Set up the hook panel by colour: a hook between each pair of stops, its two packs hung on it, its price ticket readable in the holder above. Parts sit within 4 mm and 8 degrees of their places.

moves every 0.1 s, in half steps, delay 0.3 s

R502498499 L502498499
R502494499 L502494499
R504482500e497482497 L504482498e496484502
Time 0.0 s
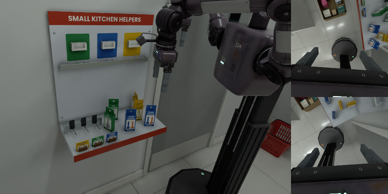C528 R547562513500600500480500598110e591493578 L522579423500600500481500598110e589498388

R504468500e496466500 L504466500e496468502
R504454500e498456496 L504454500e497458503
R504448500e501454493 L504450500e498458505
R502452499e499454494 L502452499e498458505
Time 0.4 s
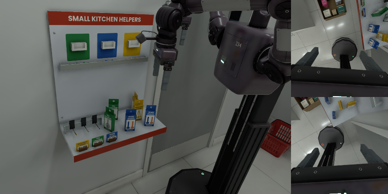C528 R547558513500600500481500598110e591489578 L522575423500600500480500598110e589494388

R502456499e496456495 L502456499e495460504
R502460499e494458496 L502460499e495462502
R502460499e497458497 L502460499e496462502
R504460498e497458497 L504460498e496462502
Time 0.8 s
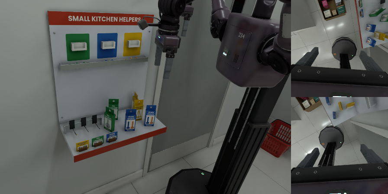C528 R548547514500600500481500598110e592480577 L522564423500600500480500598110e590485388

R504466500e494460501 L504466500e496462500
R504480500e490470502 L504480500e493472499
hold
hold
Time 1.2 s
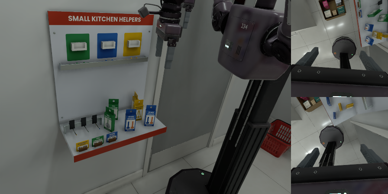C528 R547539513500600500480500598110e592471577 L522556423500600500481500598110e590476388

hold
L502496499
hold
B500501498
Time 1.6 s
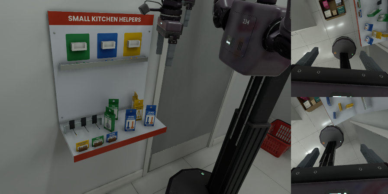C528 R547539514500600500481500598110e591469578 L522556423500600500480500598110e589474388

B501503492
B501505482
R501498497 B502508471
B503512462
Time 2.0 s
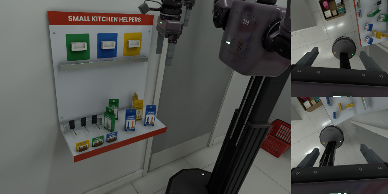C528 R548538514500600500481500598110e592469578 L521555423500600500481500598110e588474388

B504515453
B504517445
B505519438
B506521433
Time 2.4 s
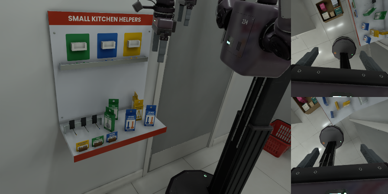C528 R551538519500600500493500600110e603469577 L515555432500600500492500600110e578474389

B506522428
B507523424
B507524421
B507524420
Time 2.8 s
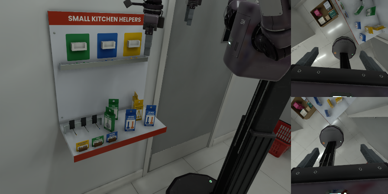C528 R560538525500600500513500599110e622469572 L507555447500600500513500599110e559474393

B507524421
B507523423
B506522426
B506521431
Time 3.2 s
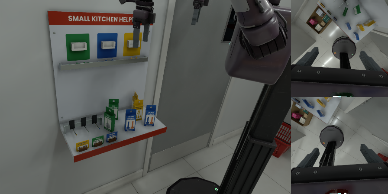C528 R571538532500600500536500593110e643469562 L501555469500600500536500593110e539474403

B506520436
B505518443
B504515450
B503512459
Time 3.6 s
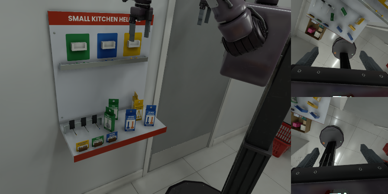C528 R582538534500600500555500583110e658469549 L500555488500600500555500583110e523474416

B502510468
B501507478
B501503488
hold
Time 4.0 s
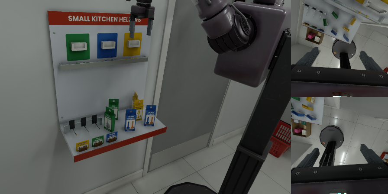C528 R589538535500600500566500575110e667469539 L501555500500600500566500575110e515474425

hold
hold
hold
hold
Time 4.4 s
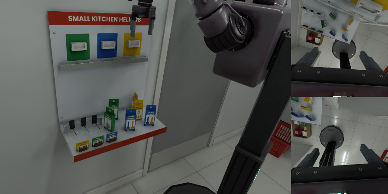C528 R590538535500600500567500574110e668469538 L502555502500600500567500574110e514474427

L492512492503500501460
L482528488506502504460
L468552481510504507460
L454572474511506510500e453548464
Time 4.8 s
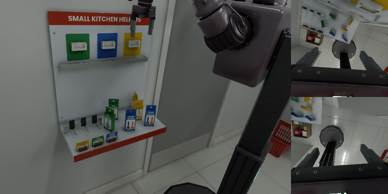C528 R591538535500600500567500574110e668469538 L501556502500600500567500574110e513475426

L446584471514506511500e445566454
L445588469516506512460e443582449
L445588469517506514460e450586446
L445586469515506515470e461584447
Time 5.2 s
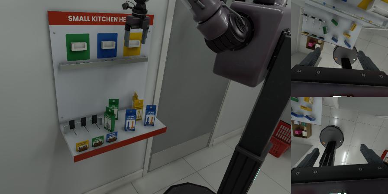C528 R590538535500600500567500574110e668469538 L492571497493599509570499571085e504485418

L446586471515506513500e471582445
L445584474516506512500e480580445
L444586472516506512500e487582447
L446586471515506513500
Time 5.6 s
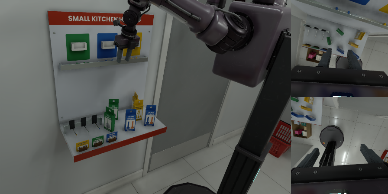C528 R590538535500600500567500574110e668469538 L479591491484597521574498567040e495503405

L444586472515506515500
L444584472517506514500e506556458
L447584473516506512500e505554467
L447586473516506512500e505550476
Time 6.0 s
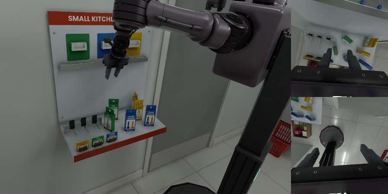C528 R590538535500600500567500574110e668469538 L467610485476592532577498564040e494518394

Re496498500 L445584474517506514500e505548487
L445584474516508512500
L446582476516508512500
L449584479517508514500e498556521
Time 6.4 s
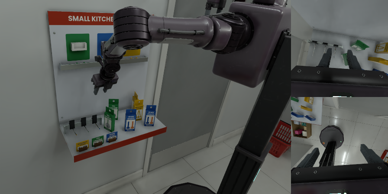C528 R590538535500600500567500574110e668470538 L455630478469585543580498560040e496529388

L457584482517506514500
L468580488516506511500
L483560496512506508500
L497538503508504508500
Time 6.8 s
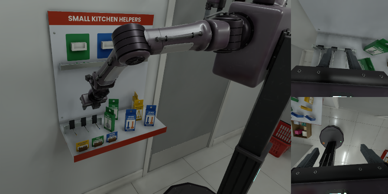C528 R590538535500600500567500574110e668469538 L443649472464576554583499556040e496540391

L503514507
L504502505
L502496504502500499500
hold
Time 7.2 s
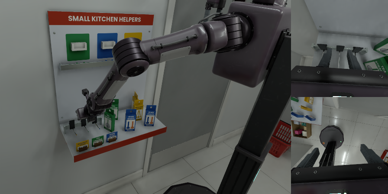C528 R590538535500600500567500574110e668469538 L440659472462571559584500554040e496548395

hold
hold
hold
L504496500
hold
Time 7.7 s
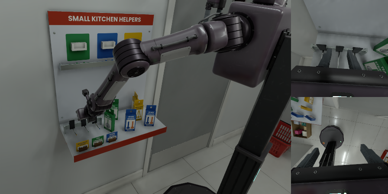C528 R590538535500600500567500574110e668469538 L440659472462571560584500554040e496549396

L504496500
hold
hold
hold
L498504505500500500493
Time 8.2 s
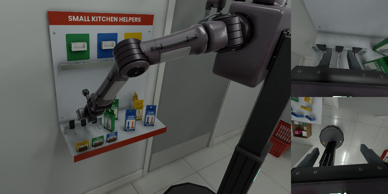C528 R590538535500600500567500574110e668469538 L441659472462571560584500554040e496548395

L494512511
L492520521
L487526525
L490522522
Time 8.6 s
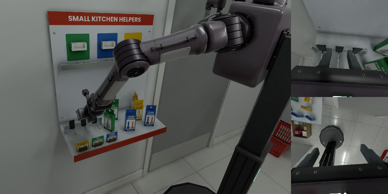C528 R590538535500600500567500574110e668469538 L440660473462571560584499554040e496550397

L493514514
L498506505
L503500501
hold
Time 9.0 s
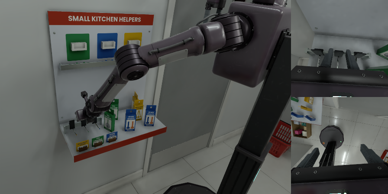C528 R590538535500600500567500574110e668469538 L437665478462571560584499554033e497555404

hold
hold
hold
L503498501501500502495
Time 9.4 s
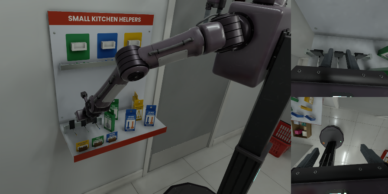C528 R590538535500600500567500574110e668469538 L437665478462571560584499554033e497556404

hold
hold
hold
hold
hold
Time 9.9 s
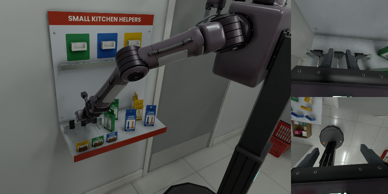C528 R590538535500600500567500574110e668469538 L437665478462570560584500554033e497556404

hold
L502496499498500501495
hold
L502498499500500500495
hold
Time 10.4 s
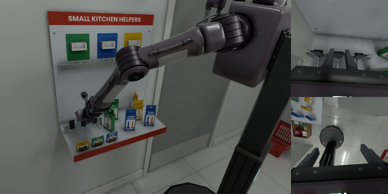C528 R590538535500600500567500574110e668469538 L437665478462571560584500554026e497556404

hold
L502490499
L504480498
L502462499
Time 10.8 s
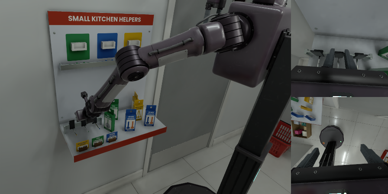C528 R590538535500600500567500574110e668469538 L437665478462571560584500554025e497556404

L504440500e489456479
L511426506
L525424517
L544426531
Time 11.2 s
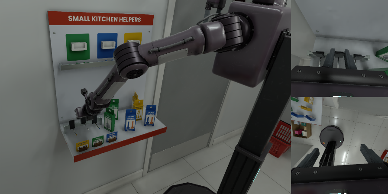C528 R590538535500600500567500574110e668469538 L437658478462571559584500554025e496550400

L559424544
L568426551
L572428554e498472495
L572426554e496470500
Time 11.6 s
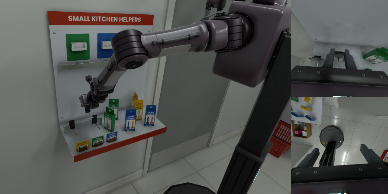C528 R590538535500600500567500574110e668469538 L445642484462571559584500554025e495540392

L571426552
L570428550
L568428551
L571428552
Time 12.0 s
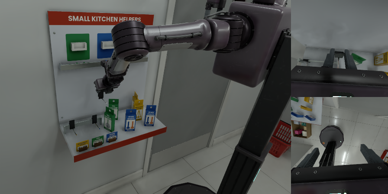C528 R590538535500600500567500574110e668469538 L460626496462571559584500554025e495534391

L571428552e488478538
L571428552e488476547
L571428552e487474556
L570428550
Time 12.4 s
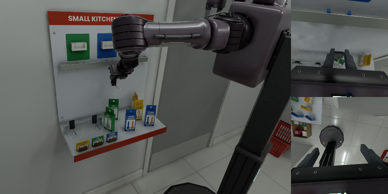C528 R590538535500600500567500574110e668469538 L475610507462571560584500554025e493531395

L570428550
L566430550
L557436549
L538450542e504470564
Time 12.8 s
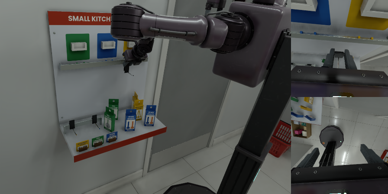C528 R590538535500600500567500574110e668469538 L490594519462570560584500554025e491525408

L517470528e503480542
L504484514
hold
hold
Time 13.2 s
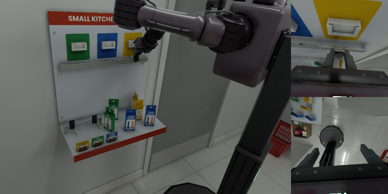C528 R591538535500600500567500574110e668469538 L498584528461571559584500554025e491520421

L501498497
L502498499
L497498503
L490498511
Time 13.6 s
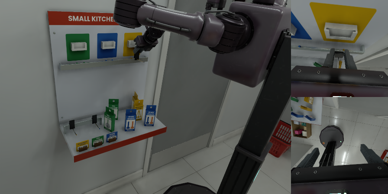C528 R590538535500600500567500574110e668469538 L498583529462571560584500554025e491520422

L487498515
L490500513
L495502509
L498504505
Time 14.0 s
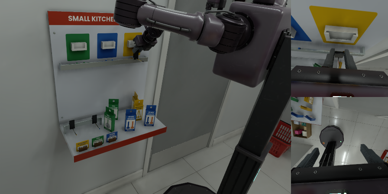C528 R590538535500600500567500574110e668469538 L496583531462571560584500554025e491520423

L499508503
L500514500
L501518497
L501520497
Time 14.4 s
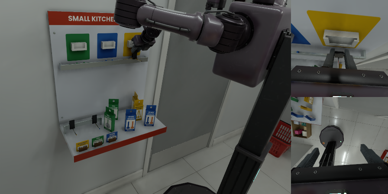C528 R590538535500600500567500574110e668469538 L495584533462571560584500554025e491521424

L501518497
L503516497
L503510497
hold
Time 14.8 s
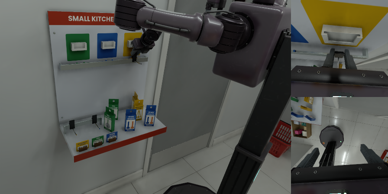C528 R590538535500600500567500574110e668469538 L495589533462571560584500554025e491523424

L501498497497500499500
hold
hold
L503498497500500500515
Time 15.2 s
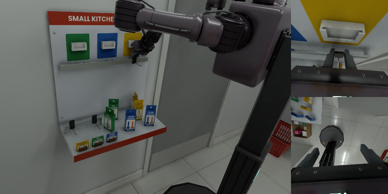C528 R590538535500600500567500574110e668469538 L495590533462571559584500554025e491524424

hold
hold
hold
hold
hold
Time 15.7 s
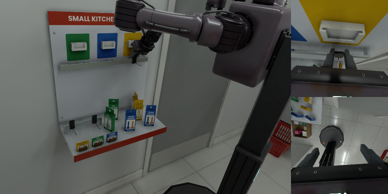C528 R590538535500600500567500574110e668469538 L495590533462571559584500554035e491523425

L502494495
L507486486
L504484474e501486478
L495494459
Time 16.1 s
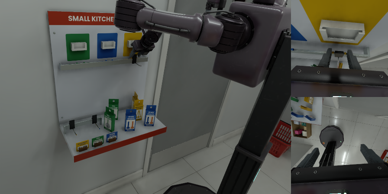C528 R590538535500600500567500574110e668469538 L495590533462571559584500554040e491523424

L477516447
L455542441
L438562438
L433568438e505526426
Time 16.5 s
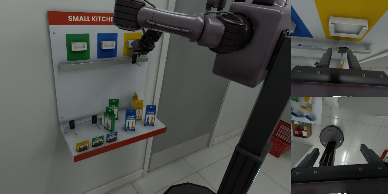C528 R591538535500600500567500574110e668470538 L494590525462571559584501554040e491523416

L436568439e511520436
L437566440503500501500e511520441
L439566440e513520451
L439566440
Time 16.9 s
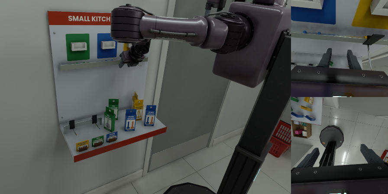C528 R590538535500600500567500574110e668469538 L479604512462572559584500554040e492528400

L437566440
L437566440
L437564440
L437566440e503514497
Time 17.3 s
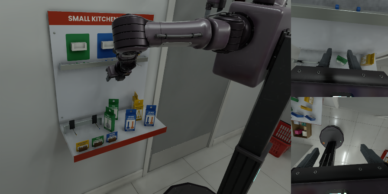C528 R590538535500600500567500574110e668469538 L465619499462571559584500554040e495533390

L439564441e499514507
L439564441
L439566440
L437566440
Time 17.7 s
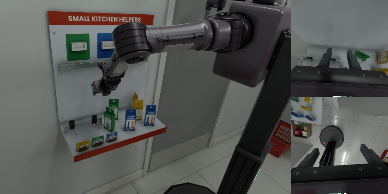C528 R590538535500600500567500574110e668469538 L451634486462571560584500554040e496536388

L438564442
L439564441
L450554450
L465536465e501532532
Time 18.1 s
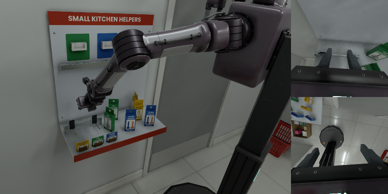C528 R590538535500600500567500574110e668469538 L437649472462571560584500554040e496543392

L480518480
hold
L501500497
hold
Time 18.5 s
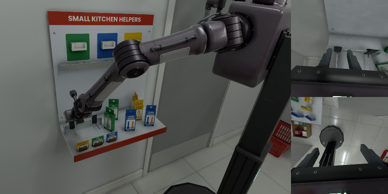C528 R590538535500600500567500574110e668469538 L428658464462571560584500554040e497550397

hold
L501504506500500500493
L495510513
L489518520
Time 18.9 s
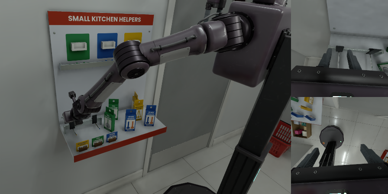C528 R590538535500600500567500574110e668469538 L428659464462571559584500554040e497551397

L487524525
L491522524
L496514515
L498504505
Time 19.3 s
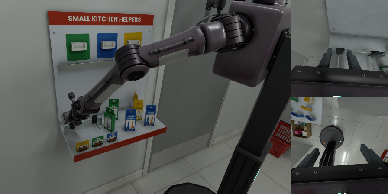C528 R590538535500600500567500574110e668469538 L425663468462571560584500554033e497556404

L501498502501500502500
hold
hold
L504498498500500500495
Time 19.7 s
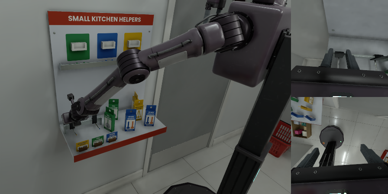C528 R590538535500600500567500574110e668469538 L424665470462571560584500554033e498560408

hold
hold
hold
hold
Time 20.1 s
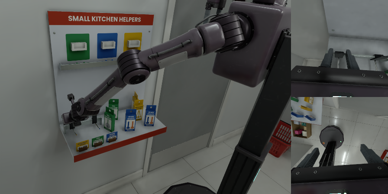C528 R590538535500600500567500574110e668469538 L424665470462570560584500554033e498560407

L503496501500500500495
hold
L503496501500500500495
hold
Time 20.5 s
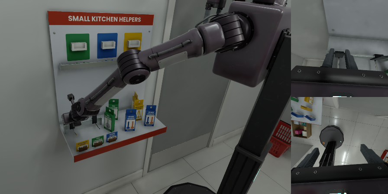C528 R590538535500600500567500574110e668469538 L424665470462571560584500554026e498560407

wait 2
L502486499
L502474499
L503456501
L503438501
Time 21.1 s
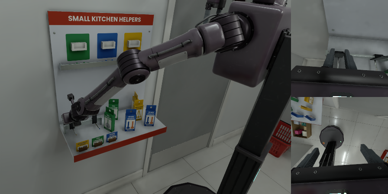C528 R590538535500600500567500574110e668469538 L424665470462571560584500554025e498559407

L506424504
L510418509e489438465
L514410518e493438468
L517404523e501444462
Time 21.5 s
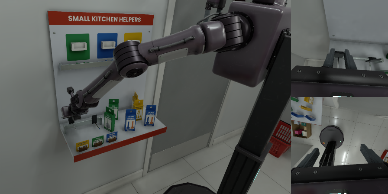C528 R590538535500600500567500574110e668469538 L424653470462571560584500554025e495548399

L519400524e504452463
L520400526e507456466
L518400527e508464473
L518400527e507466477
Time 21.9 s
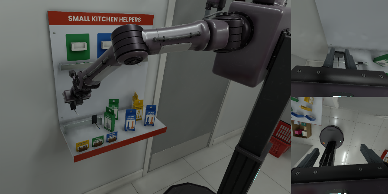C528 R590538535500600500567500574110e668469538 L427632475462571560584500554025e495536390

L520400526e506468480
L520400526e507474486
L518400527e505476491
L518402525e503476497
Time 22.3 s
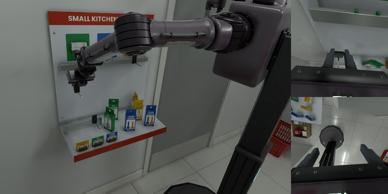C528 R590538535500600500567500574110e668469538 L431611480462570560584500554025e498528384

L515410528
L510426528
L504450524
L499474518
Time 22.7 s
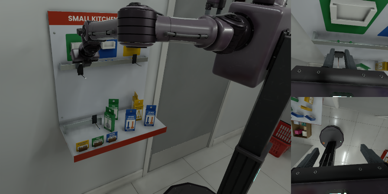C528 R590538535500600500567500574110e668469538 L434590486462571560584500554025e499523382

L500490509
hold
hold
hold
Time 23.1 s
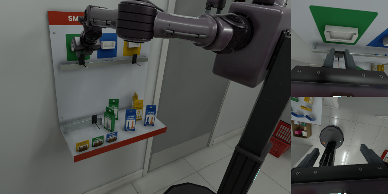C528 R590538535500600500567500574110e668469538 L434583490462571560584500554025e498521384

hold
hold
L504500498
hold
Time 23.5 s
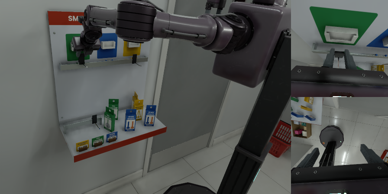C528 R590538535500600500567500574110e668469538 L434583490462571560584500554025e498521384

hold
hold
L497498508
L494500516501498502500
L496502515
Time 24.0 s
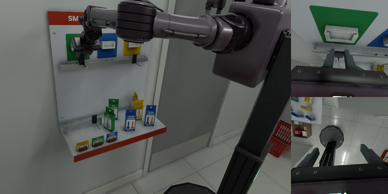C528 R590538535500600500567500574110e668469538 L434583490462571560584500554025e498521384

L497504508
L499510503
L503516501
L504518498
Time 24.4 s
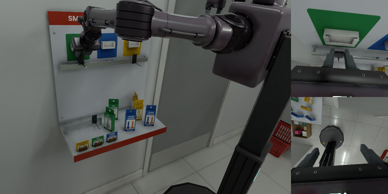C528 R590538535500600500567500574110e668469538 L432584493461570560584500555025e497521387

L504518498
L504516498
L504514498
L504506498
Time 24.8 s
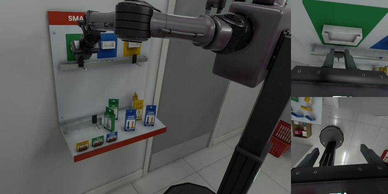C528 R590538535500600500567500574110e668469538 L432589493461570560584500554025e496522387

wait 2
L504500498498500501540
L504500498498500501540
L504500498499500498540
L504500498499500498540
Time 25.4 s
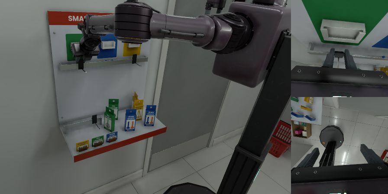C528 R590538535500600500567500574110e668469538 L432590493461570560584500554025e496523388

L503498501500500500538
hold
hold
L504496498
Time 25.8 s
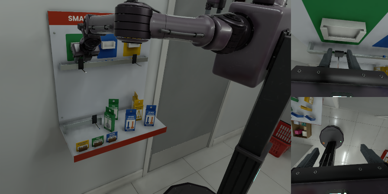C528 R590538535500600500567500574110e668469538 L432591493461571559584500554052e496523388

L505494498
L508488492
L512484484500502500500
L524494470498512501500
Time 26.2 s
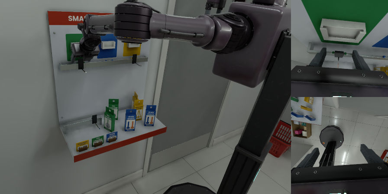C528 R590538535500600500567500574110e668469538 L432591493461570560584500554069e496523387

L533514461496522502500
L539548463494536501500e509504481
L543578468491546500500
L548592475489550500500
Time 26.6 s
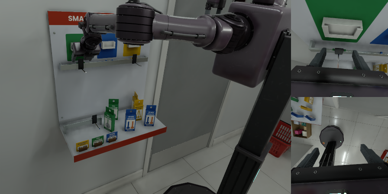C528 R590538535500600500567500574110e668469538 L435590488465571561587501549069e499524381

L553596481489552500500
L554592483491552500500
L555592480491552500500
L554592479491550500500
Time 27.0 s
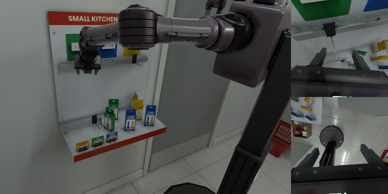C528 R590538535500600500567500574110e668469538 L445607482487575565599503517069e498526382

L555592480491550500500
L552592479489552500500e481536565
L550588480489548500500
L539568485494536501500
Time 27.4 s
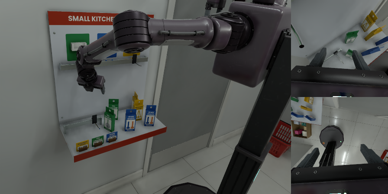C528 R590538535500600500567500574110e668469538 L456628477512579560597502477069e494531392

L526542491496524502500
L515518494498512501500
L507502497498504501500
L503498497
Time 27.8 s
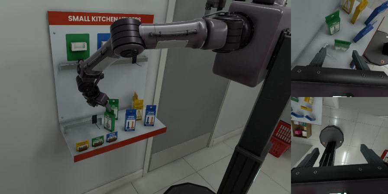C528 R590538535500600500567500574110e668469538 L465645474529583548585500448069e492537402

hold
hold
hold
L501498502
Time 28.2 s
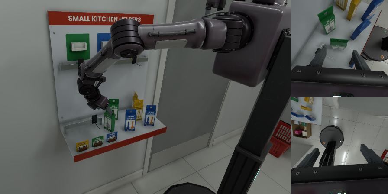C528 R590538535500600500567500574110e668469538 L466647473531583546583500445069e492537403

hold
hold
hold
L508512508500500500495
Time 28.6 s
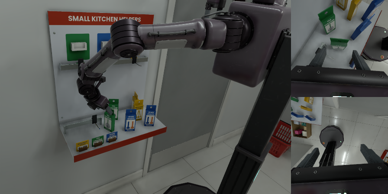C528 R590538535500600500567500574110e668469538 L466647474531583546583500445069e492537403

L514528518
L520544526
L521552532
L521548528
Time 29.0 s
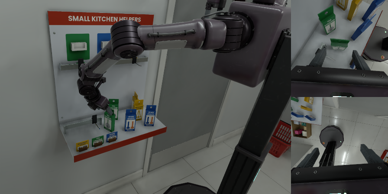C528 R590538535500600500567500574110e668469538 L467650475531583546583499445064e492539406

L518534521
L511516510
hold
hold
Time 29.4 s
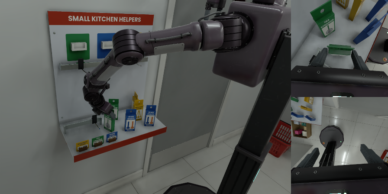C528 R590538535500600500567500574110e668469538 L471660481531583546583499445064e493547412

hold
hold
hold
L502498499500500500497
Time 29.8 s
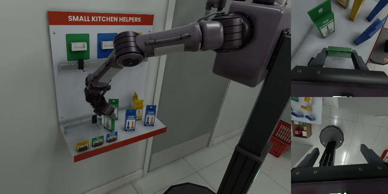C528 R590538535500600500567500574110e668469538 L471661482531583546583500445064e493547413

L502498499500500500496
hold
hold
L502498499500500500497
hold
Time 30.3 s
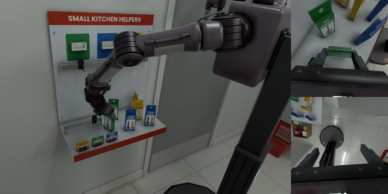C528 R590538535500600500567500574110e668469538 L471661482531583546583500445060e493547413

L504498500500500500497
hold
L502498499
hold
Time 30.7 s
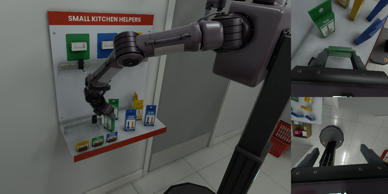C528 R590538535500600500567500574110e668469538 L471661482531583546583499445056e493547413

L502492499500498500500
L500482500500496500500
L492464497501488502500
L483444492501474502500
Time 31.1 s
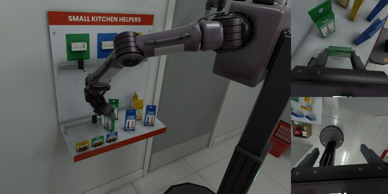C528 R590538535500600500567500574110e668469538 L471661482531583546583499445055e493547412

L473428488500462500500
L468422486500454500500
L463420486500450500500
L461422486502448499500
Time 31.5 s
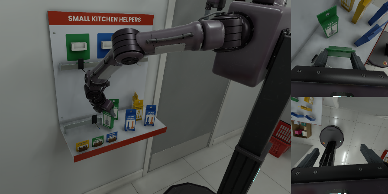C528 R590538535500600500567500574110e668469538 L468652481524583550591500458055e493541401

L462424484500448500500
L462422484500448500500
L462422484500448500500
L464422483500448500500
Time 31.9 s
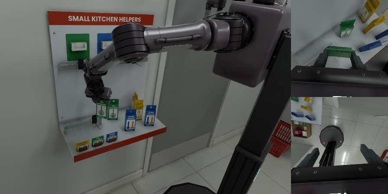C528 R590538535500600500567500574110e668469538 L459635477503583556600500495055e497535386

L465424485500452500500
L464430487500456500500
L470448496500464500500
L479470503500478500500e491490510
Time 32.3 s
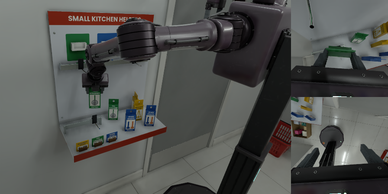C528 R590538535500600500567500574110e668469538 L451618474481583552594500534055e501531377

L492486506500492500500e492490512
L497492503
hold
hold
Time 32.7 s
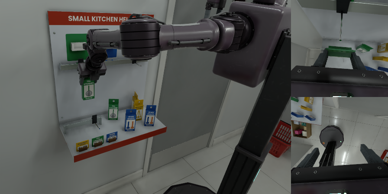C528 R590538535500600500567500574110e668469538 L444609473470583547584500554055e501529378

hold
L504498500
hold
L504498500
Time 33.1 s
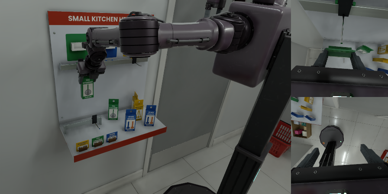C528 R590538535500600500567500574110e668469538 L444608473470583547584500554055e501529378

hold
L504498500
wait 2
L498498510
L490500522
L482502534
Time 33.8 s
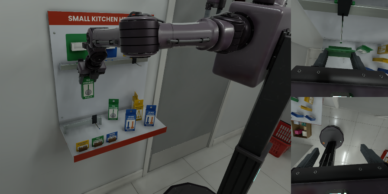C528 R590538535500600500567500574110e668469538 L444608473470583547584500554055e501529378

L476504541
L474504546
L474502546500498500500
L482502534
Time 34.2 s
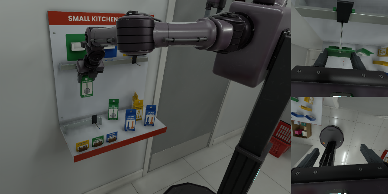C528 R590538535500600500567500574110e668469538 L440609480470583547584500554055e497529385

L489502520
L495500509
hold
hold
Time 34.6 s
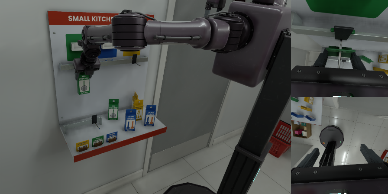C528 R590538535500600500567500574110e668469538 L435610488470583547584500555055e494530393

hold
L502500499498500501513
hold
hold
hold
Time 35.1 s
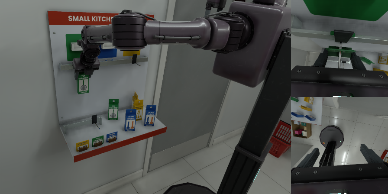C528 R590538535500600500567500574110e668469538 L435610488470583547584500555055e494530394

hold
hold
L504494498
L508486494
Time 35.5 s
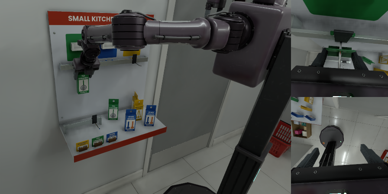C528 R590538535500600500567500574110e668469538 L435611488470583546584500555068e494530394

L510480489
L518482477503500501500
L525492463
L534520452503500503500
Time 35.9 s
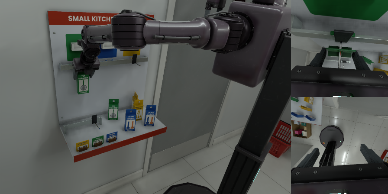C528 R590538535500600500567500574110e668469538 L435609487470583546584500555068e494530392

L537550451506502504500
L535572465509502505500
L530582485509500505500e504516494
L526590500507500506500
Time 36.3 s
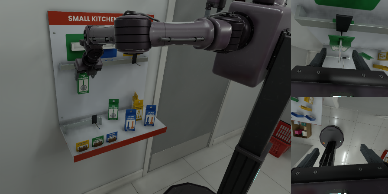C528 R590538535500600500567500574110e668469538 L441611479468582548584500555068e499531381

L525594511507500506500
L525596513509500505500
L525594513509500505500
L525592511509500505500
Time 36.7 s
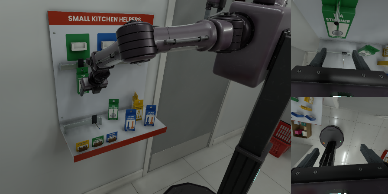C528 R590538535500600500567500574110e668469538 L447630476466578553584500554068e499536383

L522584510507500506500e496552545
L517562508504500505500e497538538
L511538506503500503500e499526527
L505518502
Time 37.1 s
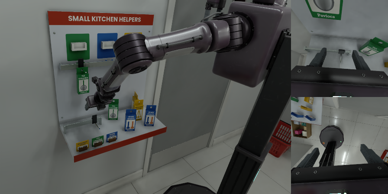C528 R590538535500600500567500574110e668469538 L452651479463573557584500554068e497547391

hold
hold
hold
hold
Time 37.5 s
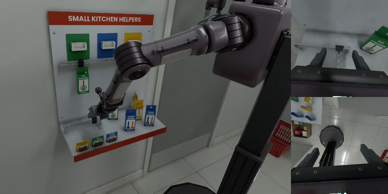C528 R590538535500600500567500574110e668469538 L453659480462571559584500554068e497550394

hold
L500498500
hold
hold
hold
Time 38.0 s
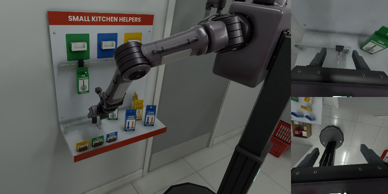C528 R590538535500600500567500574110e668469538 L453659480462571559584500554068e497550394

L502496499501500502465
hold
hold
hold
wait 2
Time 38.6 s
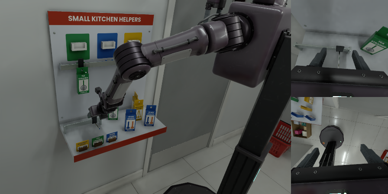C528 R590538535500600500567500574110e668469538 L453659480462571559584501554054e497550394

L502502504
L500508509
L494514516
L489522525
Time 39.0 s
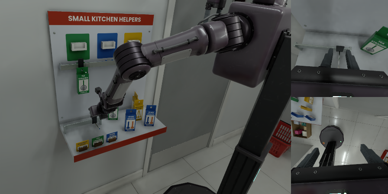C528 R590538535500600500567500574110e668469538 L453659480461571559584501554033e497551394

L489524525
L491518519
L496510511
L502502504502500499500
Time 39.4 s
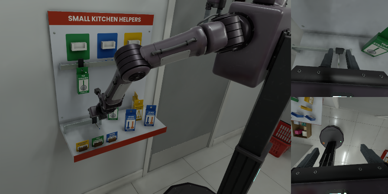C528 R590538535500600500567500574110e668469538 L451663484462571559584500554033e497555400

hold
hold
L502498499
L502498499500500500495
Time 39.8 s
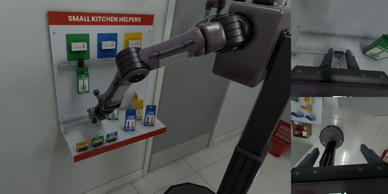C528 R590538535500600500567500574110e668469538 L449665486462571560584500554033e498556402

hold
hold
L502498499
L502498499501500502495
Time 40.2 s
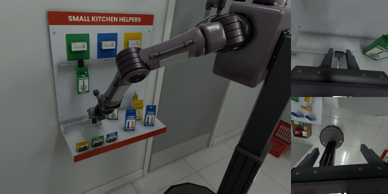C528 R590538535500600500567500574110e668469538 L449665486462571560584500554033e498556402

hold
L503498501498500501495
hold
L502492499500500500500
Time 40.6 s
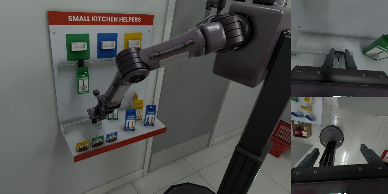C528 R590538535500600500567500574110e668469538 L449665486461570560584500554026e498557402

L502482499
L502466499
L502446499
L503430503e491458475
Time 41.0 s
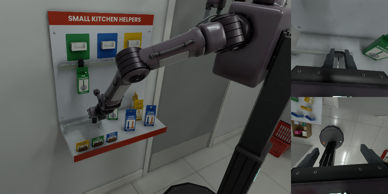C528 R590538535500600500567500574110e668469538 L449664486461571559584500554025e497555401

L510420509e491452475
L516414517
L523408523
L526402530
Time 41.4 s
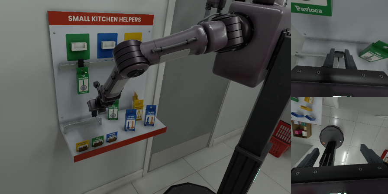C528 R590538535500600500567500574110e668469538 L450650487461570560584500554025e496547395

L527402532
L527402532
L529402531e498470496
L529402531e497470503
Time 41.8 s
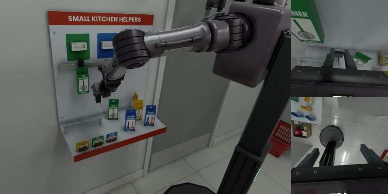C528 R590538535500600500567500574110e668469538 L455629493461571559584500554025e496539389

L529402531e495470504
L527402532
L527402532
L524408531
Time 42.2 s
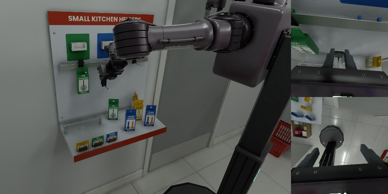C528 R590538535500600500567500574110e668469538 L461608500461570560584500554025e496532387

L519418533
L513438529
L503462521
L499482513
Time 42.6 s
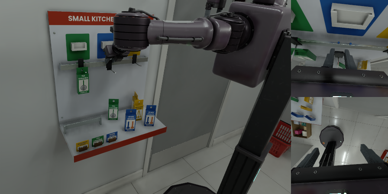C528 R590538535500600500567500574110e668469538 L465588507462571560584500554025e495527391

hold
hold
hold
hold
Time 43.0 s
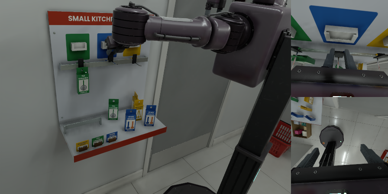C528 R590538535500600500567500574110e668469538 L465583510462571559584500554025e494526394

hold
L502500499
hold
L504500498
hold
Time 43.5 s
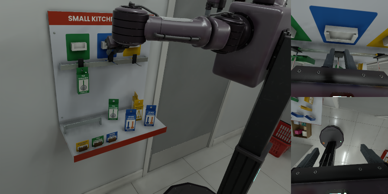C528 R590538535500600500567500574110e668469538 L465583510461571559584500554025e494526394

hold
hold
L496496506
L491496515
L493500514
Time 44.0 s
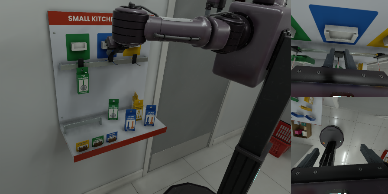C528 R590538535500600500567500574110e668469538 L466584510462571559584500554025e494526394

L497506508
L501512502
L504516498e496500506
L503518497e498496505
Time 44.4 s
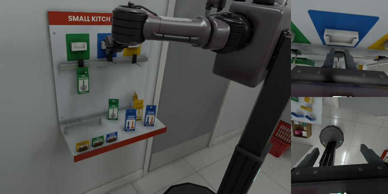C528 R590538535500600500567500574110e668469538 L464584513462571559584500554025e493526396

L501518497e500504504
L504518498
L504514498
hold
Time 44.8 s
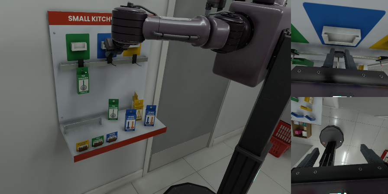C528 R590538535500600500567500574110e668470538 L464588513461570560584500554025e493527397

hold
L503498497497500499500
hold
hold
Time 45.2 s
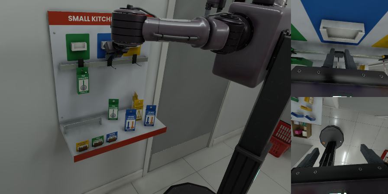C528 R590538535500600500567500574110e668470538 L464590513461570560584500554025e493527397

L503498497500500500540
L503498497500500500540
L503498497500500500540
L503498497500500500540
L502498499500500500534
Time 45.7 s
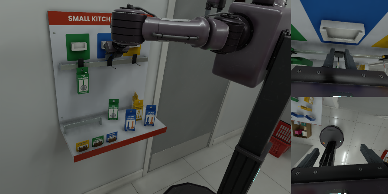C528 R590538535500600500567500574110e668470538 L464590513462571559584500554025e493527397

hold
hold
hold
L504498498
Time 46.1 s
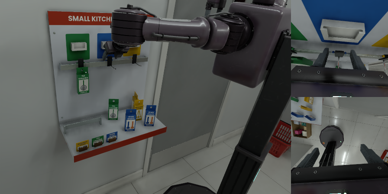C528 R590538535500600500567500574110e668470538 L464590513462571559584500554065e493527397

L508490492
L511484484
L518490472
L524504465
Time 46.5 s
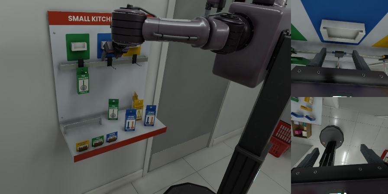C528 R590538535500600500567500574110e668470538 L464590513462571559584500554069e493527396

L525536463500502500500
L523570464497506499500
L520590467495514498500e508518483
L517598473492520497500e503514497
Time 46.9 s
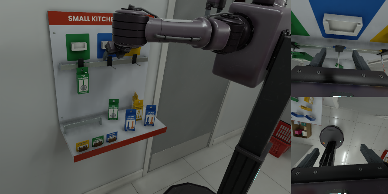C528 R590538535500600500567500574110e668470538 L468590507462571559584500554069e495528390

L515602478490522498500
L514602483489524496500
L511600486489524496500
L509600492489524496500
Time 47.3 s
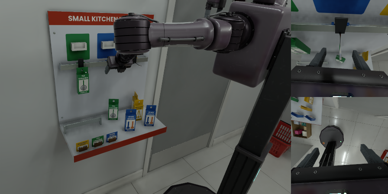C528 R590538535500600500567500574110e668469538 L471611500470575559590501544069e496533388

L508598494489524496500
L507590497492522497500e491528550
L505568498495516498500
L504540498496510500500
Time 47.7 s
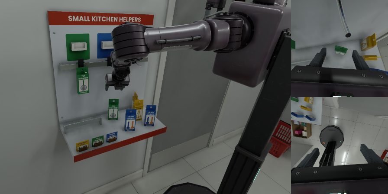C528 R590538535500600500567500574110e668469538 L473633498483580557596501527069e494539395

L504518498
hold
hold
hold
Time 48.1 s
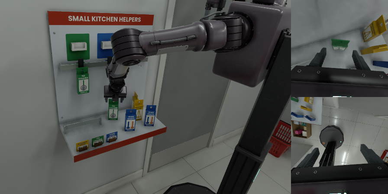C528 R590538535500600500567500574110e668469538 L474647498491583555599500516069e494543400

hold
hold
hold
L500496500
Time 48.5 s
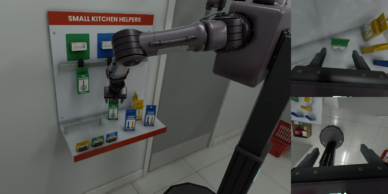C528 R590538535500600500567500574110e668469538 L474647497490583555599501516069e494543400

hold
hold
hold
L502512510500500500494
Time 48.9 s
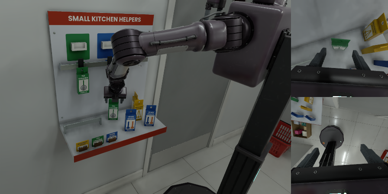C528 R590538535500600500567500574110e668469538 L474647498490583555599501516069e494543400

L501530522
L500546530
L498552536
L498546531500500500500
L499534522
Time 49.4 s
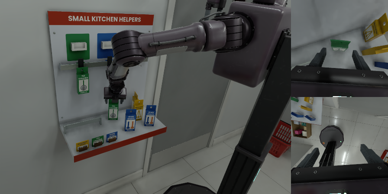C528 R590538535500600500567500574110e668469538 L473651501491583555599500516069e494547406

L500516511
L503504501500500500500
hold
hold
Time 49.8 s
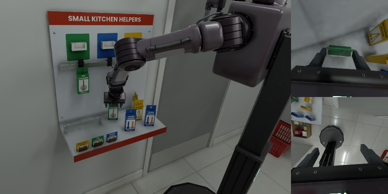C528 R590538535500600500567500574110e668469538 L473661507491583555599500516065e495552414

L500498500
hold
hold
hold
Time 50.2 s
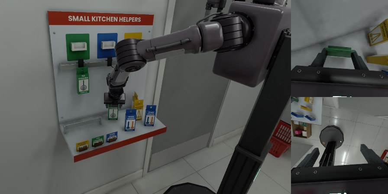C528 R590538535500600500567500574110e668469538 L473661507491583555599500516063e495552414

hold
hold
hold
L501498497
hold
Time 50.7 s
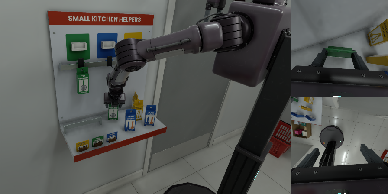C528 R590538535500600500567500574110e668469538 L472661507491583555599500516063e495552414

hold
hold
L502498499500500500497
L502498499500500500496
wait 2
L502498499500500500497
hold
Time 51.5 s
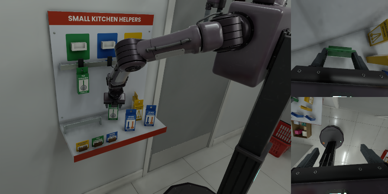C528 R590538535500600500567500574110e668469538 L472661507491583555599500516063e495552414

L502498499500500500497
hold
L501492497
L500484496e496488500
L493466488500496500500e493478488
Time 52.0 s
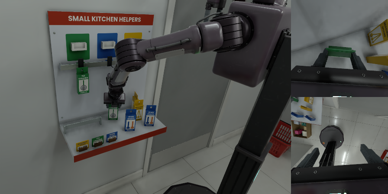C528 R590538535500600500567500574110e668469538 L472661507491583555599500516055e495552414

L483446472500492500500e492470466
L472430460500488500500e494462450
L464424448500484500500e498458440
L459420442500480500500e502458436
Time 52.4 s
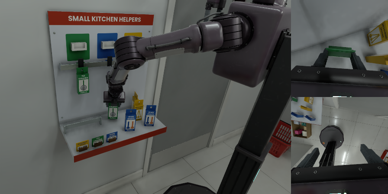C528 R590538535500600500567500574110e668469538 L471656505490583555598500518055e494547410

L459420442500480500500e507458436
L457422442500482500500
L459422442500482500500
L460420443500482500500
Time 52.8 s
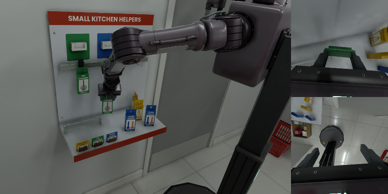C528 R590538535500600500567500574110e668469538 L463639494483583553595500531055e494538395

L460420443500482500500
L460424448500482500500
L462432458500484500500
L471450473500488500500
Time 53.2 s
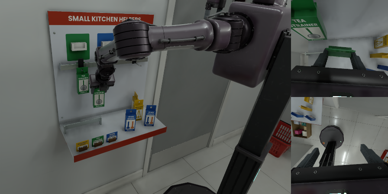C528 R590538535500600500567500574110e668469538 L453622481476583550590500544055e499532382

L480472489500492500500
L489486500
hold
hold
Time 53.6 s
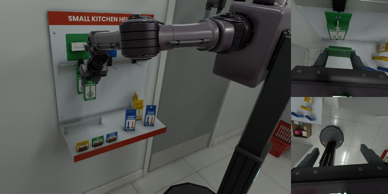C528 R590538535500600500567500574110e668469538 L445609473471583548585500553055e501530377

L504498498
hold
hold
hold
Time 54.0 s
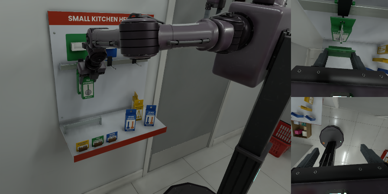C528 R590538535500600500567500574110e668469538 L444609473470583547584500554055e501529377

L505498502
hold
hold
hold
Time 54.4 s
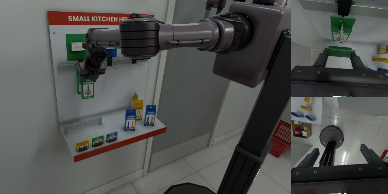C528 R590538535500600500567500574110e668469538 L444609473470583547584500554055e501529377

L499498507
L493498514
L486498523498500501500
L484500529e478494540
L485504531
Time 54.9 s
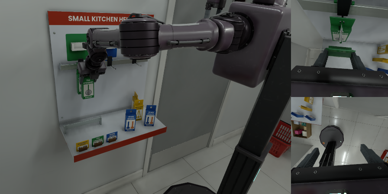C528 R590538535500600500567500574110e668469538 L444609474470583547584500554055e500530379

L486504528500498500500
L492504521
L495502513
hold
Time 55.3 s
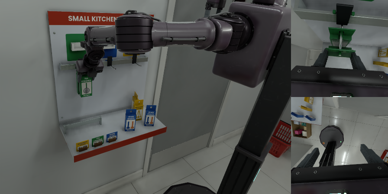C528 R590538535500600500567500574110e668469538 L440610480470583546584500554055e496529386

hold
hold
hold
hold
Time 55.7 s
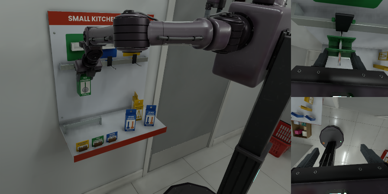C528 R590538535500600500567500574110e668469538 L438610483470583546584500555055e496529388

L503498501500500500514
hold
hold
hold
hold
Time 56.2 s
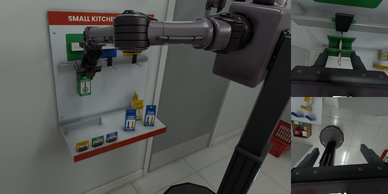C528 R590538535500600500567500574110e668469538 L438610483470583546584500555058e496529388

hold
L504494498
L506486493
L514478483
L528474468500504500500
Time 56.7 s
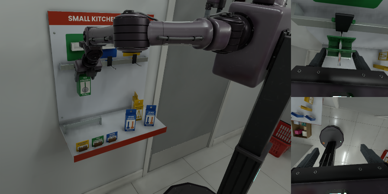C528 R590538535500600500567500574110e668469538 L438610483470583546584500555069e496529388

L542482462500506500500
L560508467500510500500
L575534478500512500500
L584554492500512500500
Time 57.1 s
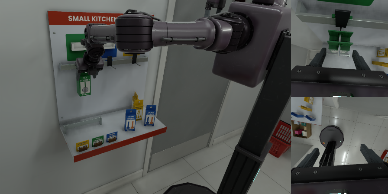C528 R590538535500600500567500574110e668469538 L443606477471583547585500553069e499528381

L586562502500512500500
L589564503500514500500
L588562501500514500500
L590562500500514500500
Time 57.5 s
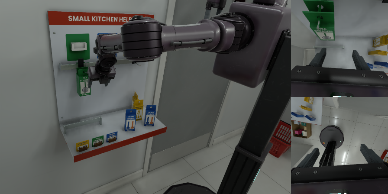C528 R590538535500600500567500574110e668469538 L461617475475583549589500545069e503531375

L589560503501514502500e494512511
L588562501501512502500e491512515
L586562502502512499500
L585560500502514499500
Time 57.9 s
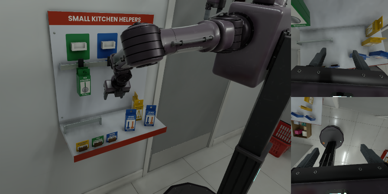C528 R590538535500600500567500574110e668469538 L480631475480583552594500535069e503534375

L572550501500512500500
L553536501500508500500
L532520499
L514508498
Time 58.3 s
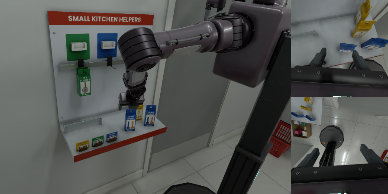C528 R590538535500600500567500574110e668469538 L497644475485583554596500526069e501538379

hold
hold
hold
hold
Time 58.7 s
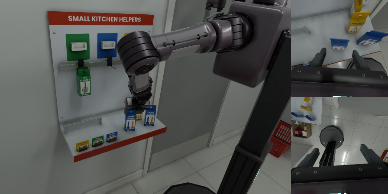C528 R590538535500600500567500574110e668469538 L501647476486583554597500525069e501540380

hold
L499498498
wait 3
L500512509500500500494
L498530521
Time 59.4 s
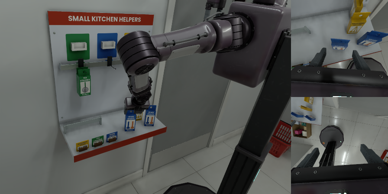C528 R590538535500600500567500574110e668469538 L501647476486583554597500525069e501540380

L496546530
L494552536
L494546531e487528556
L496534521
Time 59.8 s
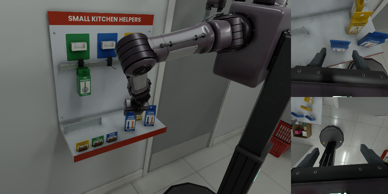C528 R590538535500600500567500574110e668469538 L500653479487583554597500525063e498544386

L499516512501498502500
hold
hold
hold
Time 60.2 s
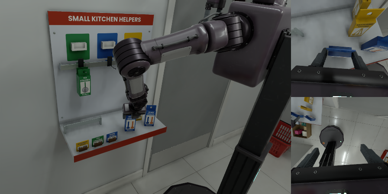C528 R590538535500600500567500574110e668469538 L498661485486583554597500525063e497549395

L502500499500500500497
L502500499500500500496
hold
hold
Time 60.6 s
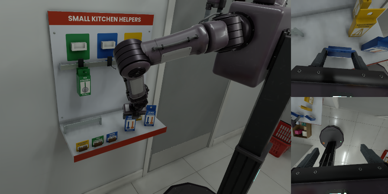C528 R590538535500600500567500574110e668469538 L498661485486583554597500526063e497549395

hold
L502498499500500500497
hold
L502498499500500500497
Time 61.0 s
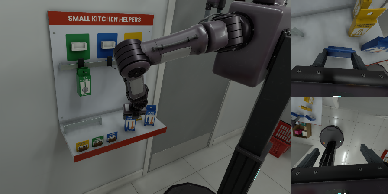C528 R590538535500600500567500574110e668469538 L498661485486583554597500526059e497549394

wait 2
L502496499
L500488500
L496476502500498500500
L489452505500494500500
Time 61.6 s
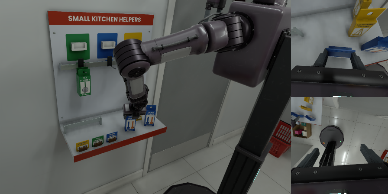C528 R590538535500600500567500574110e668469538 L499661485486583554597500525055e497549394

L479428507498490501500
L468412512498486501500
L463406514500484500500
L461404515500484500500e498462486
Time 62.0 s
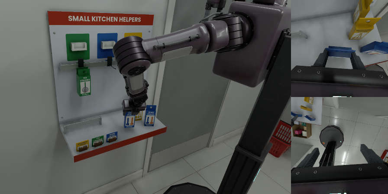C528 R590538535500600500567500574110e668469538 L496651486483583553596500530055e497544390

L460404513500482500500e497462493
L461404515500482500500
L461406515500482500500
L463414516500484500500
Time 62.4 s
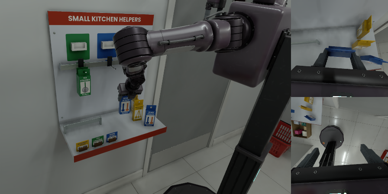C528 R590538535500600500567500574110e668469538 L487630489477583551591500542055e497536386

L468426516500488500500
L475450518500492500500
L487476515500496500500
L494492507
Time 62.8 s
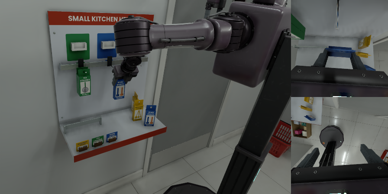C528 R590538535500600500567500574110e668469538 L478612492471583548585500552055e496531387

hold
hold
L504498498
hold
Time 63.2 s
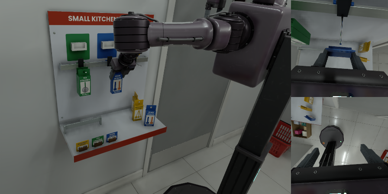C528 R590538535500600500567500574110e668469538 L476609494470583547584500554055e496530388

hold
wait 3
L498500510
L489500520499498503500
L481502532
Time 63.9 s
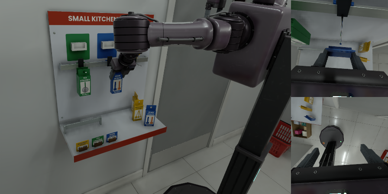C528 R590538535500600500567500574110e668469538 L476609494470583547584500554055e496530388

L476504541e486498548
L474504544e487498549
L475502544e489498549
L481504532e493504538
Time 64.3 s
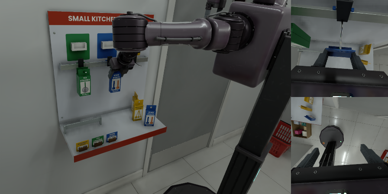C528 R590538535500600500567500574110e668469538 L472609499469583546584501554055e493531396

L489502520e496506526
L497500508e497502514
hold
hold
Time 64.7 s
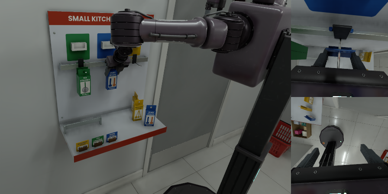C528 R590538535500600500567500574110e668469538 L467611508469583546584501554055e492531404

hold
L502500499500500500514
hold
hold
hold
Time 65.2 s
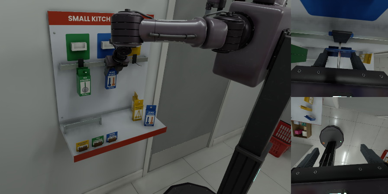C528 R590538535500600500567500574110e668469538 L467611509469583547584501554055e492531404

hold
hold
L505494496
L507486490
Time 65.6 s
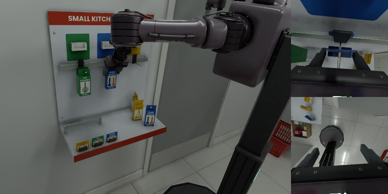C528 R590538535500600500567500574110e668469538 L467611509469583546584501554069e492531404

L513476481500502500500
L527472466500504500500
L543486459500508500500
L561514460500512500500
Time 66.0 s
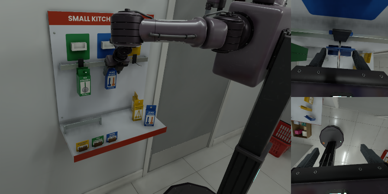C528 R590538535500600500567500574110e668469538 L468608507469583547584501554069e492530401

L573540468500516500500
L580554478500518500500
L583562485500518500500e502516495
L586564486499518498500
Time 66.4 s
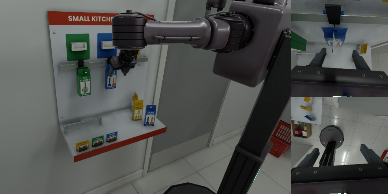C528 R590538535500600500567500574110e668469538 L480611499473583549589501546069e494531392

L586562486501518497500
L585562485502516499500
L584562483500516500500
L584562483500518500500
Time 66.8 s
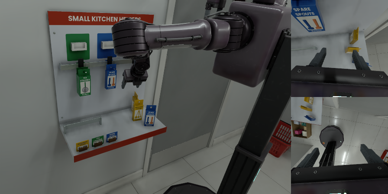C528 R590538535500600500567500574110e668469538 L498625496481583552594500534069e495536391

L581562486500518500500e499532518
L579560487500516500500e498530525
L567548488502514499500e501528522
L546534491502510499500
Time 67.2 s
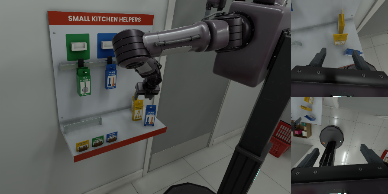C528 R590538535500600500567500574110e668469538 L516639493488583554598500521069e496543394

L525518493
L512506497500502500500
hold
hold
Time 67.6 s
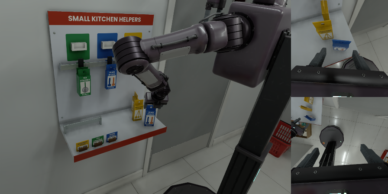C528 R590538535500600500567500574110e668469538 L527647491492583555599500514069e496548397

hold
hold
L501498497
L499498498
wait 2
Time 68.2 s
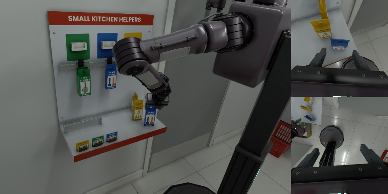C528 R590538535500600500567500574110e668469538 L527647491493583555599500514069e496548397

hold
L501512508500500500494
L499528518
L499544529
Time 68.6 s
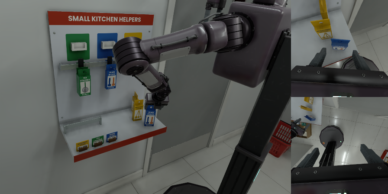C528 R590538535500600500567500574110e668469538 L527647491493583555599500514069e496548397

L497552534
L498548529e504528549
L499534522501498502500
L500516511
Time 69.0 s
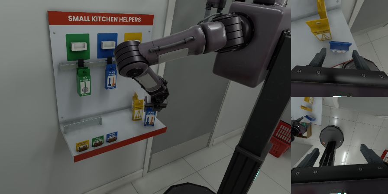C528 R590538535500600500567500574110e668469538 L526656497493583555599500514063e496554405

L503504501500500500500
hold
hold
L499500498500500500497
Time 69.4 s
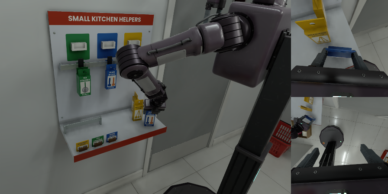C528 R590538535500600500567500574110e668469538 L526661500492583555599500514063e497557410

hold
hold
L502498499500500500497
hold
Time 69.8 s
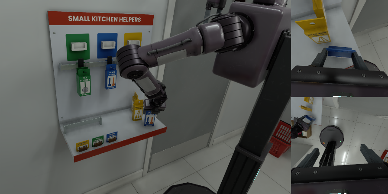C528 R590538535500600500567500574110e668469538 L526661500492583555599500514061e497557410

L502498499500500500497
hold
L502498499500500500497
hold
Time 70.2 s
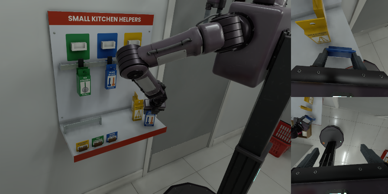C528 R590538535500600500567500574110e668469538 L526661500492583555599500514056e497556410

hold
L501498497
L498490496
L492476497500498500500
L476456495500492500500
L457438492500488500500
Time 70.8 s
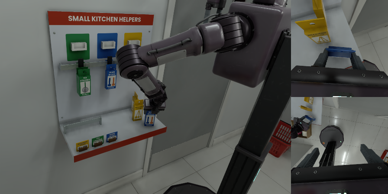C528 R590538535500600500567500574110e668469538 L525660500492583555599500514055e496556409

L439426490501484502500e491454460
L428422486501482502500e495452459
L424422485500482500500e497452458
L423422488500480500500e499456463
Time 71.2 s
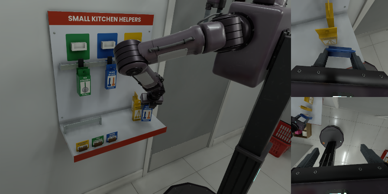C528 R590538535500600500567500574110e668469538 L516648499487583554597500523055e495549402

L423420488500480500500
L424420485500480500500
L426422485500480500500
L425422487500480500500
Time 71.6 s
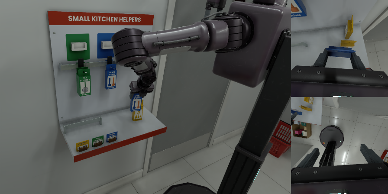C528 R590538535500600500567500574110e668469538 L499630496479583552593500537055e495539392

L429428492500482500500
L437440497500486500500
L458460503498490501500
L476480506498494501500
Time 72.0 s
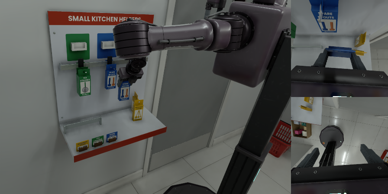C528 R590538535500600500567500574110e668469538 L482614493472583549587500550055e496533387

L492492506
hold
hold
hold
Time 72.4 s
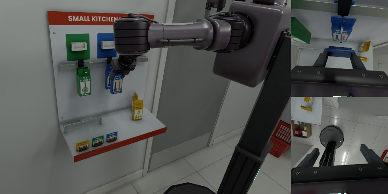C528 R590538535500600500567500574110e668469538 L475608494470583547584500554055e496531388

L504498498
hold
L504498498
hold
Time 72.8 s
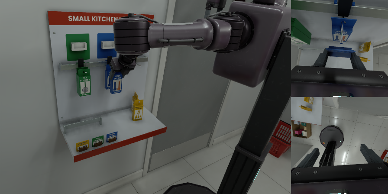C528 R590538535500600500567500574110e668469538 L476608494470583547584500554055e496531388

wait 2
L499500507e496496515
L494500516e490492522
L489500525e491500530
L484500529e490504531
L484504529e490504533
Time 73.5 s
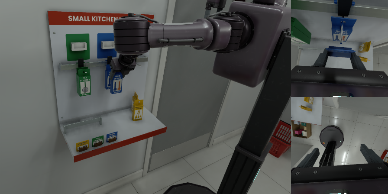C528 R590538535500600500567500574110e668469538 L475609494470583547584500554055e495530390

L485506526e492506532
L490504517e493500525
L494502511e496502517
L498500505e498506510
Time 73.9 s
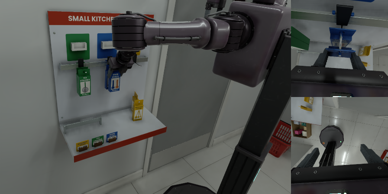C528 R590538535500600500567500574110e668469538 L472610501470583547584500554055e493531396

Le499502507
hold
hold
hold
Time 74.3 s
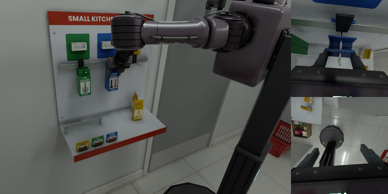C528 R590538535500600500567500574110e668469538 L470610503470583547584500554055e493532398

hold
hold
L502498499500500500514
hold
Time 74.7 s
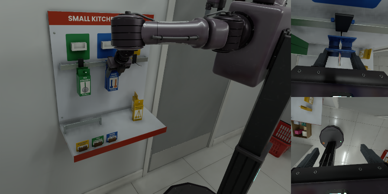C528 R590538535500600500567500574110e668469538 L470610503470583547584500554055e493532398

hold
hold
hold
hold
hold
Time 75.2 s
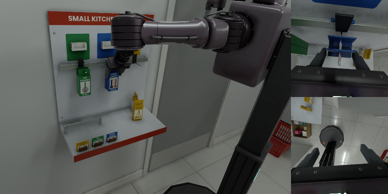C528 R590538535500600500567500574110e668469538 L470610503470583547584500554069e493532398

L504492494
L509484490
L513484481
L520492471501502502500
L528520468500506500500
L535552471500506500500
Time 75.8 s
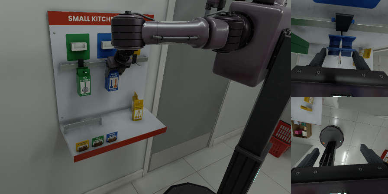C528 R590538535500600500567500574110e668469538 L471609502470583547584500554069e493531396

L550568485500508500500
L564570500500508500500e497524512
L573566512500508500500e494524531
L576564515500508500500e493526534
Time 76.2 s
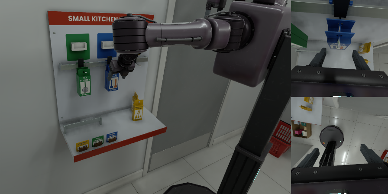C528 R590538535500600500567500574110e668469538 L477616496471583548586500551069e495534391

L577564516501508502500
L577564516503508501500
L574562514502508499500
L571558513500508500500
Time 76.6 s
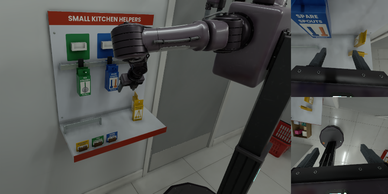C528 R590538535500600500567500574110e668469538 L493631499474583549589500545069e494540398

L557546510500506500500
L536528506500504500500
L516514502e498504516
L508504499
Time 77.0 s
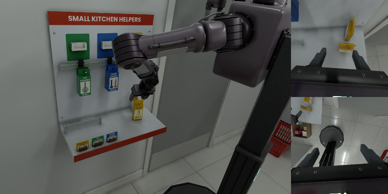C528 R590538535500600500567500574110e668469538 L508644502477583551592500540069e494549405

L502498499
hold
hold
hold
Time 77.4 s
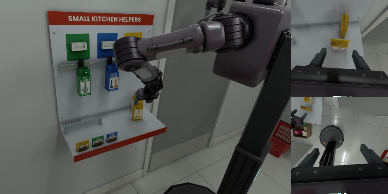C528 R590538535500600500567500574110e668469538 L512647503478583551592500539069e494549407

hold
L499498498
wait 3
L497512508500500500494
L495528518
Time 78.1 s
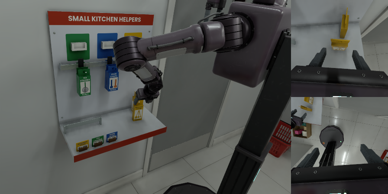C528 R590538535500600500567500574110e668469538 L511647503478583551592500539069e494549407

L492544526500498500500
L488552532
L489548529500498500500
L492534521
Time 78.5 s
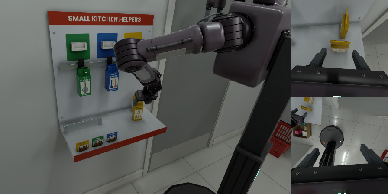C528 R590538535500600500567500574110e668469538 L510653506478583551592500540069e495553412

L498516510
hold
hold
hold
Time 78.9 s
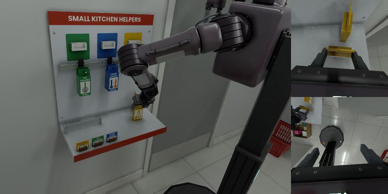C528 R590538535500600500567500574110e668469538 L508661511477583551591500541063e497558418

L501500497500500500497
L502500499500500500496
Le499496507
hold
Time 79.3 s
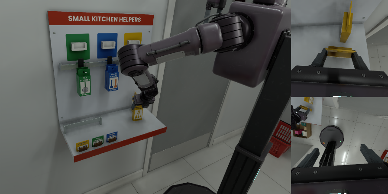C528 R590538535500600500567500574110e668469538 L508661511477583551591500541063e497558418

hold
L501498497500500500497
hold
L499498498500498500497
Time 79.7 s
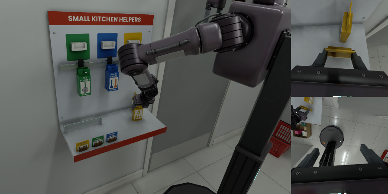C528 R590538535500600500567500574110e668469538 L508661511477583551591500540059e497557418

hold
hold
L502496499
L502490499
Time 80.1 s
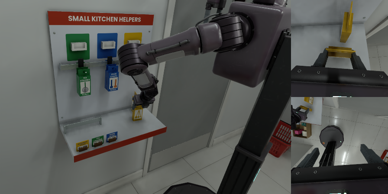C528 R590538535500600500567500574110e668469538 L508661511477583551591500541055e497557418

L502476499
L502452499503498501500
L502430499502496499500e488470483
L504414498500494500500e487464486
L503404501500492500500e490466487
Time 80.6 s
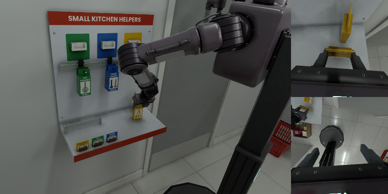C528 R590538535500600500567500574110e668469538 L508657511477583551591500541055e496555416

L504402500500490500500e492470491
L503402501500490500500e489468496
L503402501500492500500e494468507
L503404501498492501500e490468511
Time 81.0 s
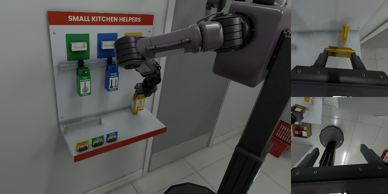C528 R590538535500600500567500574110e668469538 L508638512474583550589500546055e493548413

L502412504498492501500e494472520
L499426507500492500500e498474525
L498452510
L495476509
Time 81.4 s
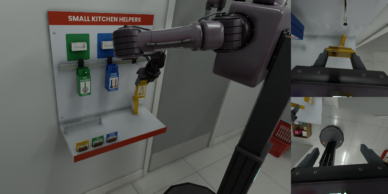C528 R590538535500600500567500574110e668469538 L508617512471583548586500552055e492541414

L498492505
hold
hold
hold
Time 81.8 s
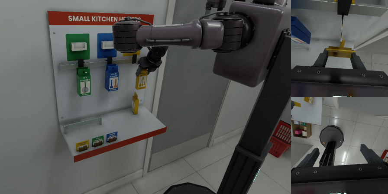C528 R590538535500600500567500574110e668469538 L507608514470583547584500554055e491538417

hold
L495498509
L487500521497498499500
L480502533
L476504541
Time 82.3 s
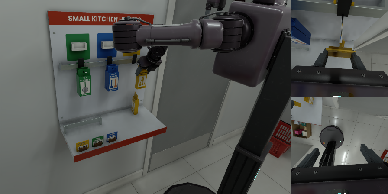C528 R590538535500600500567500574110e668469538 L507609514470583547584500554055e491538417

L475504544
L475504542
L480504533
L487502519
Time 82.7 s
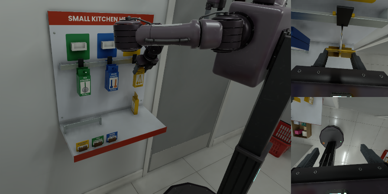C528 R590538535500600500567500574110e668469538 L502610522470584546584500555055e492539424

L494500507
hold
hold
hold
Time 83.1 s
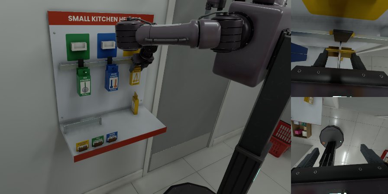C528 R590538535500600500567500574110e668469538 L498611529470584546584500555055e493540427

L502500499500500500513
hold
hold
hold
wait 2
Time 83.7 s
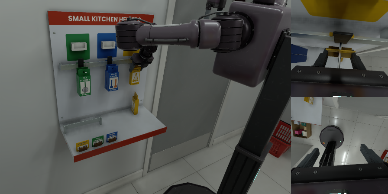C528 R590538535500600500567500574110e668469538 L498611529470583546584500555058e493540427

L502492495e498490501
L504484489
L510484483503504501500
L517490475508510503500
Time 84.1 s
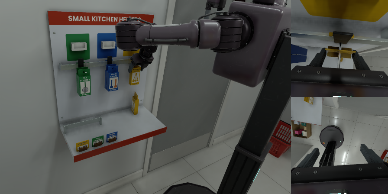C528 R590538535500600500567500574110e668469538 L498611529470584546584500555068e493539427

L524512470514516507500
L531544471520524511500
L531568476522526510500
L523582483517518508500e508534459
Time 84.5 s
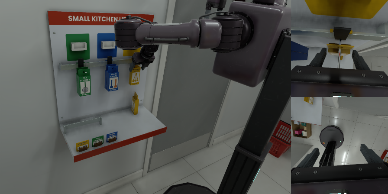C528 R590538535500600500567500574110e668469538 L501608525471581551587499550068e492539419

L514594492511510506500e508534494
L508602499
L504604500
L502598499
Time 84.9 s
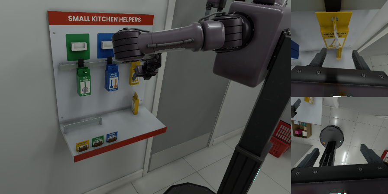C528 R590538535500600500567500574110e668469538 L506624521474572565593500537068e493547410

L501582497e513536529
L501556497
L502528499
L502510499
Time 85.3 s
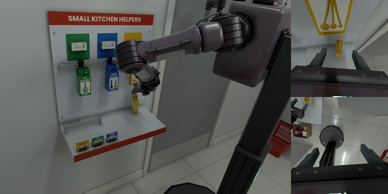C528 R590538535500600500567500574110e668469538 L507646521475571566593500536068e496556415

L501502497
hold
hold
L501498497500500500467
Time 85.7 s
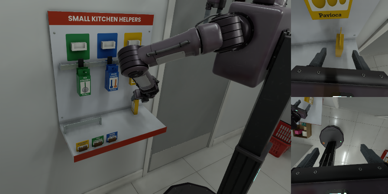C528 R590538535500600500567500574110e668469538 L507652521475571566593500536068e497558417

hold
hold
hold
hold
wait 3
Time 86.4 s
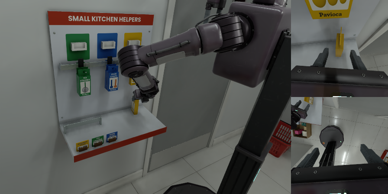C528 R590538535500600500567500574110e668469538 L507652521475571566593500536043e497558416

L498506505
L495516518
L491530530
L487540541
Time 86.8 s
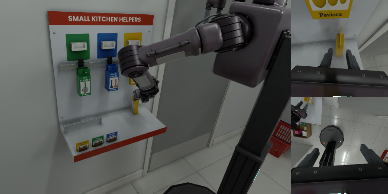C528 R590538535500600500567500574110e668469538 L506653521475571566593500536035e497559417

L487542541
L490534531e518518542
L493522518
hold
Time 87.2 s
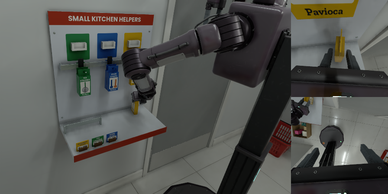C528 R590538535500600500567500574110e668469538 L504661530475571566594500535035e501564425

L501500497
hold
hold
L500498500500500500497
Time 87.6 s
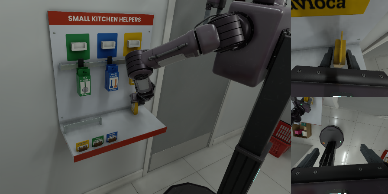C528 R590538535500600500567500574110e668469538 L503664532475571566593500536035e502566429

hold
L502498499
hold
L501498497500500500497
hold
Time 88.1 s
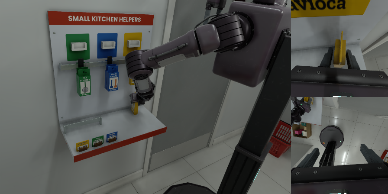C528 R590538535500600500567500574110e668469538 L503664532475571566593500536033e502566429

L501498497500500500497
hold
L502498499500500500497
hold
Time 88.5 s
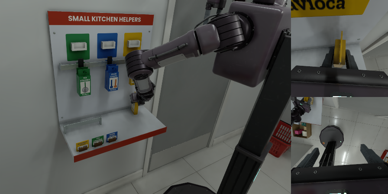C528 R590538535500600500567500574110e668469538 L503664532475571566593500536026e502565429

L501498497500500500497
hold
L499494498
L500488496500502500500
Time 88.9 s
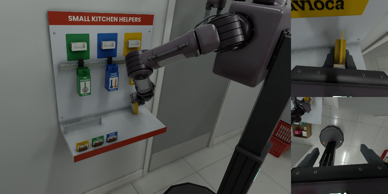C528 R590538535500600500567500574110e668469538 L503664532475571566593500536024e502565429

L496482480500508500500
L488478457500520500500
L481480436502532499500
L474484420502542499500e473454440
L473488409500546500500e478452440
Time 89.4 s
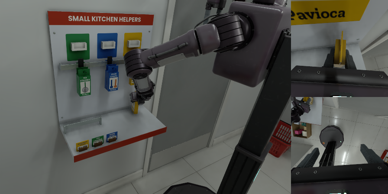C528 R590538535500600500567500574110e668469538 L502661529478571567595500531024e500562424

L472490407500548500500e485456446
L472492407500548500500e491462454
L472490405500548500500e495468454
L473490405500548500500e498478461
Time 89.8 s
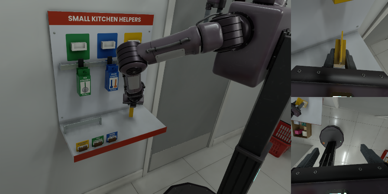C528 R590538535500600500567500574110e668469538 L496658512500571571600500500024e495552410

L474492406500546500500e501486471
L478500420500540500500e501496488
L485512441499530498500
L493520464499520498500
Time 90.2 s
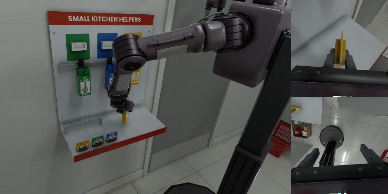C528 R590538535500600500567500574110e668469538 L490657491525571566594500465024e494546401

L498522486
L503516497
hold
hold
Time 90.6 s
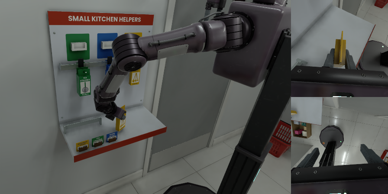C528 R590538535500600500567500574110e668469538 L487660479538571560585500447024e495548402

hold
hold
L501504502
L501510502
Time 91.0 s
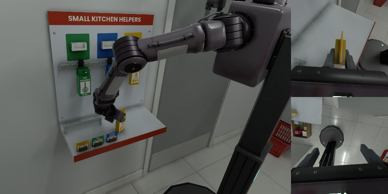C528 R590538535500600500567500574110e668469538 L487661479538571560585500447024e495548402

L503512501
L503512501
hold
hold
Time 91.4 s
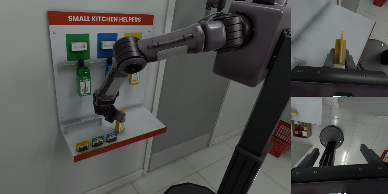C528 R590538535500600500567500574110e668469538 L487663480538571560585499447024e495550404

hold
hold
L502500499500500500512
hold
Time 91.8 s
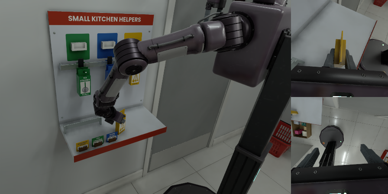C528 R590538535500600500567500574110e668469538 L487664480538570560585499447024e495551404

hold
hold
hold
hold
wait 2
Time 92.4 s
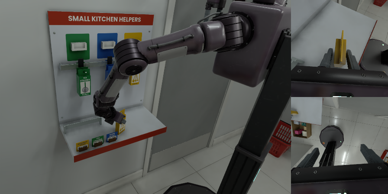C528 R590538535500600500567500574110e668469538 L487664480538571560585499447036e495551404

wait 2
L498492495501500502534
L494482485501498502500
L489470474500494500500
L486462469499490498500
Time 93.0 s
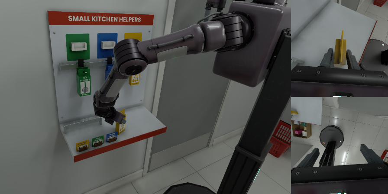C528 R590538535500600500567500574110e668469538 L487664480538571560585500447036e495550404

L491464469497478499500
L498470477496466500500
L505476481493458499500
L505480482493452499500
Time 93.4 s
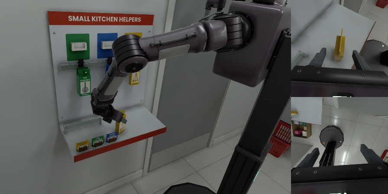C528 R590538535500600500567500574110e668469538 L484657474532571563589499455070e496545394

L505480482493450499500
L508480483495450498500
L510482489496452500500
L512486497494452501500e508492483
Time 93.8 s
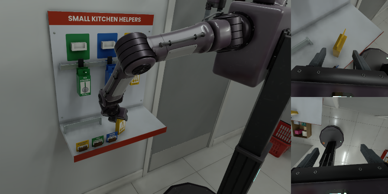C528 R590538535500600500567500574110e668469538 L484652469510574566599497489070e500541381

L515490504493450499500e501498497
L516490511493450499500e496502506
L518492512493452499500e495512513
L519492513494452501500e491514519
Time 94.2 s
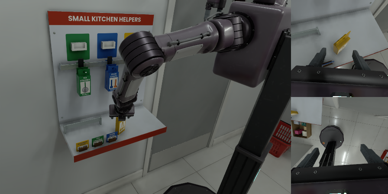C528 R590538535500600500567500574110e668469538 L486649468486577562596496527070e503539375

L520492511494450501500
L520490511494450501500
L519492509493452499500
L518494507493456499500
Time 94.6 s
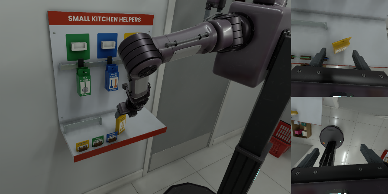C528 R590538535500600500567500574110e668469538 L490648471466580549580498560070e501541379

L513494505496468500500
L508496503497480499500
L504498500498490501500
hold
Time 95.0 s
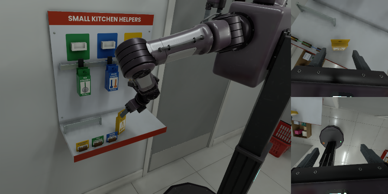C528 R590538535500600500567500574110e668469538 L494647473453582532557500582070e499546387

hold
L502498499
hold
L500500500500500500494
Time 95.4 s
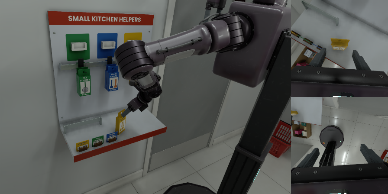C528 R590538535500600500567500574110e668469538 L494646473452582530553501585070e499548388

L496508502
L492518506e495504518
L485530511500498500500e492510527
L480538515
L478542514
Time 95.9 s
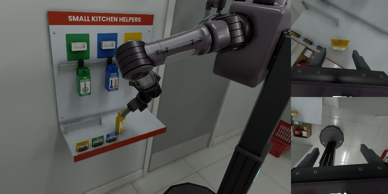C528 R590538535500600500567500574110e668469538 L493648474452583529553501585067e498548390

L478540514500498500500
L483532512
L488520507
L496510502
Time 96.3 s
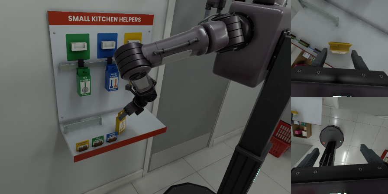C528 R590538535500600500567500574110e668469538 L488657477452583529552501585064e497552396

hold
hold
hold
L500498500500500500497
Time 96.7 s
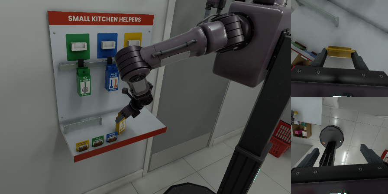C528 R590538535500600500567500574110e668469538 L486661478452583529552501586064e498554398

L500498500500500500496
hold
hold
L504500498500500500497
hold
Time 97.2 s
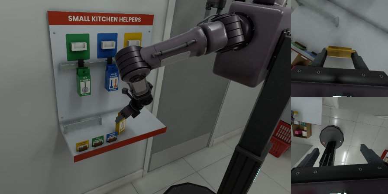C528 R590538535500600500567500574110e668469538 L486661479452583529552501586060e498554398

L502498499500500500497
hold
hold
hold
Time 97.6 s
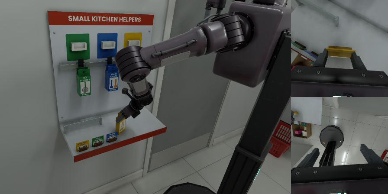C528 R590538535500600500567500574110e668469538 L486661478452583528552501586056e498554398

L502494499
L503486501
L508468509500504500500
L519446522502510499500e494480496
L527430536502514499500e492476501
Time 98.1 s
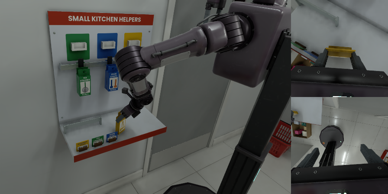C528 R590538535500600500567500574110e668469538 L486659479452583529552501585055e498554398

L533422546500518500500e491478508
L538420551500520500500
L539420555500522500500
L539420555500522500500
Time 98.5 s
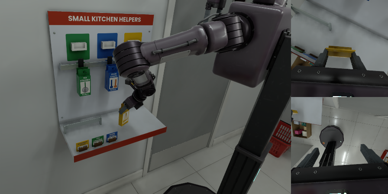C528 R590538535500600500567500574110e668469538 L491646486455583534560500580055e496549397

L540420552500520500500
L540420552500520500500e487480545
L540420552500522500500
L536424552500520500500
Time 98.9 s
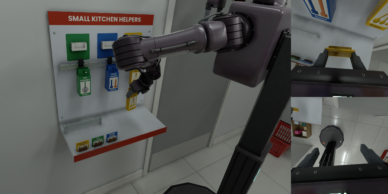C528 R590538535500600500567500574110e668469538 L499628498461583541572500569055e494546402

L531432550500518500500
L520450541500512500500
L508472527500506500500
L502486514500504500500
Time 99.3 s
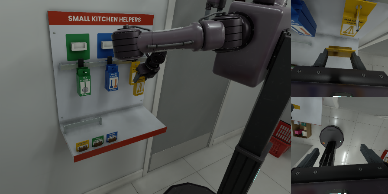C528 R590538535500600500567500574110e668469538 L507612510468583546582500557055e492542412

L500494504
hold
hold
hold
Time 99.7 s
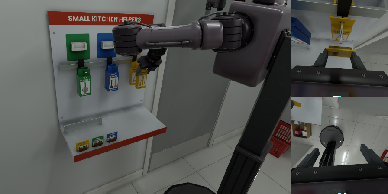C528 R590538535500600500567500574110e668469538 L508608514470583547584500554055e492541416

hold
L498500505
L492500512
L487502521499500503500
L483504527
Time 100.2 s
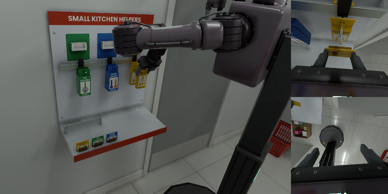C528 R590538535500600500567500574110e668469538 L507608515470583547584500554055e492541417

L483506527
L484506524e502498519
L488504518e500496515
L491502510
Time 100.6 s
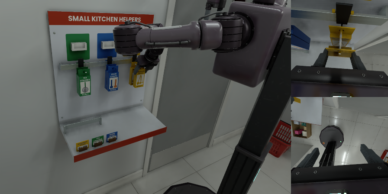C528 R590538535500600500567500574110e668469538 L503609520469583546584501554055e492542421

L497500503
hold
hold
L502498499500500500509
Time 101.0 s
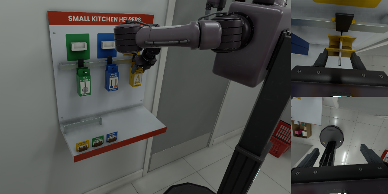C528 R590538535500600500567500574110e668469538 L501610523469583547584501554055e492541423

hold
hold
hold
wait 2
L504494494
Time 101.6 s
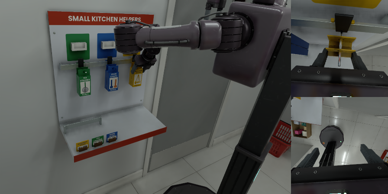C528 R590538535500600500567500574110e668469538 L501610523469583547584501554064e492541423

L507486490
L512484484
L518492472503500501500
L518514461
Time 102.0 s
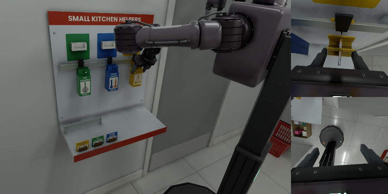C528 R590538535500600500567500574110e668469538 L502609523469583547584501554064e492541422

L515544454503500503500
L504562444505500502500
L488568433505500502500e508512418
L475564428506500504500e512502412
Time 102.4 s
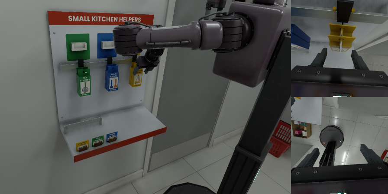C528 R591538535500600500567500574110e668469538 L505613516468582548584501554064e492543416

L470560426506500504500e517500414
L471560423505500502500e519498419
L470558426505500502500e521498429
L468558427506500504500e522498440
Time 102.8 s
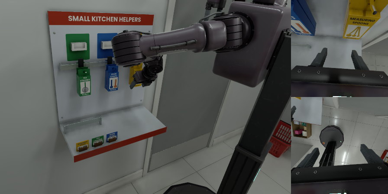C528 R590538535500600500567500574110e668469538 L501627500466579551584501554064e495544397

L470558426506500504500e518496453
L467558425506500504500e519504463
L468558427506500504500e517506469
L469558424506500504500e516508476
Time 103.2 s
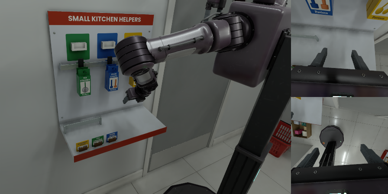C528 R590538535500600500567500574110e668469538 L494641484465577554584500554064e500544384

L470558426506500504500e511508484
L472558427505500502500e508512492
L472556431505500502500e505514498
L476546441503500503500
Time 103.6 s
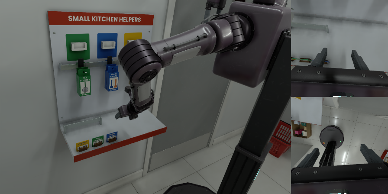C528 R590538535500600500567500574110e668469538 L487654467463573557584500554064e503545378

L485530461503500503500
L494516476
L499506492
L502500499
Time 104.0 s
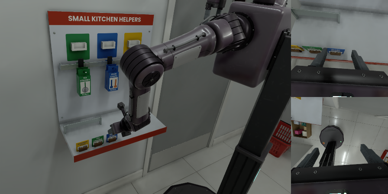C528 R590538535500600500567500574110e668469538 L481664455462571559584500554064e504548377

hold
hold
hold
hold
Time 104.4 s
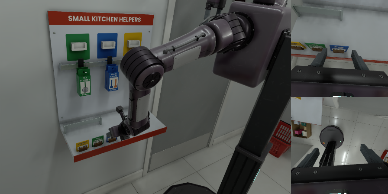C528 R590538535500600500567500574110e668469538 L481665453462571559584500554064e504549377

hold
L503498501
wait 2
L498504505
L494510511
L490520517
L487526521
L489522520
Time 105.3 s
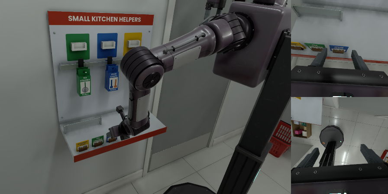C528 R590538535500600500567500574110e668469538 L481666454462571559584500554064e504550379

L493514514
L498506505
hold
hold
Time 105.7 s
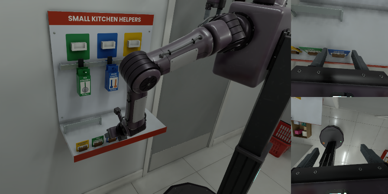C528 R590538535500600500567500574110e668469538 L478671459462571559584500554064e503554384

hold
L502498499500500500497
L502498499500500500496
hold
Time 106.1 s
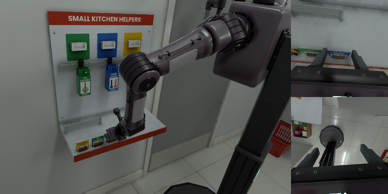C528 R590538535500600500567500574110e668469538 L477671459462571559584500554064e503554384

hold
L502498499501500502497
hold
L503496501500500500500
L503486501
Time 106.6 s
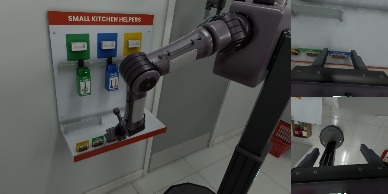C528 R590538535500600500567500574110e668469538 L477671459462571559584500554060e503555384

L502472499
L502452499
L503430501
L501412508502500499500
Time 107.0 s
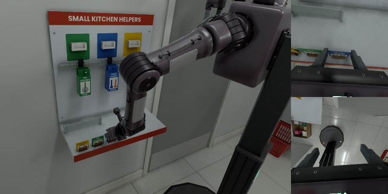C528 R590538535500600500567500574110e668469538 L477670459462571559584500554060e503552382

L500404515503500497500
L497400528
L498400540503500497500
L497400547502500495500
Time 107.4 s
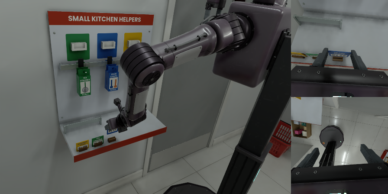C528 R590538535500600500567500574110e668469538 L477654460462570560584499555060e506542372

L496400550502502495500
L495398553503502497500
L496400550503500497500
L496400550503500497500
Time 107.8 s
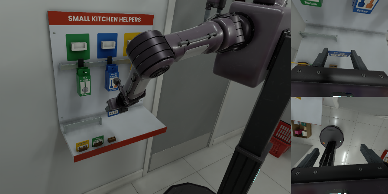C528 R590538535500600500567500574110e668469538 L476632469464571561584495554060e509534367

L496400550503500497500
L496400550502500495500
L496400550502500495500e475488528
L497400552503500497500e474486535
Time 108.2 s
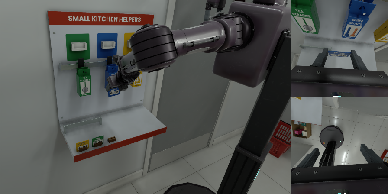C528 R590538535500600500567500574110e668469538 L474610480466570563584492554060e509531367

L494400551503500497500e472484541
L496402550502500495500
L494400551
L487406556503500497500
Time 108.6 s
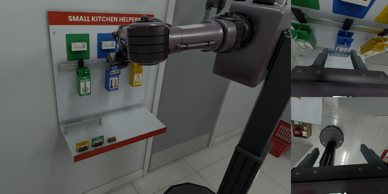C528 R590538535500600500567500574110e668469538 L473588491469570564583488554060e504528373

L476414561503500497500
L470430561501500497500
L468448558501500497500e478474569
L475470544
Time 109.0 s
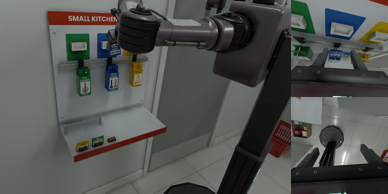C528 R590538535500600500567500574110e668469538 L470567503471570566583484554060e497524385

L485486526
L495496509
hold
hold
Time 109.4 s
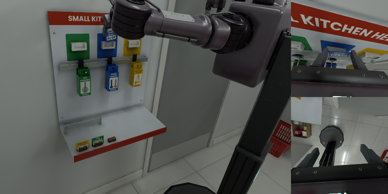C528 R590538535500600500567500574110e668469538 L463558514472570566583483553060e494521396

L502500499
hold
hold
L502506504
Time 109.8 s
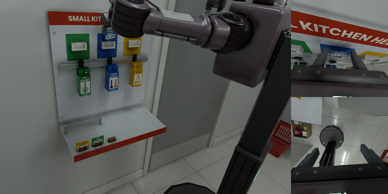C528 R590538535500600500567500574110e668469538 L463558515472570566583483553060e493521396

L499512507499500498500
L497510508
L498504505499502503500
L496500500496500506500
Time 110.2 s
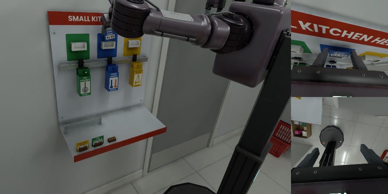C528 R590538535500600500567500574110e668469538 L462559515472570566583483554060e493521397

L494500496495500509500
L498504496494500511500
L504508500491500515500
L509514500491500515500
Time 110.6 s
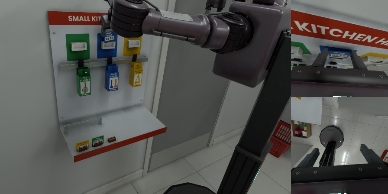C528 R590538535500600500567500574110e668469538 L461561516471571564583486554060e493521399

L509520500492500512500
L506526499
L504526498499500503500
L504516498
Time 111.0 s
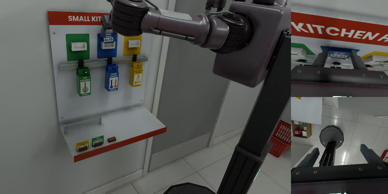C528 R590538535500600500567500574110e668469538 L461563516464571560584497554060e492521401

hold
hold
hold
L502498499500500500505
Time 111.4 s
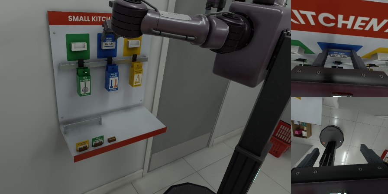C528 R590538535500600500567500574110e668469538 L461568516462571559584500554060e492522401

hold
hold
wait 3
L505494496
L510488489
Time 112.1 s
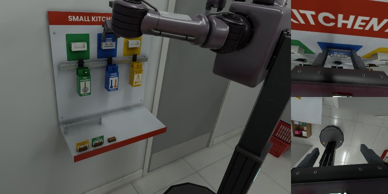C528 R590538535500600500567500574110e668469538 L461568517462571559584500554065e492522401

L514488477
L516494462
L512518449
L509552441e515514445
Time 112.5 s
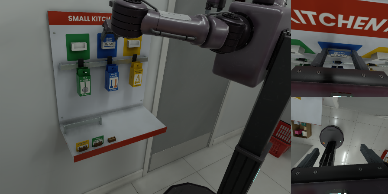C528 R590538535500600500567500574110e668469538 L462566515462571559584500554065e493522399

L505574437
L502582436
L502586436
L503586437
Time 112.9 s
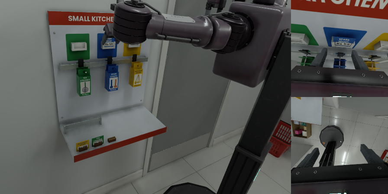C528 R590538535500600500567500574110e668469538 L464574504462571559584500554065e497525386

L503584437
L503584437
L503584437
L503584437
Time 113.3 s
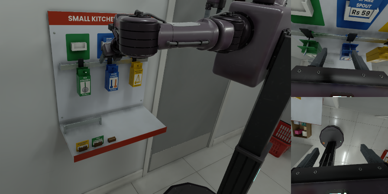C528 R590538535500600500567500574110e668469538 L464593490462571559584500554065e503530374

L503584437
L502586436
L502586436
L505584437
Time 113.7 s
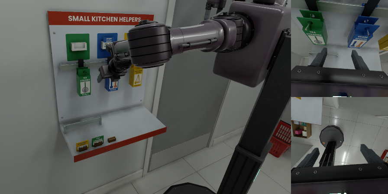C528 R590538535500600500567500574110e668469538 L465612476462571559584500554065e509531367

L505584437
L503584437
L503584437501500502500
L503584437
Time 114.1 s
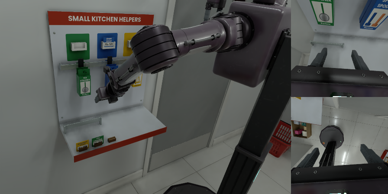C528 R590538535500600500567500574110e668469538 L465631462462571559584499554065e510533365

L504584444e481530530
L502584455
L501570473
L506552484
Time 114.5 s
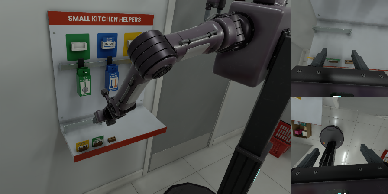C528 R590538535500600500567500574110e668469538 L465650448462571560584500554065e507538369

L503526497
L502508499
hold
hold
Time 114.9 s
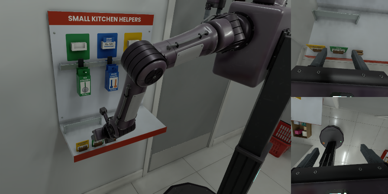C528 R590538535500600500567500574110e668469538 L465664443462571560584500554065e505546375

hold
L498506505
L494512511
L491520519
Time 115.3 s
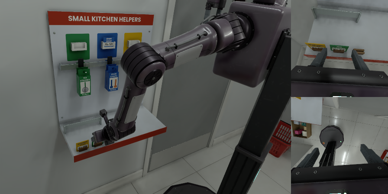C528 R590538535500600500567500574110e668469538 L465665443462571560584500554065e505546375

L488526523
L489522520
L493514514
L496506506
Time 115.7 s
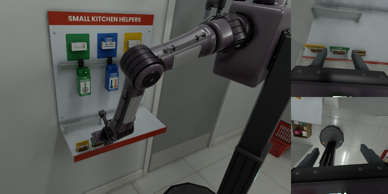C528 R590538535500600500567500574110e668469538 L463669446462571560584500554065e503550380

L501500502
hold
hold
L502498499498500501497
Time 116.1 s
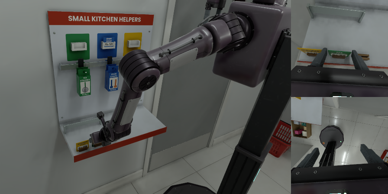C528 R590538535500600500567500574110e668469538 L461672449462571560584500554065e503552382

L502498499498500501496
hold
hold
L503498501500500500497
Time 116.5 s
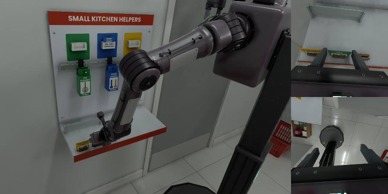C528 R590538535500600500567500574110e668469538 L461672448462571559584500554065e503552382

hold
L503496501
L503486501
L502474499
L502452499
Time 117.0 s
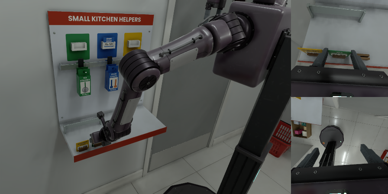C528 R590538535500600500567500574110e668469538 L462672449462571559584500554060e503552382

L503432501502500499500
L500414504
L496404511502500499500
L488400523503500497500
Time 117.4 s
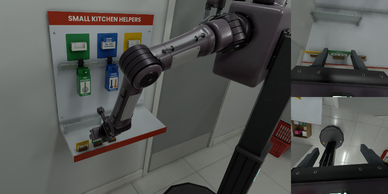C528 R590538535500600500567500574110e668469538 L461662449462571559584500554060e504545376

L481398532
L477398538503500497500
L476398541502500495500
L476398539502500495500
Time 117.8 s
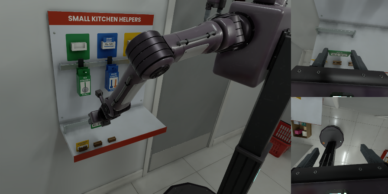C528 R590538535500600500567500574110e668469538 L459641453463571560584498554060e509535367

L477398538503500497500
L478398540503500497500
L476398539503500497500
L478400540502500495500
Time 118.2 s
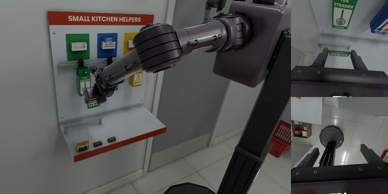C528 R590538535500600500567500574110e668469538 L453619461465571562584494554060e512530363

L476398541502500495500
L476398541503500497500
L478398540503500497500
Re496500502 L478400540503500497500e472486536
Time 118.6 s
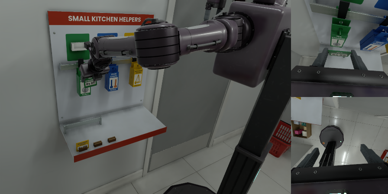C528 R590538535500600500567500574110e668469538 L447596470468571563583490554060e510529365

L475400542503500497500e469480544
L471402548503500497500e465476555
L469414555503500497500e462478567
L467430560501500497500
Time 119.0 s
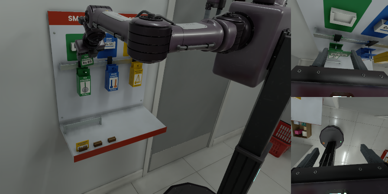C528 R590538535500600500567500574110e668469538 L441575479469570564583486554060e504526372

L469450559501500497500
L476472545
L487488525
L497496508
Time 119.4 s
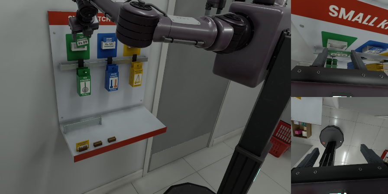C528 R590538535500600500567500574110e668469538 L433560491472570565583483554060e497522386

hold
hold
hold
L499506503
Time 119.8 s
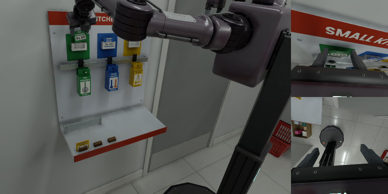C528 R590538535500600500567500574110e668470538 L431558495472570566583483554060e495521390

L496510506497502499500
L498508505
L498502505499500503500
L497502499498500505500
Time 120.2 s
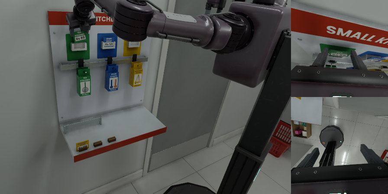C528 R590538535500600500567500574110e668469538 L430560495472571565583483554060e495521391

L496500495495500509500
L501502497492500512500
L507508501491500515500
L508514503491500515500
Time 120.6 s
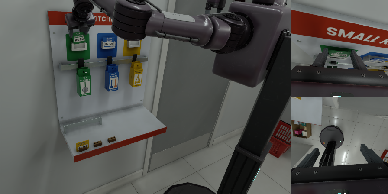C528 R590538535500600500567500574110e668470538 L429561495470571564583487554060e495521392

L507520501492500512500
L506524499
L505526498499500503500
L504516498
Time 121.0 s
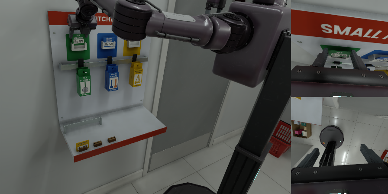C528 R590538535500600500567500574110e668469538 L430564496463572559584499554060e495522391

hold
L504498500
hold
hold
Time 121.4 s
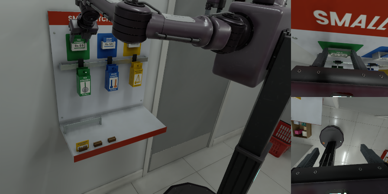C528 R590538535500600500567500574110e668469538 L430568496462571559584500554060e495523391

hold
L504498500
hold
L504498500
hold
hold
L504498500500500500505
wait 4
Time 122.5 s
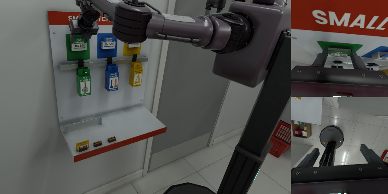C528 R590538535500600500567500574110e668469538 L430568496462572559584500554060e495523391

hold
L505494496
L510486489
L518486477
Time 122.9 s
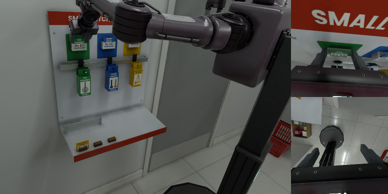C528 R590538535500600500567500574110e668469538 L430568496462572559584500554065e495523391

L526500465
L526528456
L527562451
L523586448
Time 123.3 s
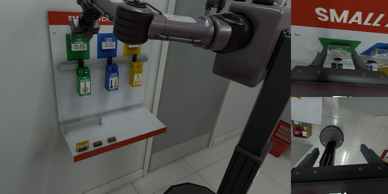C528 R590538535500600500567500574110e668470538 L433567491462572559584500554065e497523386

L518594446
L517594444
L517592444
L517592444
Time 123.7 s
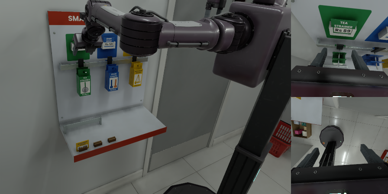C528 R590538535500600500567500574110e668469538 L438584480462572559584500554065e502528375

L517592444
L517592444
L517594444
L517594444
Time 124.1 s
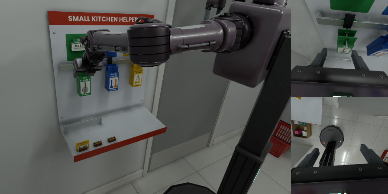C528 R590538535500600500567500574110e668469538 L441605468462572559584500554065e508530368

L517592444
L517592444
L514592443503500501500e489516514
L517592444e484518522
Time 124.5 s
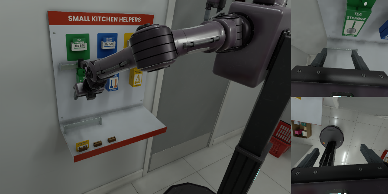C528 R590538535500600500567500574110e668469538 L444626456462572559584500554065e509532366

L515590445
L515592445
L515590445
L515574454
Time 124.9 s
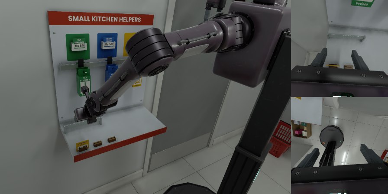C528 R590538535500600500567500574110e668469538 L447647443462571560584500554065e507537370

L512550468
L508528483
L504510494
hold
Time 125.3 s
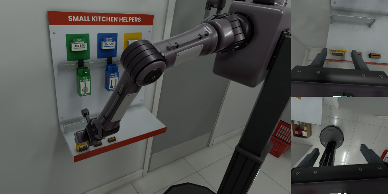C528 R590538535500600500567500574110e668469538 L450663434462571560584500554065e505545375

hold
hold
hold
hold
L500496500
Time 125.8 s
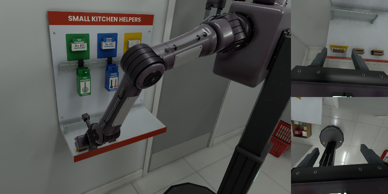C528 R590538535500600500567500574110e668469538 L450665433462571559584500554065e505547376

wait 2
L502498499
hold
L503500501
L500504504
L496510511
L491520519
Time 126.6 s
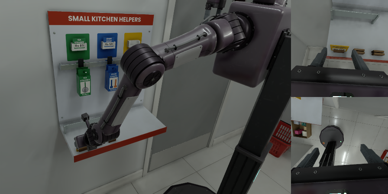C528 R590538535500600500567500574110e668469538 L449665433462571559584500554065e505547376

L487526525
L488522523
L493514514
L498506505
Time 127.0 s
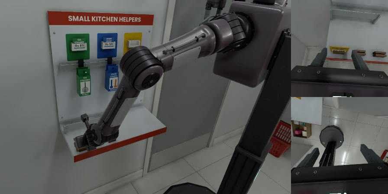C528 R590538535500600500567500574110e668469538 L448668436462571560584500554065e503551381

hold
hold
hold
L503498501500500500497
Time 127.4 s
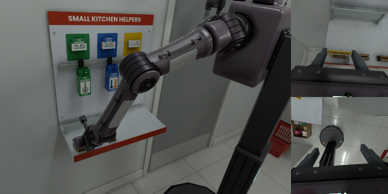C528 R590538535500600500567500574110e668469538 L446672438462571559584500554065e503554383

L503498501500500500496
hold
hold
L502498499501500502497
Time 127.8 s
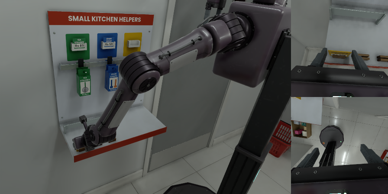C528 R590538535500600500567500574110e668469538 L446672438462571559584500554062e503554383

hold
L503496501
L503486501
L502474499e496476491
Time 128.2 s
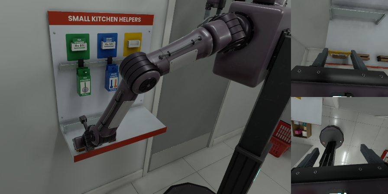C528 R590538535500600500567500574110e668469538 L446672438462570560584500554060e503554383

L503454503e495460483
L508436508
L518424521499500498500
L528422538501500497500
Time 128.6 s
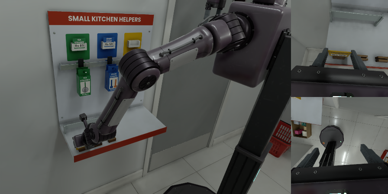C528 R590538535500600500567500574110e668469538 L446666439462570560584500554060e503549381

L536420556503500497500
L542422565
L543422568501500497500
L544422566503500497500
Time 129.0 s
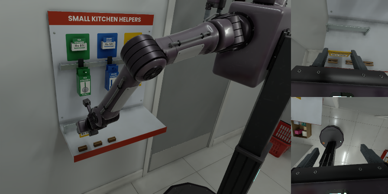C528 R590538535500600500567500574110e668469538 L451650446463571560584498554060e506538372

L542420567503500497500
L542420567503500497500
L545422568
L544422566501500497500
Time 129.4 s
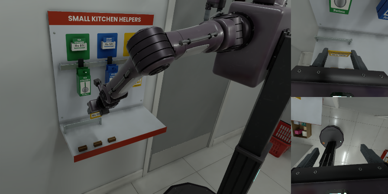C528 R590538535500600500567500574110e668469538 L460633461464571561584496554060e509533367

L543422568503500497500
L543422568503502497500
L545422568503502497500
L545422568503500497500
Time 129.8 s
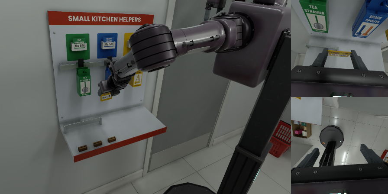C528 R590538535500600500567500574110e668469538 L469616476465570562584493555060e508532367

L544422566e469490544
L544422566501500497500e463482551
L545420568502500495500
L545422568
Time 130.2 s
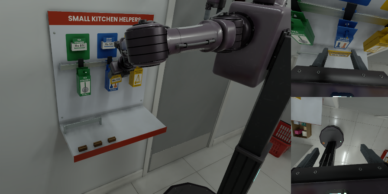C528 R590538535500600500567500574110e668469538 L478599491467570563584490554060e504531373

L544422566501500497500
L544422566503500497500
L544422566503500497500
L544422566501500497500
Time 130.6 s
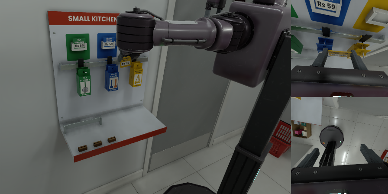C528 R590538535500600500567500574110e668469538 L487582506469570564583487554060e496526387

L541426567501500497500e488458586
L532432569503500497500e495458583
L512452567
L494472562
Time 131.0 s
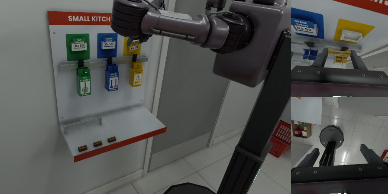C528 R590538535500600500567500574110e668469538 L496565521471570565583485554060e492519405

L485488546
L487498525
L492500508
hold
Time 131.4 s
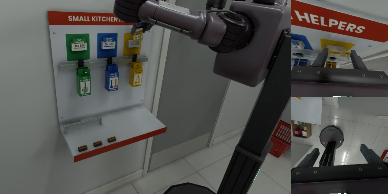C528 R590538535500600500567500574110e668469538 L495558534471570566583483554060e492514418

hold
hold
hold
hold
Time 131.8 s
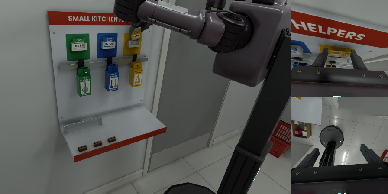C528 R590538535500600500567500574110e668469538 L494558536471570566583483554060e492515419

L501500497
hold
L501500497
hold
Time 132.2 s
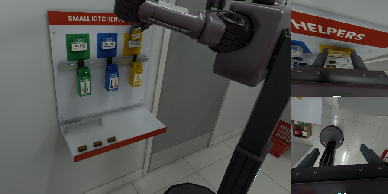C528 R590538535500600500567500574110e668469538 L494559536471570566583483554060e492515419

hold
hold
L500504500499500498500
L498510501498502496500
L496508502
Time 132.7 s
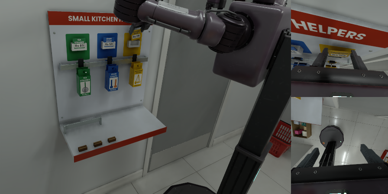C528 R590538535500600500567500574110e668469538 L494559536471570566583483554060e492515419

L495504502498500501500
L495502498498500505500
L495502493495500509500
L498504495492500512500
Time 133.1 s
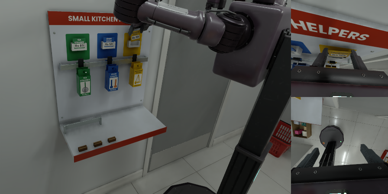C528 R590538535500600500567500574110e668469538 L493561537473571565583483553060e492516420

L504508498491500515500
L507514501491500515500
L507520501492500512500e505494526
L504526498e503500516
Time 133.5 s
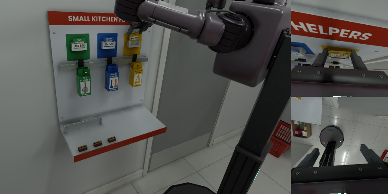C528 R590538535500600500567500574110e668469538 L492562536467572561584493554060e492514423

L503524497499500503500
L502516495
hold
hold
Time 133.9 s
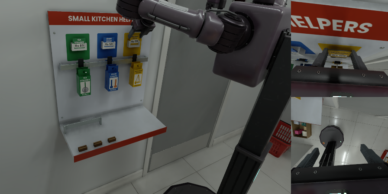C528 R590538535500600500567500574110e668469538 L493567537463572559584500554060e493514426

hold
L501500497500500500507
hold
hold
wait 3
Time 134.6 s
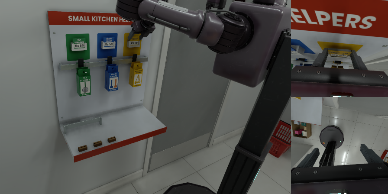C528 R590538535500600500567500574110e668469538 L493568536462571559584500554060e493515426

L505494496
L509486490
L515480478
L523478462
L533484446
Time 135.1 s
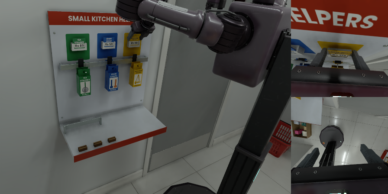C528 R590538535500600500567500574110e668469538 L493568536463572559584500554067e493514425

L542498431e498496466
L546508425e499498463
L546514425e500498461
L540514437e501504471
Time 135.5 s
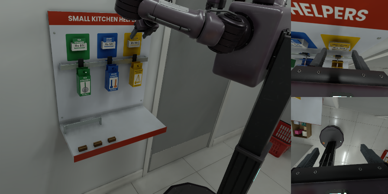C528 R590538535500600500567500574110e668469538 L499564527463571559584500554067e492513419

L529510457e500506485
L516506478e500500491
L507502490e501498497
hold
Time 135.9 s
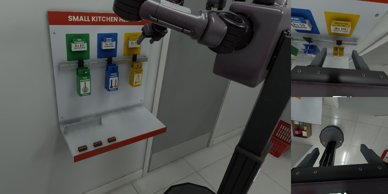C528 R590538535500600500567500574110e668469538 L508567513462571559584500554067e492513412

hold
hold
hold
hold
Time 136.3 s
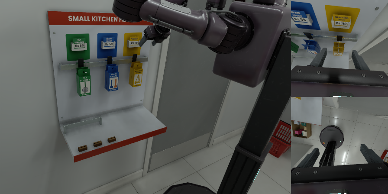C528 R590538535500600500567500574110e668469538 L509568511463572559584500554067e492513411

hold
hold
hold
L503498497
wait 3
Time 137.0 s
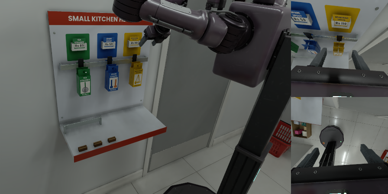C528 R590538535500600500567500574110e668469538 L509567511463572559584500554067e492513411

hold
hold
hold
hold
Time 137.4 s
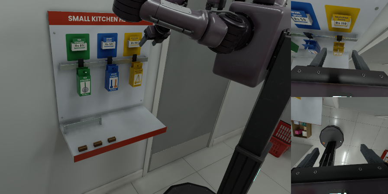C528 R590538535500600500567500574110e668469538 L510567511463572559584500554067e492513411

hold
hold
hold
hold
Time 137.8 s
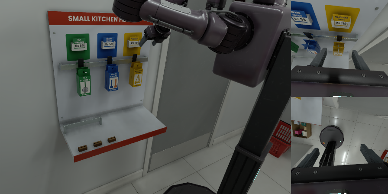C528 R590538535500600500567500574110e668469538 L510567511463572559584500554067e492513411

done
